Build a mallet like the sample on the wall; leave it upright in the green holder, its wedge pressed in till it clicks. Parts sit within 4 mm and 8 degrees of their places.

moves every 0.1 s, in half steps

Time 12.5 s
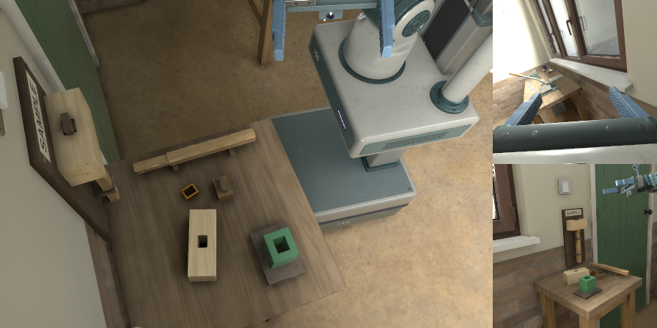C564 R531586328494506400402521507110e607554428

hold
R503510493504502501500
R508526480509508502500
R511544467515512505500
R514558460522518505500
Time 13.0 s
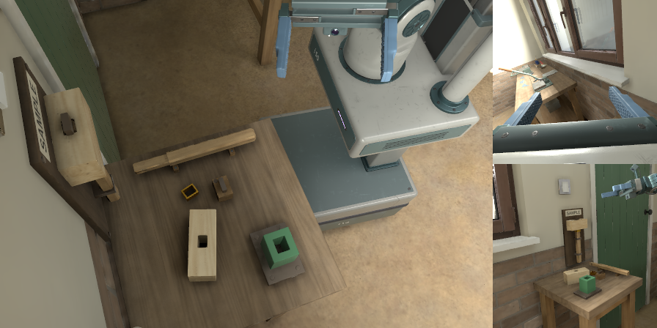C564 R532592323487514402403518515110e607554428

R509570459524520505500
R506576462526522504500
R497580470525524503500
R493584477527524502500
R485586489527524500500
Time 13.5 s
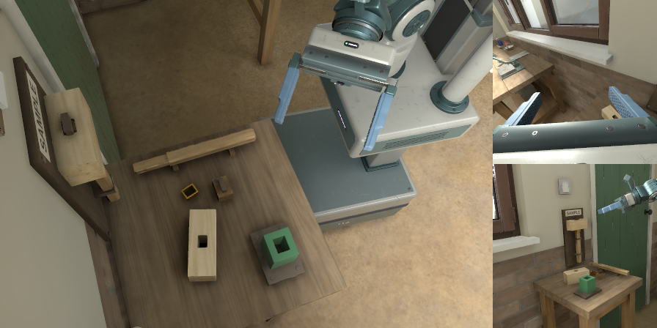C564 R532612315468535412408509537110e606554425

R475586499526524498460
R466584514526524496460
R458582524527524494460
R450578534527526492486
R446572541526526490500
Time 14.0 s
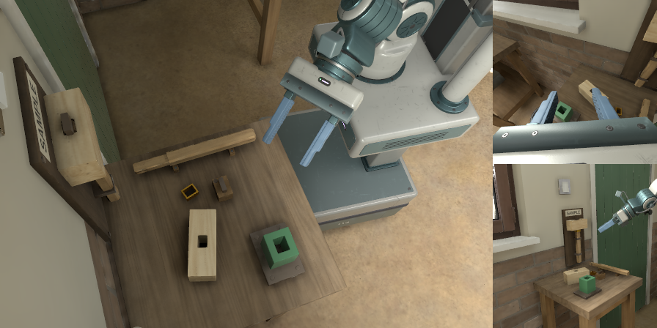C564 R522634320453555431419502558055e599552416

R446568549526526486500
R444566554523524485500
R443564556523524485500
R441564556523524483500
R441564556522524481500
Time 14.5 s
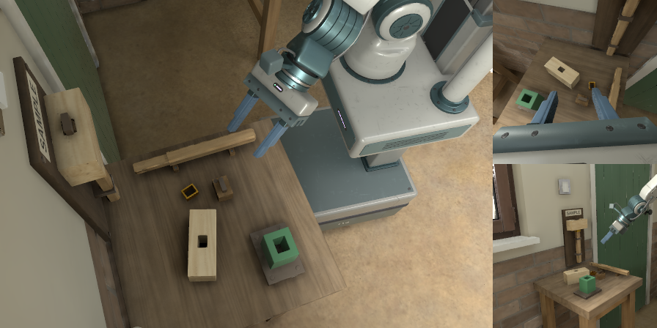C564 R507651334450575456433499574055e586552410

R441566556520524479500e400508504
R445568556519524477500
R443570556517526476500
R447578549517524474500
R453582539515522474500
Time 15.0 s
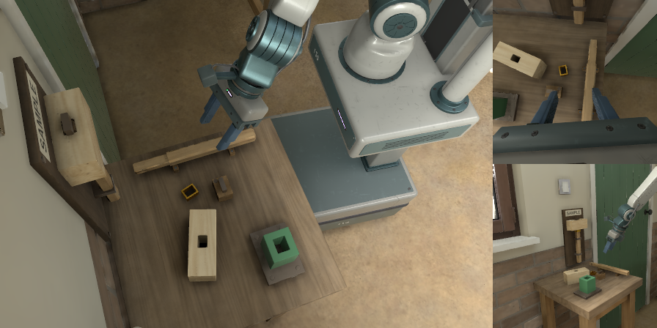C564 R493669347461590478450499587055e558557412

R460586532514522472500
R466588522512522473500
R476578512509520477500
R484562504505514485500
R492538502502508491500
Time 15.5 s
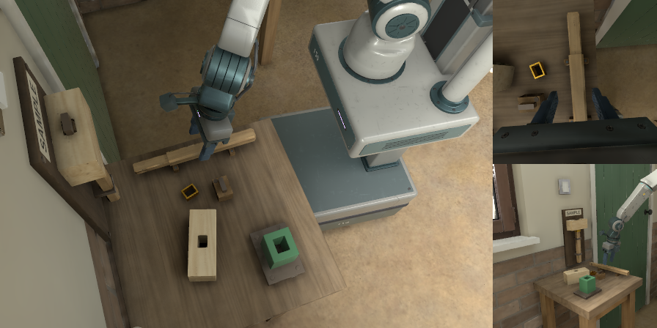C564 R486689351477597491464500593055e533569411

R498516500
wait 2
R500500500
hold
R500502502
R506514509
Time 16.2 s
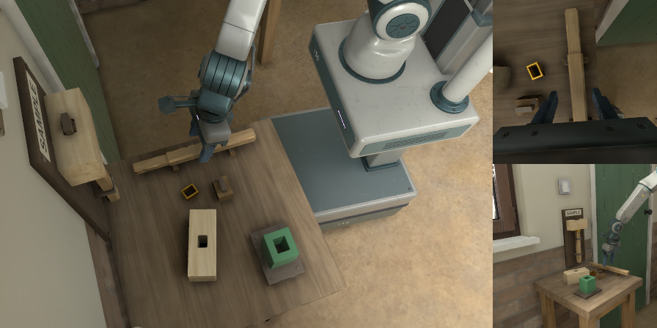C564 R486690351478597491465500594055e531571410

R509528512
R504538509
R496540501
R493536497
R493526497
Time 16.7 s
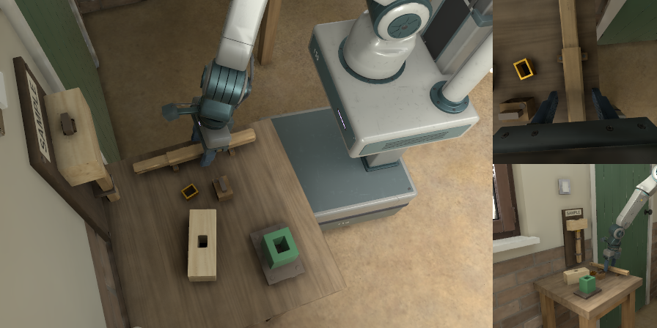C564 R486699352478597491465500594055e528574407

R498514500
R498504500
hold
hold
R500500500500500500460
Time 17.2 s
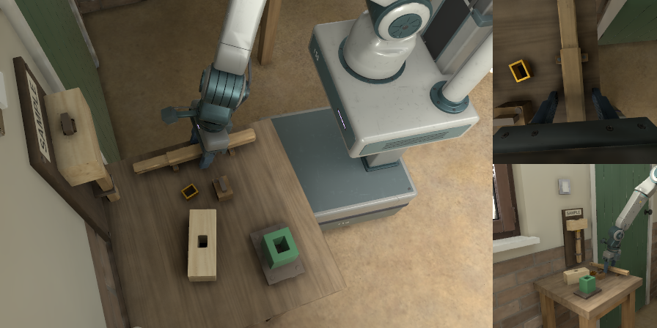C564 R486700352478597491465500594055e527575406

R500500500500500500460
R500500500500500500460
R500500500500500500474
R500494500
R499476496500500502500
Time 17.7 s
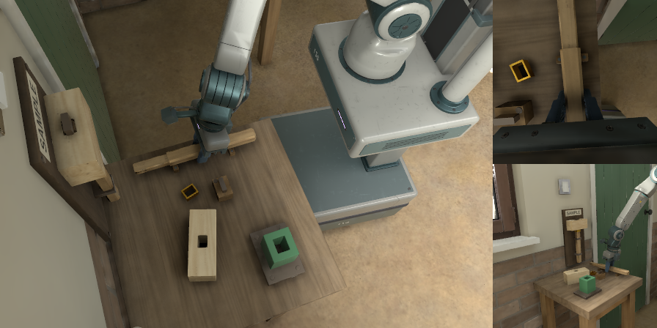C564 R486700352478597491465500594026e527575406

R496454484499502506500
R497436458496504519500
R499428433494506530500
R506428419494506536500
R511432422494506536500
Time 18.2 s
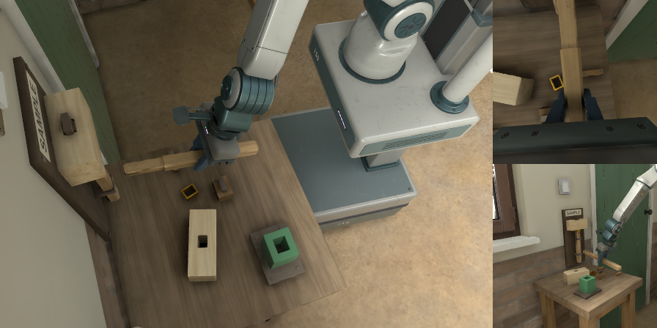C564 R486683338457590489469497595026e540567398

R517436429492504537500
R522438434490504539500
R525440437490502539500
R528444440490500537500
R531446446490498537500
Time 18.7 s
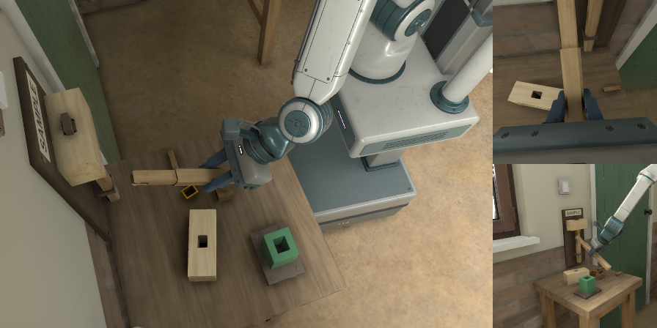C564 R492668322430569483472495596026e554563388

R534448449488498538500
R536450451488498538500
R537452455488496536500
R537456457488496536500
R540458460488496536500
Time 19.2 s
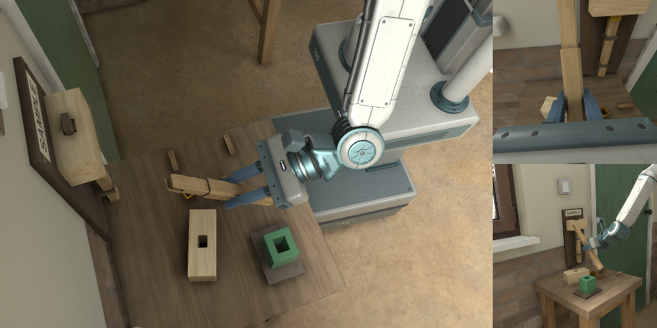C564 R502656310412541475471496596026e560563381

R541460462486496538500
R542462466486496538500
R542466468486494536500
R544468469488494536500
R547470473486496536500
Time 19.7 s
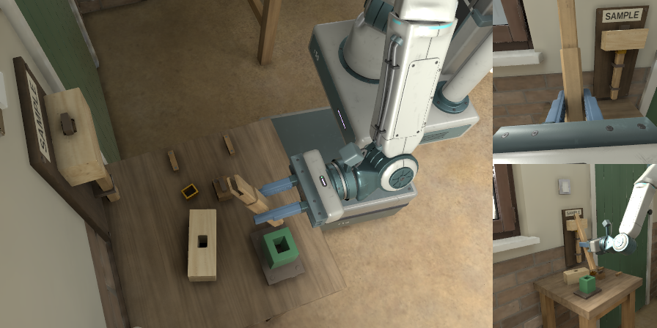C564 R513647302406508468468498595026e562568370

R549476472486496536500
R548486477485496534500
R543498482485496532500
R530512489487496525500
R515518495492496518500
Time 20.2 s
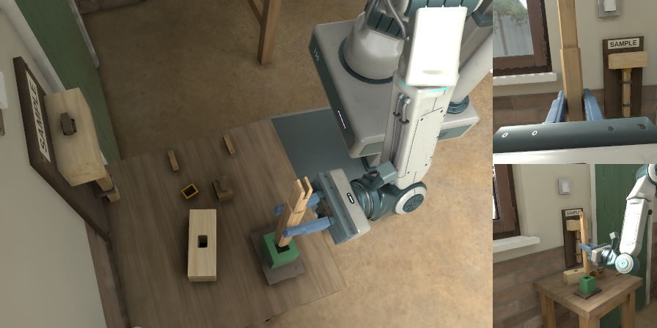C564 R523646297408479466465500594026e564579355

R504512499
hold
hold
hold
hold
R503512503498502502500
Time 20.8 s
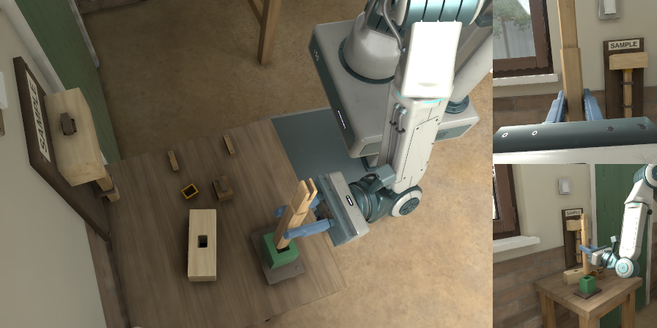C564 R524647297409476466464500593026e564581352

R507522505
R506524501
R502516502
R500514502
R500514500
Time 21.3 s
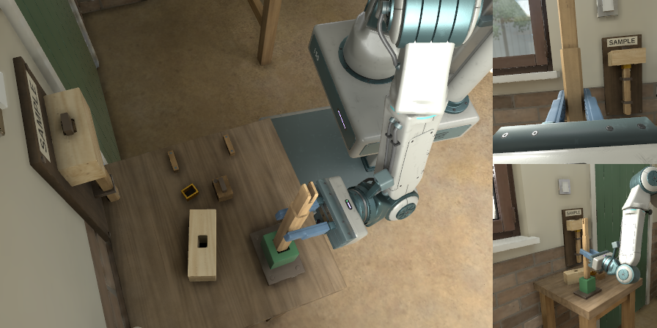C564 R525652297409475466465501594026e563585349

R500510500
hold
hold
R498520502
R498542502
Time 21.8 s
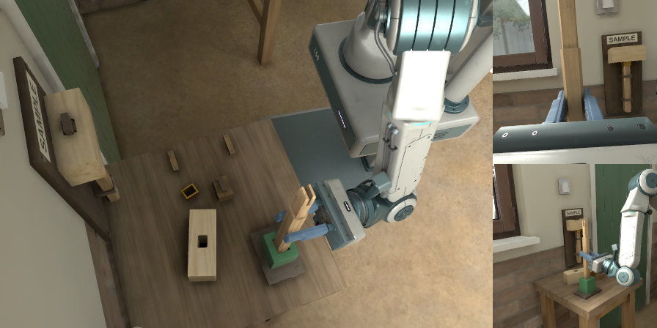C564 R525655297409475466465501594026e562587347

R500556500
R500554500
R500544502
R498532502
R498514502
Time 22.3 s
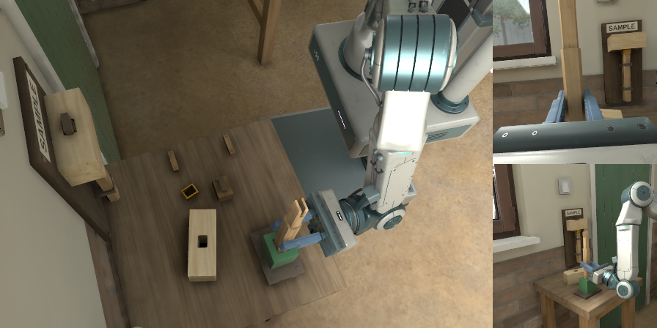C564 R525667297409475466465501594026e560598340

hold
hold
R498502502500500500526
hold
hold
hold
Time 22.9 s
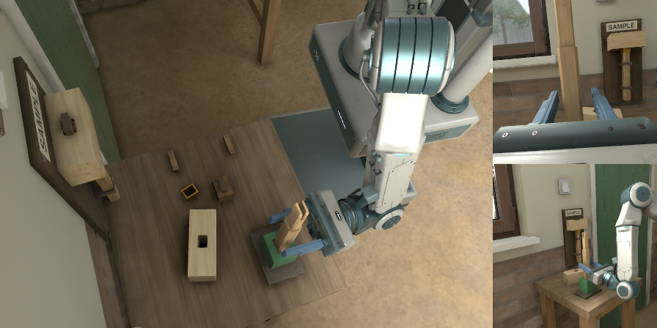C564 R525667297409475466465501594052e560599340

hold
hold
hold
hold
hold
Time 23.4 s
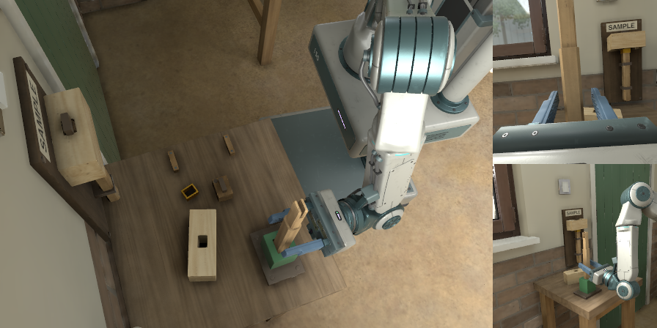C564 R525667297409475466465501594052e560598340

hold
hold
hold
hold
hold
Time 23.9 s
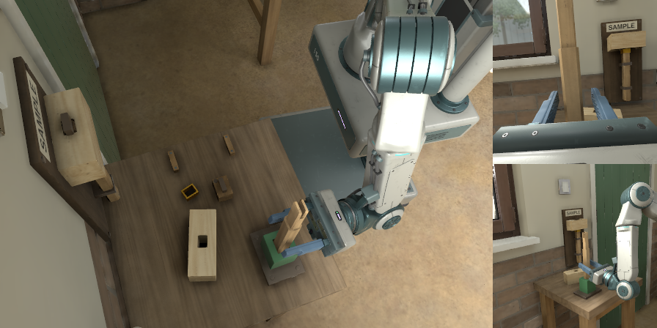C564 R525667297409475466465501594052e560598340

hold
hold
R511504504504500491500
R525512509508500480500
R534516513512500471500
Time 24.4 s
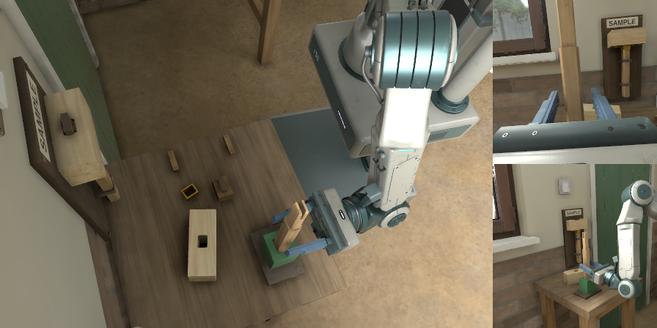C564 R527668298408482466465501594052e560596341

R534516515513500468500
R533508517513502468500
R529498520513502468500
R522482526515502466500
R513472532517504465500
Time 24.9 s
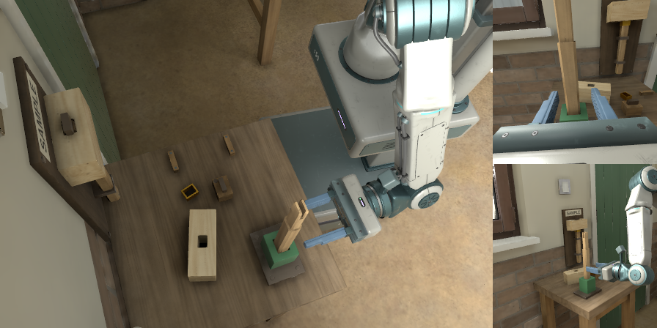C564 R535669303407513466466499594052e561583352

R502466536517504465500
R494468538517504465500
R483472543517504465500
R473480543517504465497
R461490544517504465500
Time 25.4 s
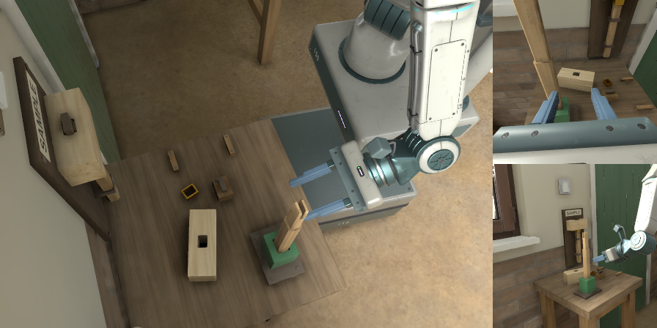C564 R532662313415545474468495595051e563564377

R452498544516502463500
R446508541514500464500
R441518538514500464500
R436528535514498464500
R431534532512494464500
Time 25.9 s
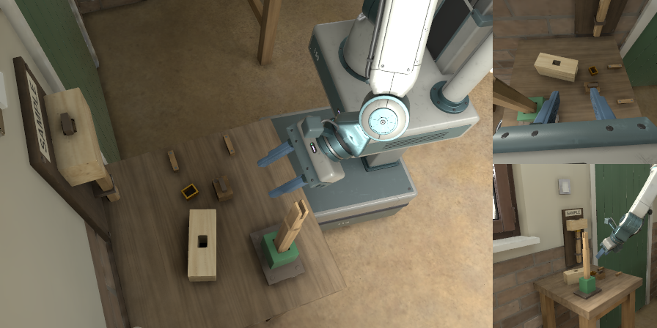C564 R518665323434573482466493594049e563558394

R427540531511490467500
R422548528509486469500
R419556524510482471500
R419560522508478474500e399540525
R422564518505474476500
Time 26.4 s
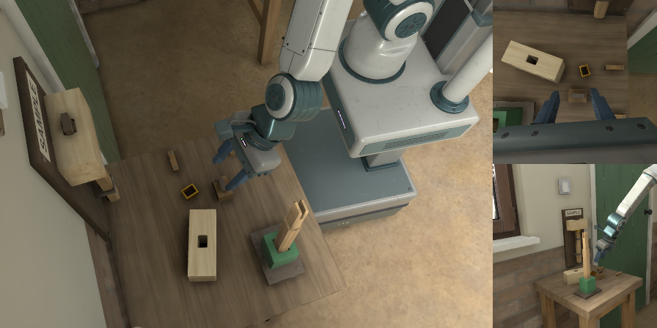C564 R498677329458589482453495588049e546564399

R427566512502474481500
R444558505499478488500
R465548498498484492500
R483526498
R496510499
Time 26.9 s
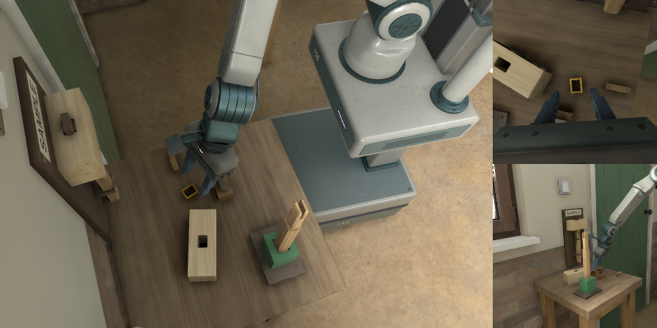C564 R485691331472593477439501579049e526575404

hold
hold
R495516497
R490534494500498502500
R488542490
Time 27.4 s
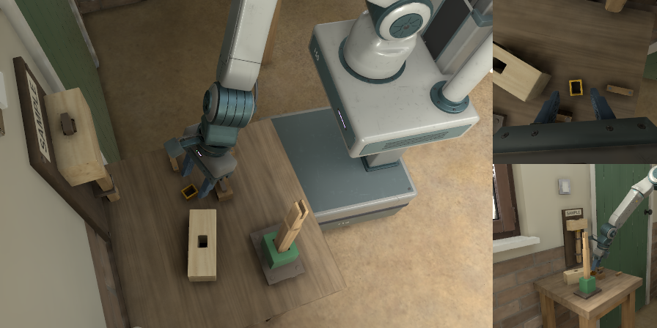C564 R485694330471593477439501579049e525577402

R488538492500500500500
R490530494
R491524496
R495512497
hold
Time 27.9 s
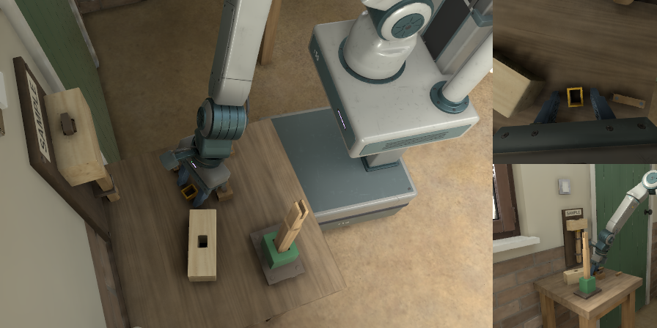C564 R482701328471593477439501579049e521582398

hold
hold
R500500500500500500460
R500500500500500500460
R500500500500500500460
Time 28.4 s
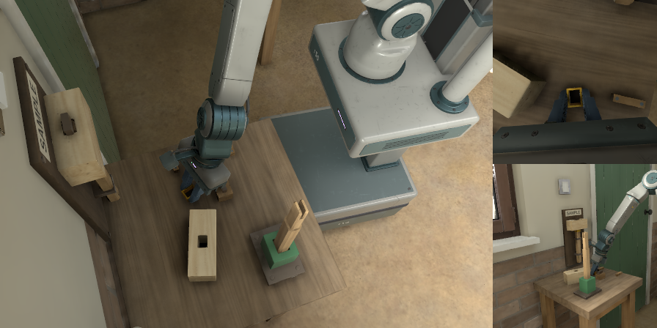C564 R482701328471593477439501579023e521582398

R500500500500500500490
R504486499500496500490
R507464496500490500490
R519438492500480500500
R529422485500468500500
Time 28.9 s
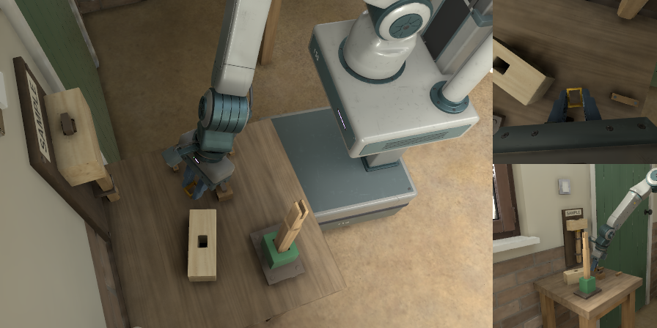C564 R485692327473593474431500572023e523579402

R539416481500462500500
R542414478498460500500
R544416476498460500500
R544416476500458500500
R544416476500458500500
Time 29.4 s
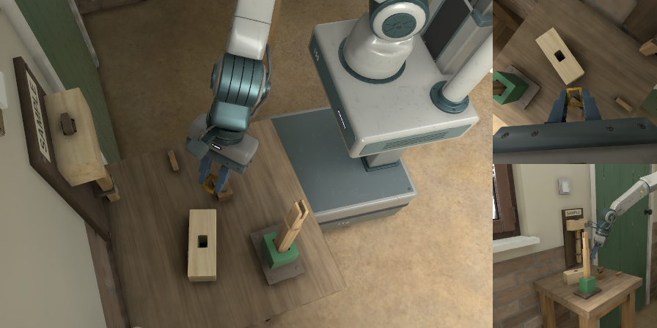C564 R496670321484593466410500543023e526575416

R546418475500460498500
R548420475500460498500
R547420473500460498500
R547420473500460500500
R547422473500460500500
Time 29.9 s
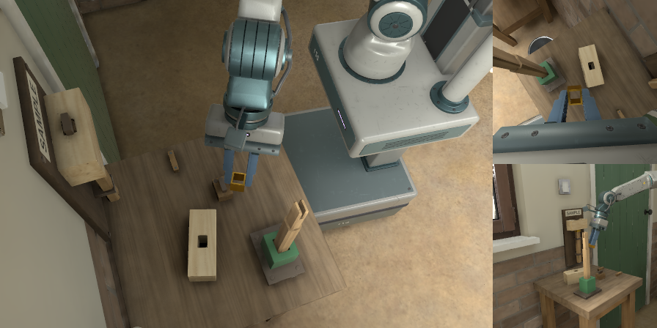C564 R508649315497593462400500509013e524576422

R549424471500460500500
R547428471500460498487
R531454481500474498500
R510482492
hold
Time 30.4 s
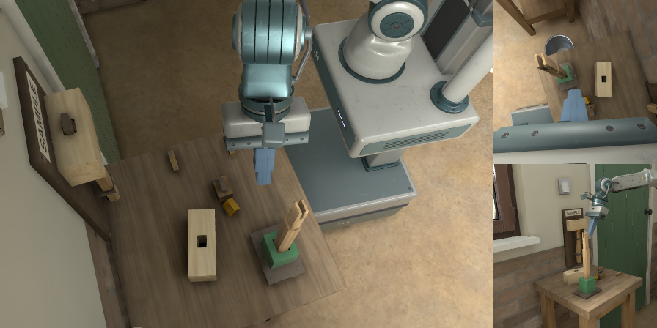C564 R516637310506592462401501486000e522579420

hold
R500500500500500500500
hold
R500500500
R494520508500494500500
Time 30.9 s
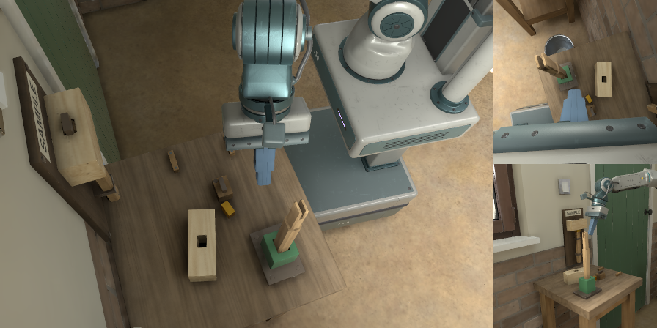C564 R516637310506592463401501486000e522579420

R487544515498486498540
R477570524498478498540
R472588529498472498540
R472598531498470498514
R471602533496470499500
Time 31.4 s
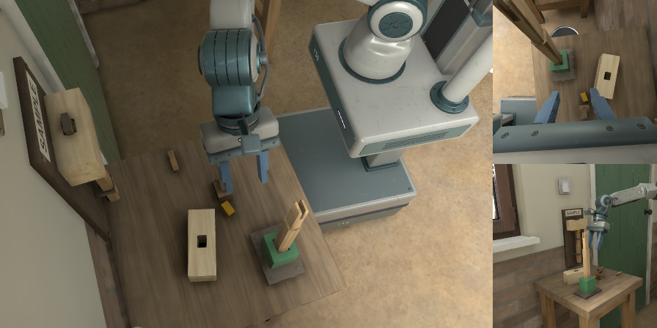C564 R510658317516592463406502465050e511591425

R473600533496470499500
R475600534496470499500
R476598532496472499500
R478596532496474499500
R488580519498480498500
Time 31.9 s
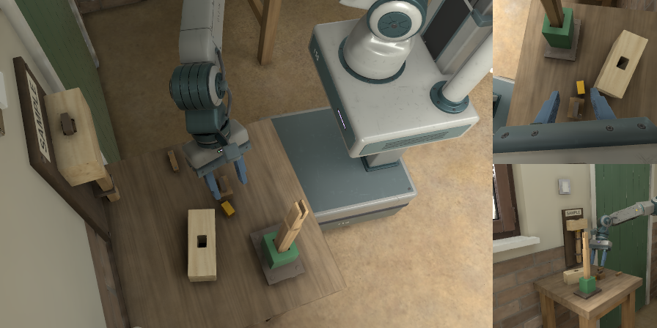C564 R504683325526590464418501442050e501612432

R497560507500488500500
R502534498500494500500
hold
hold
hold
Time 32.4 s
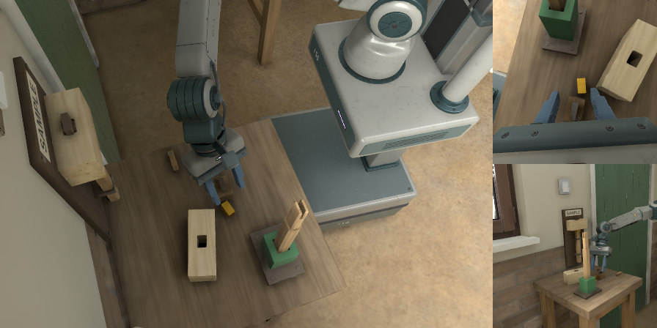C564 R504690325528590465421501439050e498618431

hold
hold
R507518494500502502500
R513534487500504502500
R515540484500504500500
R511536485
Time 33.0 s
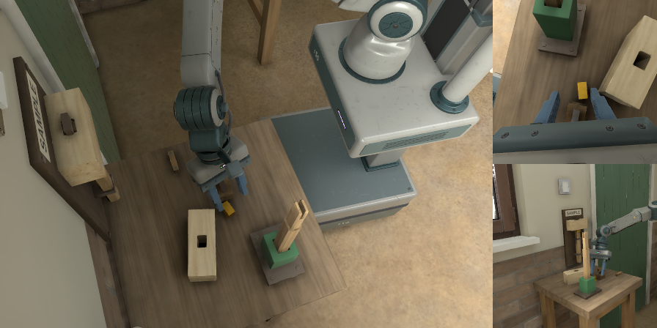C564 R505695323526590465419501441050e498619429

R508526490
R505516495
R504504501
R506498507
R506494509
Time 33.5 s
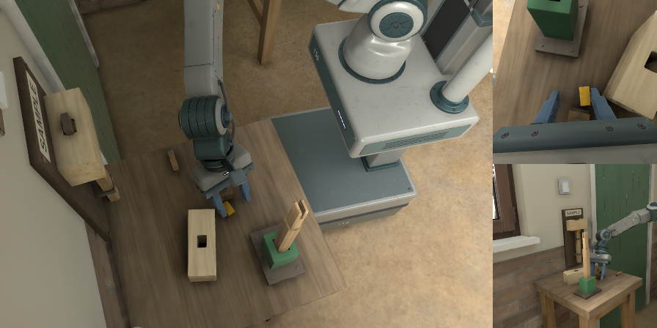C564 R507699322526590465419501441050e497620427

R508492510
R508492510
R511494512
R511496512
R510498510
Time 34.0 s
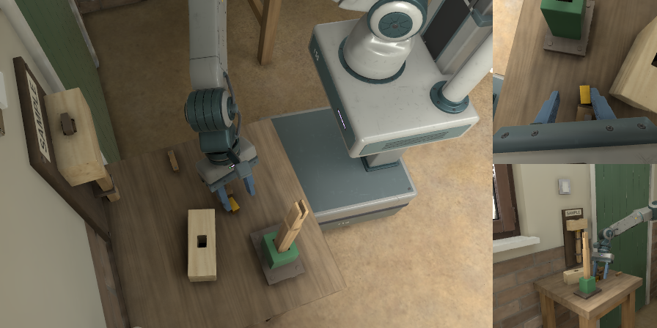C564 R510697325526590465419501441050e498618430

R508498506
hold
hold
hold
R508502500500502500500
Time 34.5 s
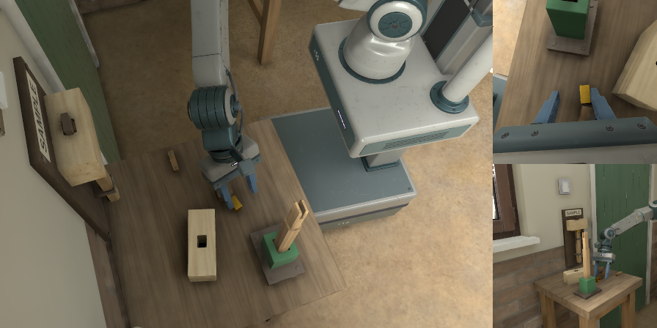C564 R511697325526590465419501441050e498617431

R517504502
R524504505500502500500
R526504508
R529502512
R527502512
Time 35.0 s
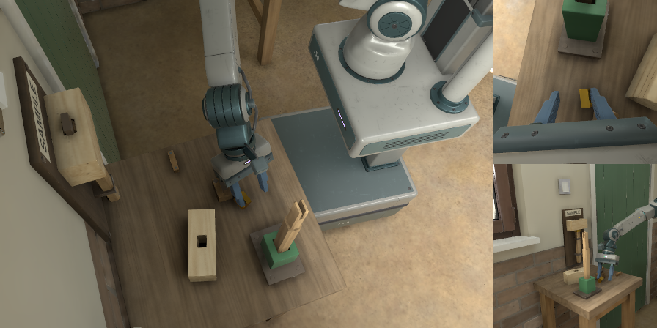C564 R517698327526590464418501442050e499615431

R521500510
hold
R502494498
R493486497500500500504
R489472505500502500500
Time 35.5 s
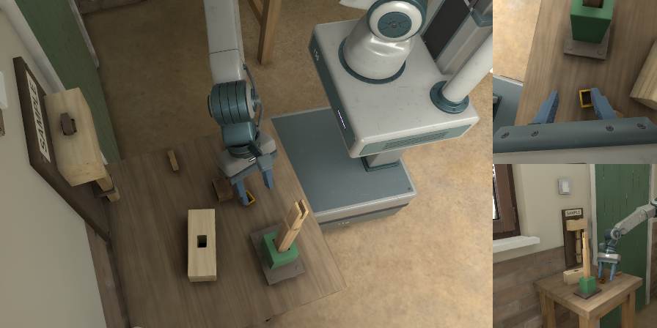C564 R518696328525590464418500443054e500613432

R486462511502506502500
R488468511505518505500
R493480504510528506500
R498490498512536506500
R501492494512538506500
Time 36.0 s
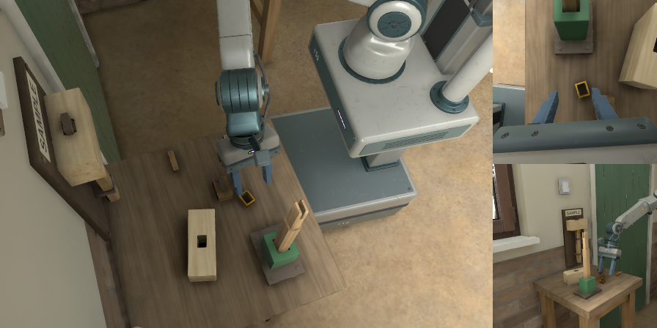C564 R516690329514593466408500461054e505602431

R501494496510538506500
R501494496509538504500
R500494498509538502500
R499492496510538500500
R499492496508538500500
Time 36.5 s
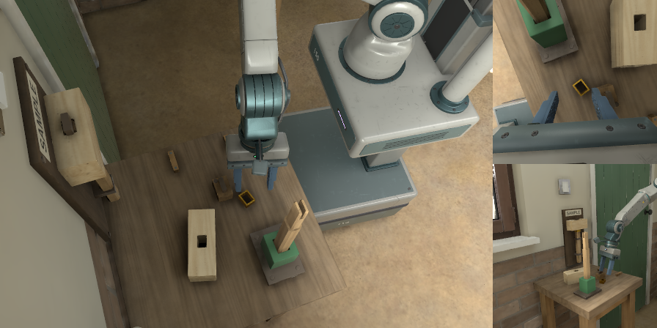C564 R516688328502596472400500495054e514587421

R500494498508538500500
R502494500508538500500
R500492500508538500500
R500492498508538498500
R502492498506538499500
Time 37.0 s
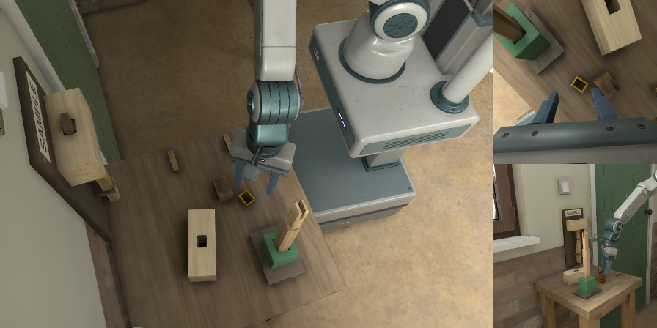C564 R516686328494598479404500528054e522579413

R502494500506538499500
R502496500506538499500
R500500500505538497500
R500502498505540497500
R500504498505540497500
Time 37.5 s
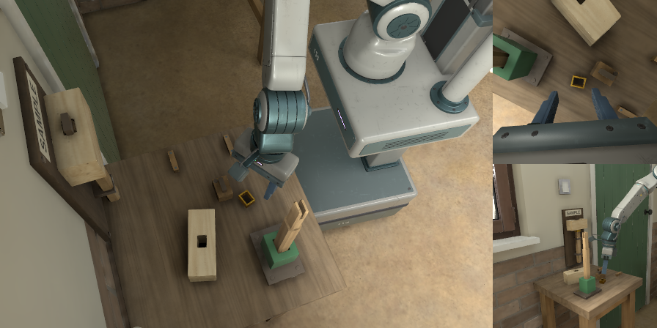C564 R516686327490599487420500560054e527575406

R500506500503538497500
R498508502503536497500
R498506502503534497500
R500510500503528497500
R498512500502520498500
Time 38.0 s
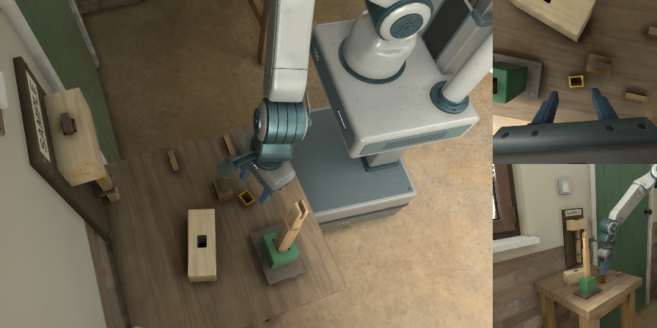C564 R516688327490599493440500580054e529574400

R500510500
hold
R500500500500500500500
R500500500
R500502500498500500500
R498510500494498508500
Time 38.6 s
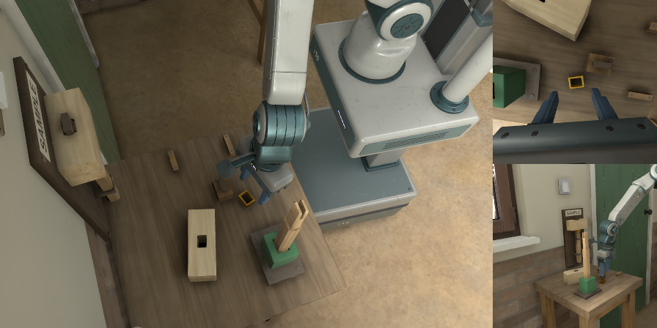C564 R516690327490599492443501582054e529574399

R494518499489498515492
R491524498484496522500
R491528498481496525500
R493530497484496520500
R493530495489496515500
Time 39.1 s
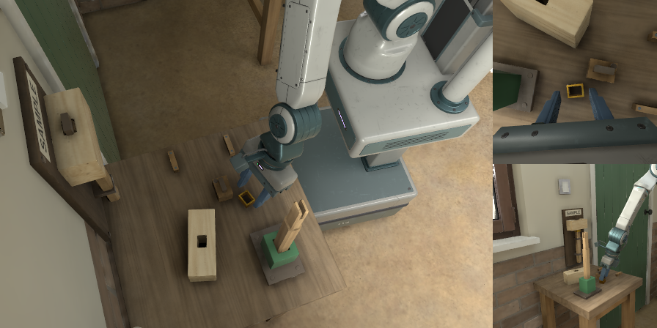C564 R514696327473594479440501580046e537571392

R490530494494498508500
R492528494
R493516495
hold
hold
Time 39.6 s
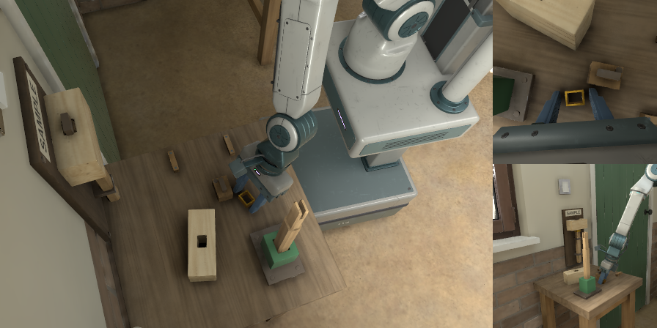C564 R512701326471593477439501580046e535573388

hold
R500500500500500500460
R502500500500500500460
R500500500500500500468
hold
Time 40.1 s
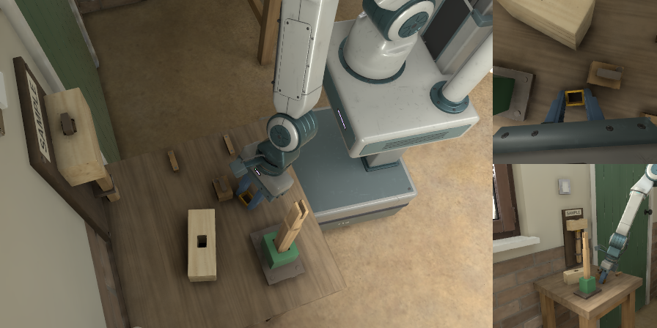C564 R512701326471593477439501580028e535573388

R500496500
R508474498500502500500
R515446495500506502500
R526420490500512502500
R537406483502514500500
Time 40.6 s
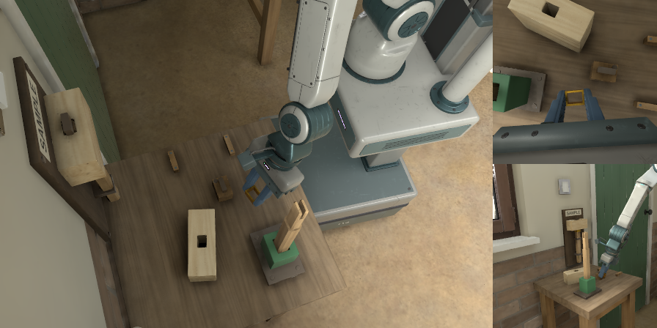C564 R516689324469593478444501583028e542568391

R545398480502516500500
R546398477502516500500
R543398474500514500500
R539398473500512500500
R537398471500512500500
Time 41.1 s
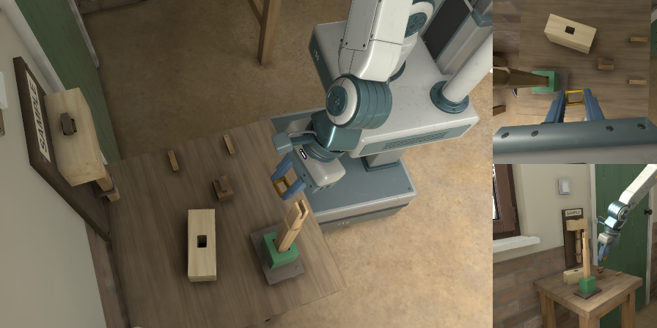C564 R528662318467593483455500589028e558558399

R536396469500512500500
R531396466500510500500
R527396465500510500500
R516398462500508498500e506498501
R509404459498506498500e492502494
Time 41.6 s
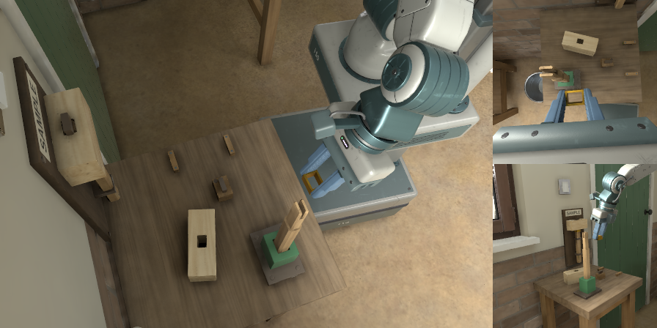C564 R535636309466593486462501593028e567555401

R494424464498506500500
R489446470500504500500
R490472482
R494490493
hold
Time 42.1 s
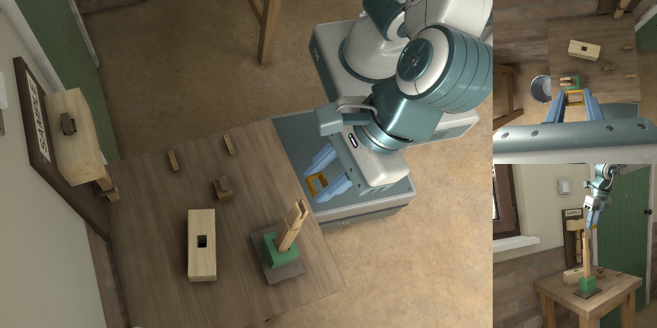C564 R533626304466593486464501593028e563557398

hold
R486504485
R475506471498502502500
R472514467
R480516476
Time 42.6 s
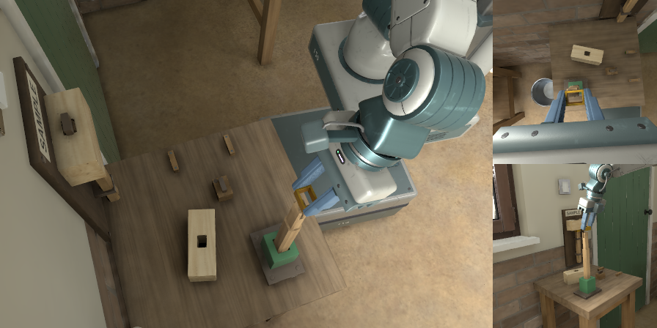C564 R529628299465593486465501594028e558559394

R491514488
R497514495498500500500
R500514500
R500514502
hold
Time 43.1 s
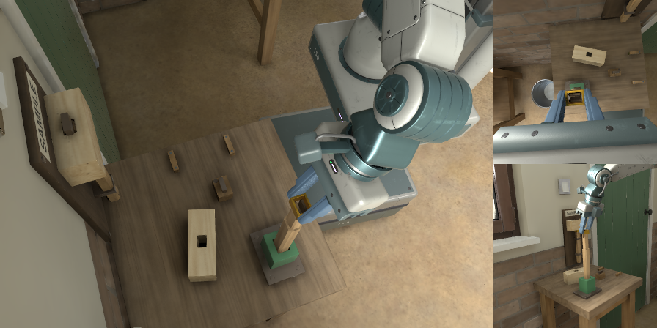C564 R528632298465592485465502594028e556560392

hold
hold
R500524500
R500550500
R500566500
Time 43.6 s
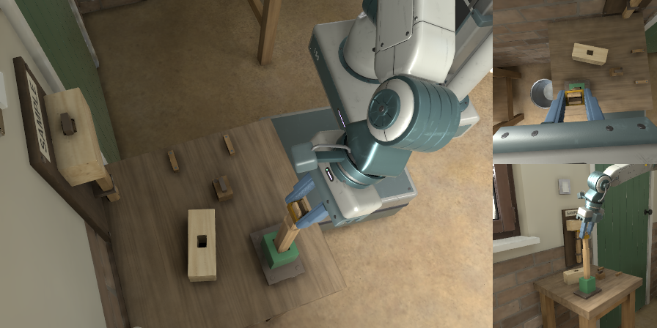C564 R528638297465592485465501594028e555561391

R500564500
R500554500
R500538500
R500520502
hold
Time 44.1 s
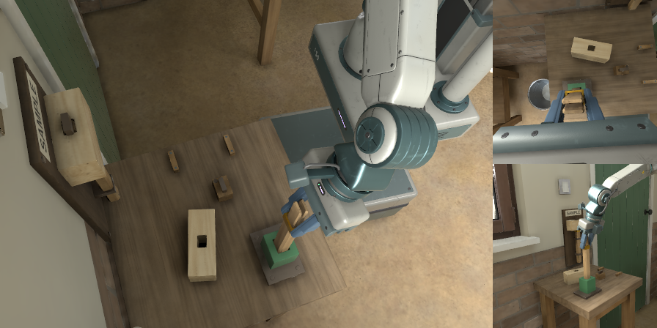C564 R528648297465592485465502594028e552563389

hold
hold
R500502500500500500527
hold
hold
hold
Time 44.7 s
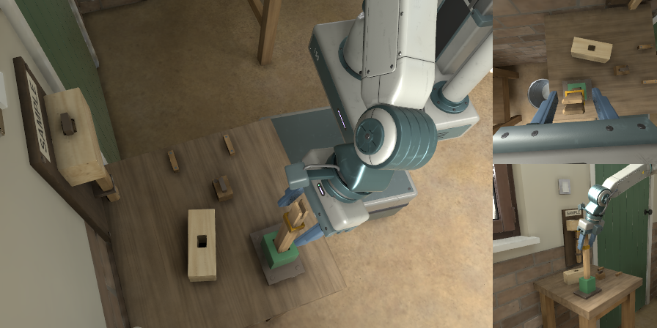C564 R528648297465592485465501594055e552563388

hold
hold
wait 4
R507478505500498500500
R516458509500494500500
R526450517500484500500
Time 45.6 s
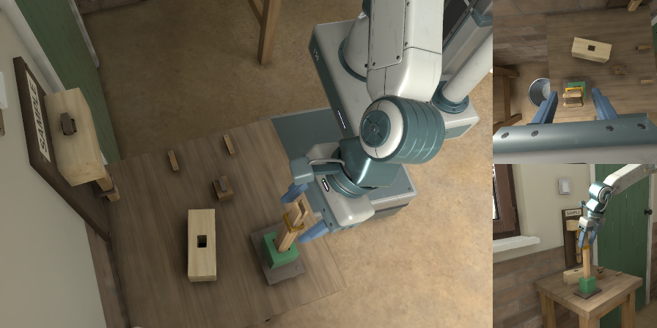C564 R530644298465592485463502593055e555562391

R532462524502472500522
R528488535502466500500
R520514545500464500500
R502534547500462500500
R487542542500462500500
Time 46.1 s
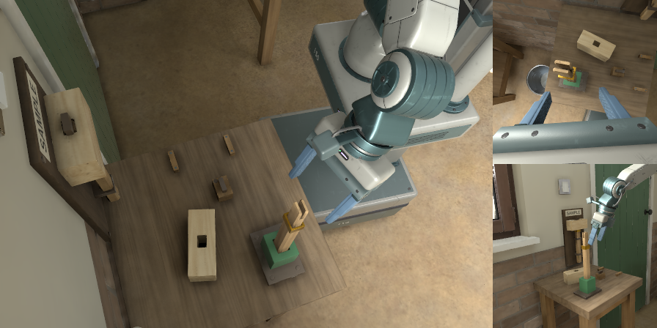C564 R535643307470592476438501579077e564556402

R471546533500462498500
R459546528500462500500
R449542520500462500500
R441540513500462500500
R434538509500464500500
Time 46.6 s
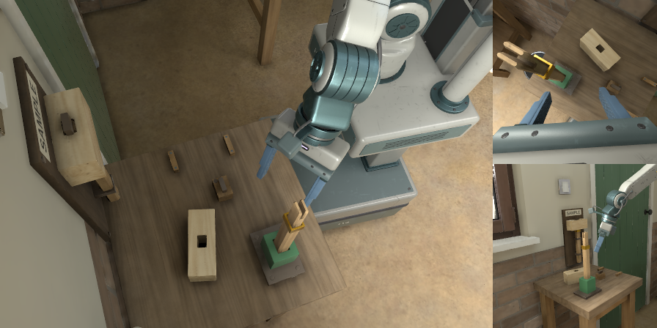C564 R524654313480592467416501553077e553559409

R431538503500464500500
R428536498500462500500
R423536493500462500500
R417538488500462500500
R418544482498464500500
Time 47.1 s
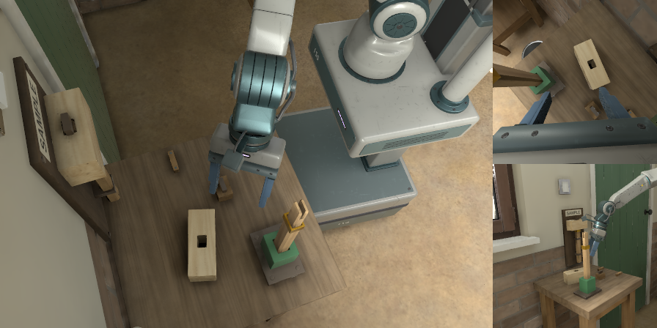C564 R505664313492592463403501523077e527574414

R424554474498464500500
R438560469498466500500
R462558470500474500500
R483550477500484500500
R497528486
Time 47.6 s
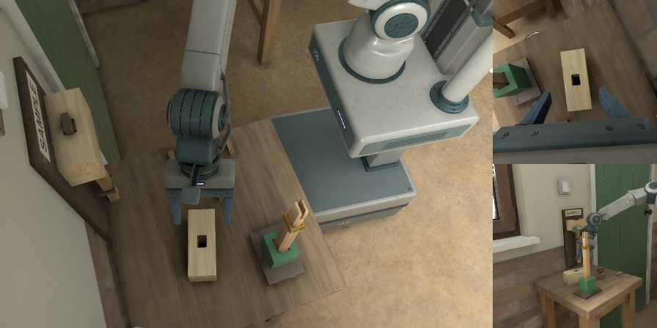C564 R492678306502592461400501497077e509594410

hold
hold
hold
R496518493498498500500
R497538486498496502500
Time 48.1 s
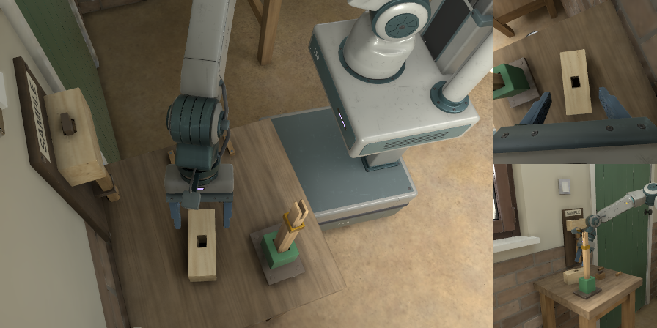C564 R492680305502592461400501496077e508596409

R497554478
R501556475500498500500
R501550479
R500540484
R501532487
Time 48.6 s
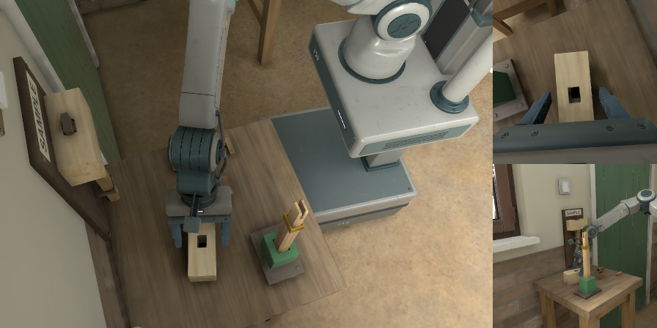C564 R491693299503592461400501494077e504604402

R501528487
R501518494
R500506498
hold
hold
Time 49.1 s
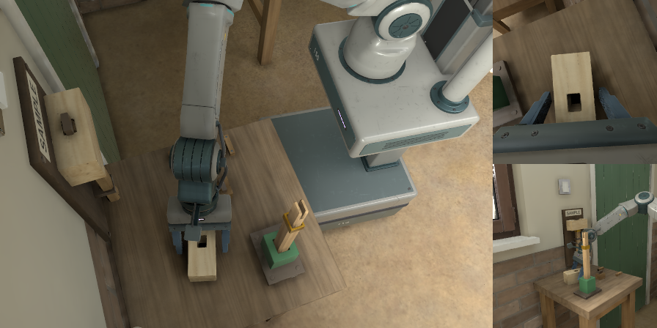C564 R491697298503592461400501494077e503606400

R500500500500500500460
R500498500500500500460
R500500500500500500460
R500498500500500500490
R502486500500498500490
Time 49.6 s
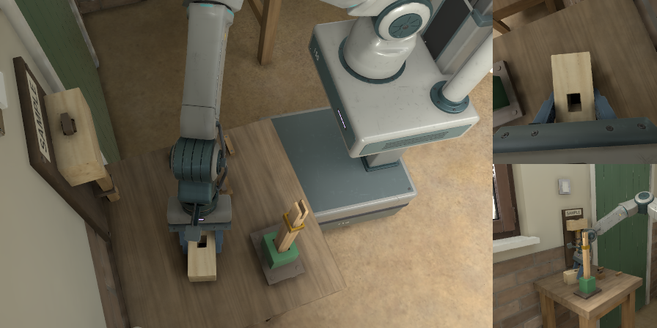C564 R491697298503592461400501494052e504606400

R504462501500496500490
R510432500500494500500
R518408500500490500500
R527396500500486500500
R529394500500486500500
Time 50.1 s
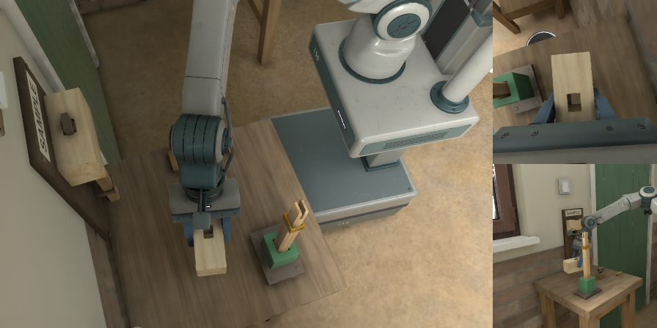C564 R496677298506592461401500486052e506599404

R527394502500486500500
R527396500500488498500
R527394502500488498500
R527396502500488500500
R527396502500488500500
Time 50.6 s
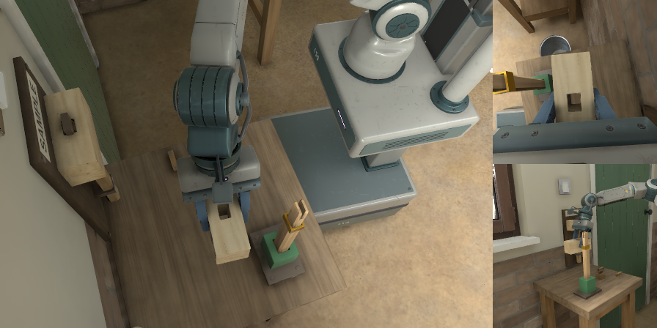C564 R503650298511592462403501475052e512590407

R527396502500488500500
R526396504500488500500
R526398504500490500500
R522412505500492500500
R515430505500492500500
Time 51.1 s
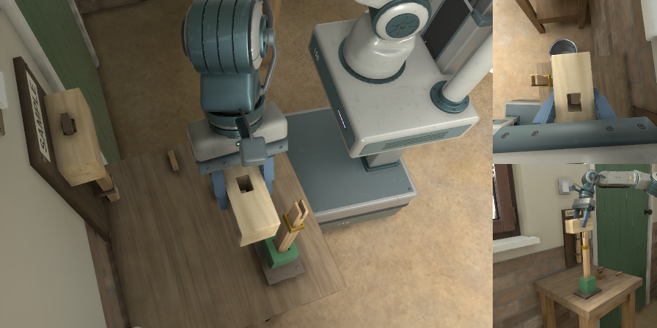C564 R509626299514592463406501466052e518583407

R509456504
R504478501
hold
hold
hold
R524498499498500500500
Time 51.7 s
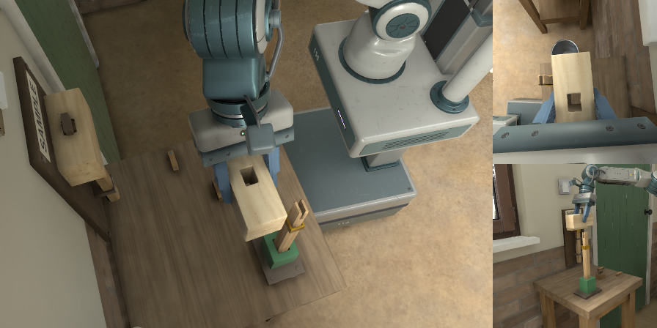C564 R510622299515592464406501465052e519582407

R552496492
R579498488
R585504487e511490495
R570512490e502500498
R544516494
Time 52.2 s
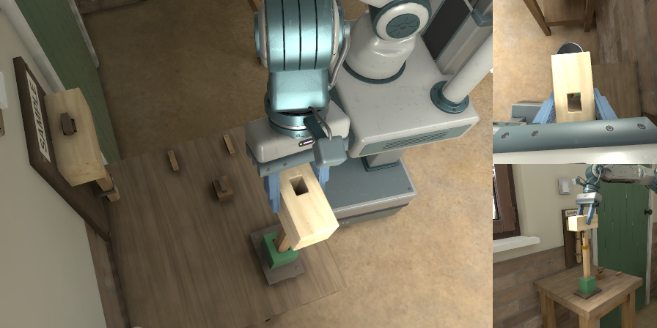C564 R527623297514592463406500465052e522579407

R520516498
R508514500
R500512500
R498512500
R500508500
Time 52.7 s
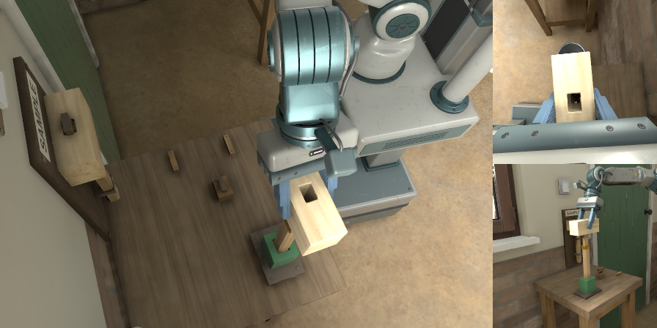C564 R530627296515592463406500465052e521580407

hold
R500498502
hold
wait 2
R500518500
R500538500
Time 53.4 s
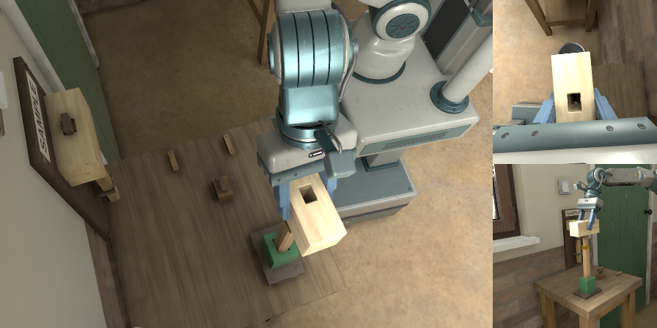C564 R530629296514592463406500465052e521580407

R500550500
R500546502
R500538502
R498526502
R500512500
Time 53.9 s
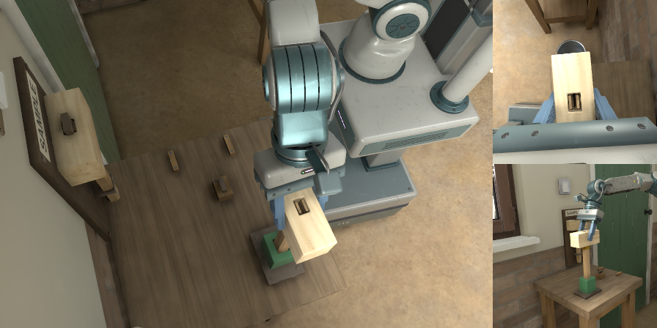C564 R530640296515592463406501465052e518583407

hold
R500500500
hold
R500502500500500500526
hold
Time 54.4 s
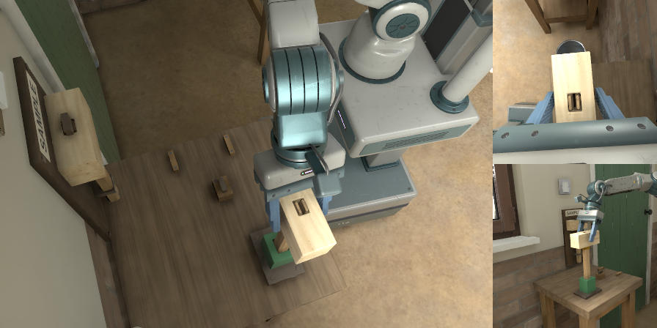C564 R530640296514592463406500465078e518583407

hold
hold
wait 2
R496472511
R493446524500502500500
R490432537500508500500
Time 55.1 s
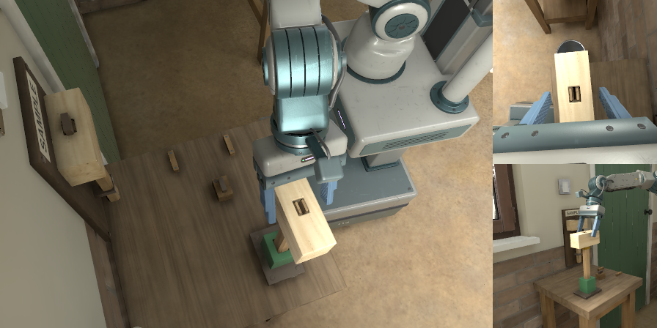C564 R529633299514592463406500466078e519581409

R488440546500514500500
R485462561502526500500
R484488573502534500500
R480514576502538500500
R477534569502540500480
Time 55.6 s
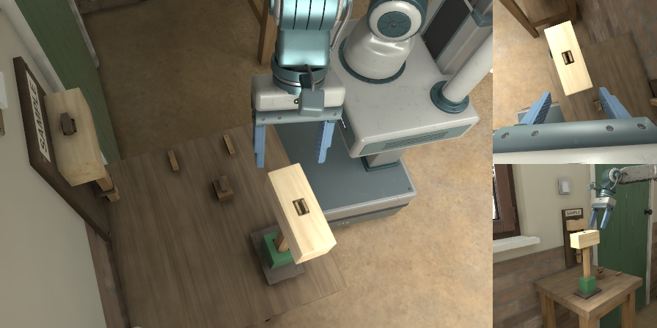C564 R524629316504592461400501492078e528573425

R472550560502540500500
R472558549502540500500
R472564539502540500500e543472511
R471566533502540500500e544470494
R471568527502540500500e539474481
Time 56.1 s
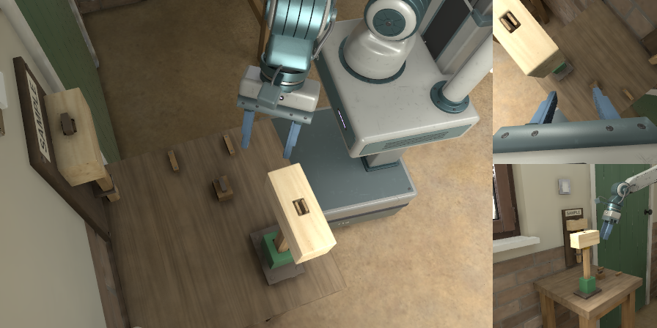C564 R517645327491593464404501528058e539566432

R472568523502540500500
R473570516502540500500
R474568512500540500500
R474568510500540502500
R476566510500540502500
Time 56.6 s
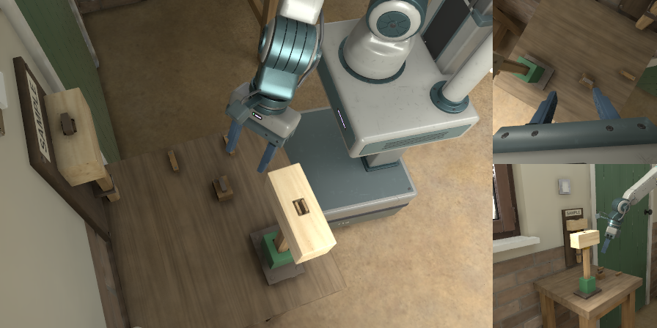C564 R510663331479593470420501560058e546562421

R477564507500540502500
R477566507500540500500
R476564503500540500500
R476564501500540500500
R478562501500540502500
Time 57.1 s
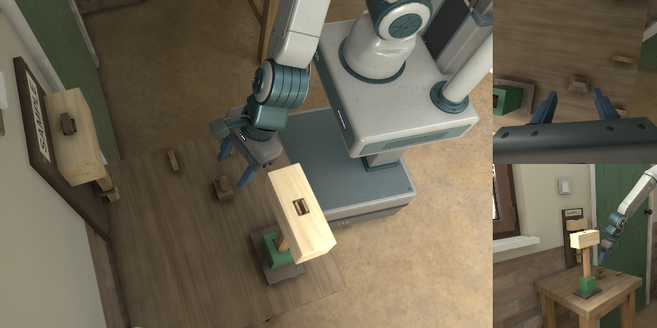C564 R504680332470593479445501584058e544563405

R480560501500538502500
R481552498500532502500
R483546498500524500500
R485538497500514500500
R489530496
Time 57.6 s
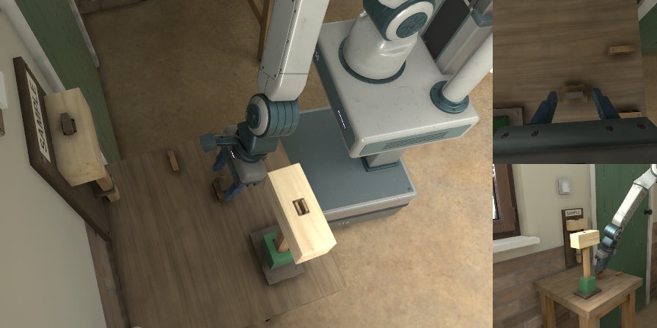C564 R499692331465593486465501594058e538569393

R493518497
hold
hold
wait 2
R500500502500500500460
R500500502500500500460
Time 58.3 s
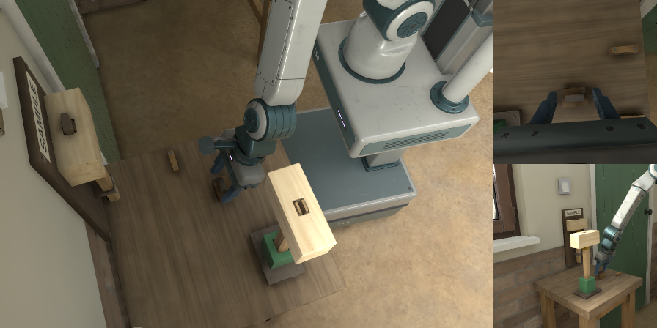C564 R499694331465593486465501594051e537571391

R500500500500500500460
R498500500500500500490
R500496500500500500490
R500478500500500500490
R498458498
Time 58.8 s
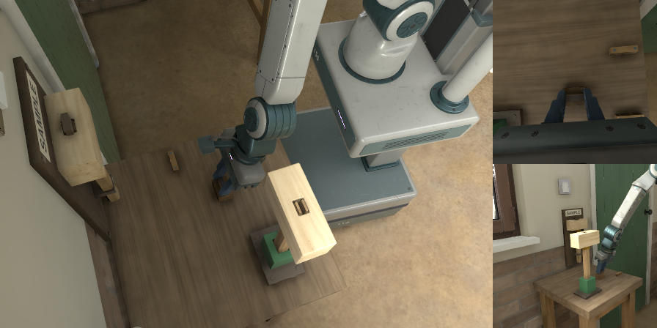C564 R499692331465593486465501593029e537570392

R494436493
R488422484498500498500
R486408473
R486398464498500498500
R489394459498500498500
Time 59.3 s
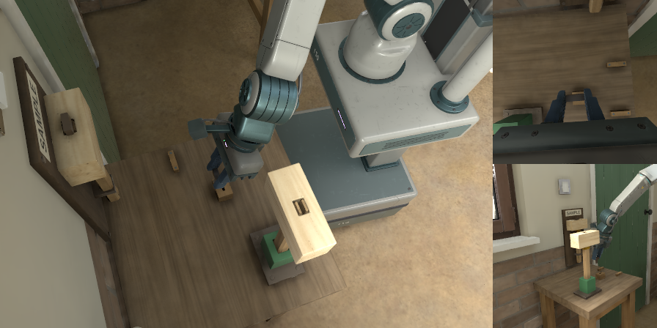C564 R496671326466593485464502593029e543565401

R495394458
R502396456498500498500
R510396453
R520400454
R531402454
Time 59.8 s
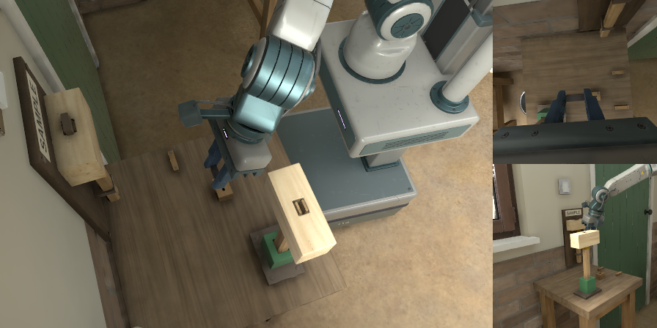C564 R498644314467593483464504593029e548562402

R545408453
R553414453
R566422454502502502500
R577432458
R586450462502500502500
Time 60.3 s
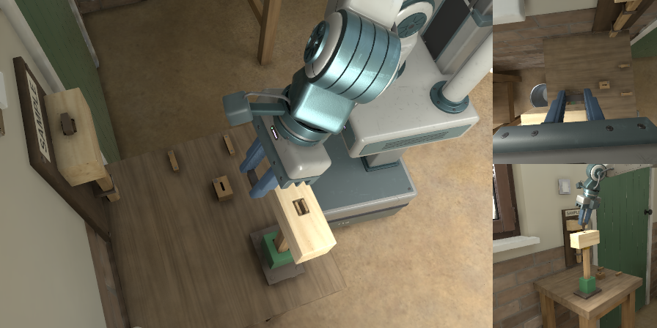C564 R513623303467593484465503594029e554560397

R587468468502500502500
R567490479502500502500
R542506488
R518510496
hold
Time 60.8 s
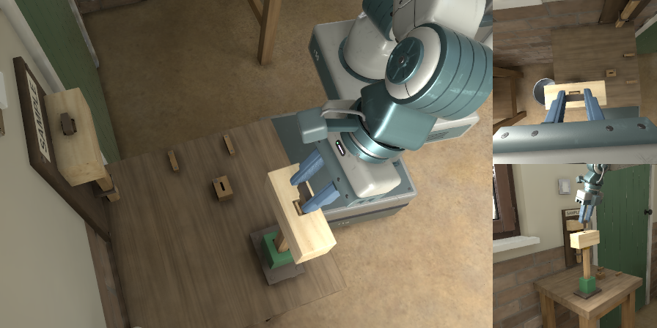C564 R528620298466593486465501594029e558559393

hold
hold
R500512500
R502522500500498500500
R502522500
R502516500
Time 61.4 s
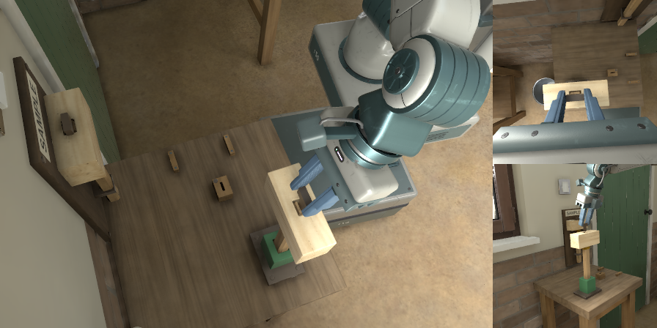C564 R528624298466593486464501593029e558560393

R500516500
R500518500
R500512502
R500504500
hold
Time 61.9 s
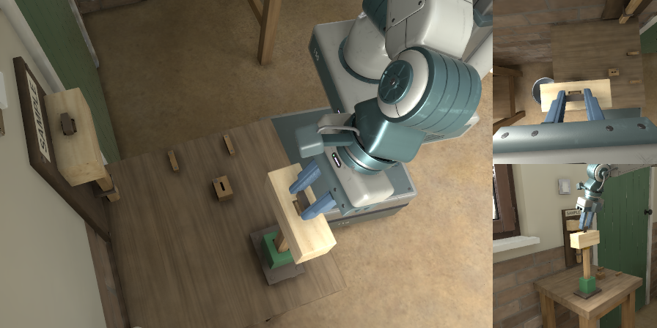C564 R528627298466593486464501593029e557560393

hold
R500510502
R500522502
R500524500
R500518500
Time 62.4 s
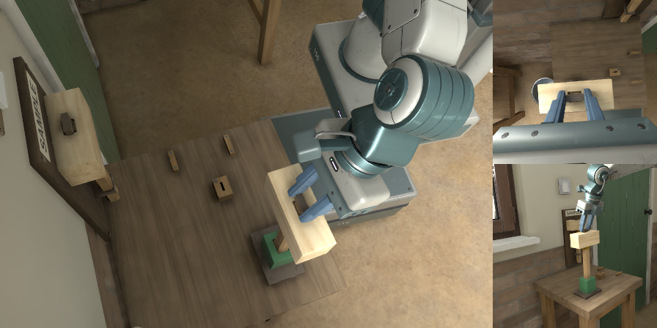C564 R528629297466593485464502593029e557560392

R500516500
R498518500
R498520500
R498518500
R498512500
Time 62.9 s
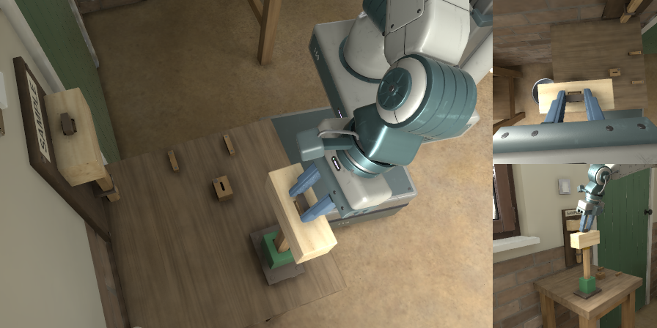C564 R529629298465592485464502593029e557560393

R496504499
R498498500
R498492500
hold
R500492500
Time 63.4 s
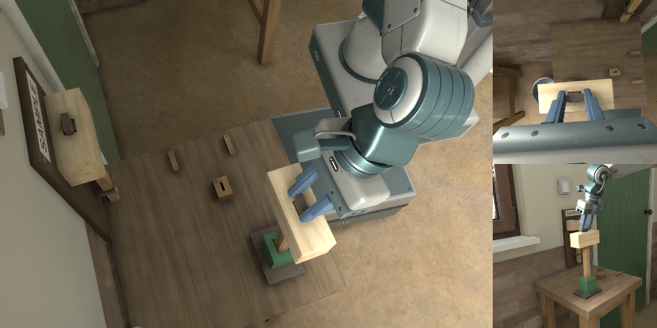C564 R528629298466593486464501593029e557560393

hold
hold
hold
R500502502
R500506502500500500533
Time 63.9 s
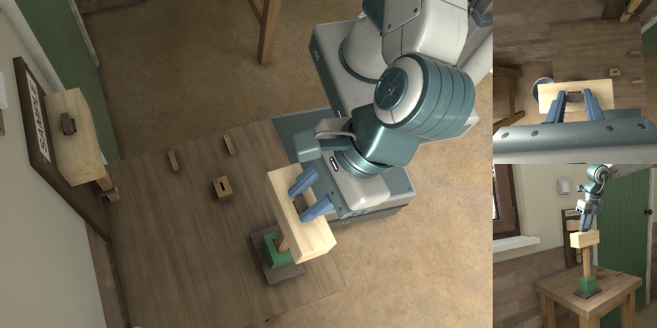C564 R528629298466593486464501593031e557560393

hold
hold
hold
R502498500
R507480503e501500504
R516460507e508494510
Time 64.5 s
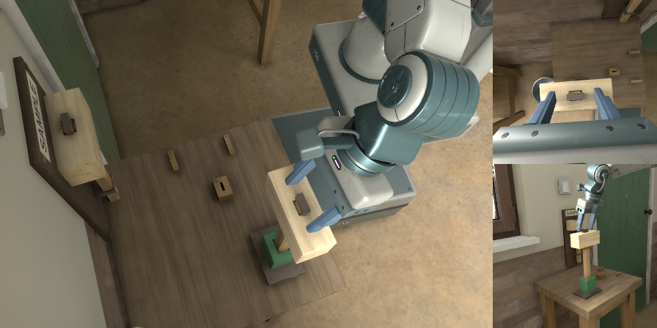C564 R529627298466593486464501593062e557560393

R523436511
R527420510
R529416510
R525420511
R521434510
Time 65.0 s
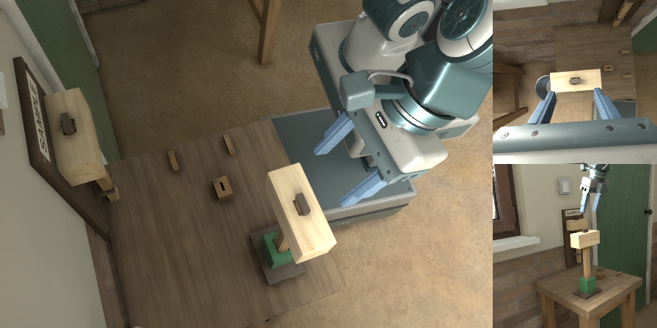C564 R536607301466593485464502593062e563557397

R516452507
R509474502
hold
hold
hold
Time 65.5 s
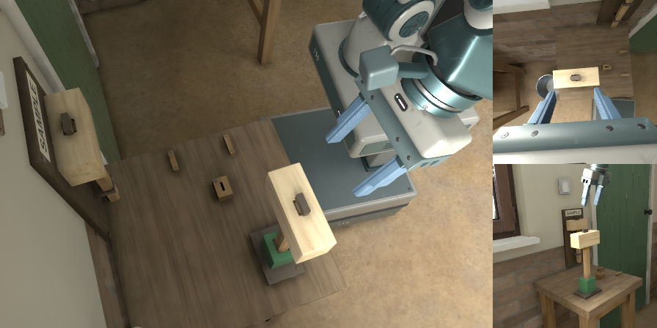C564 R537603301466593486464501593062e565557397

hold
hold
hold
hold
hold
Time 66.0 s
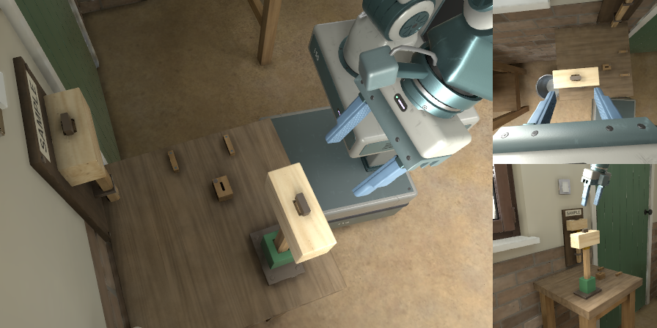C564 R537603301466593486464501593062e565557397

done
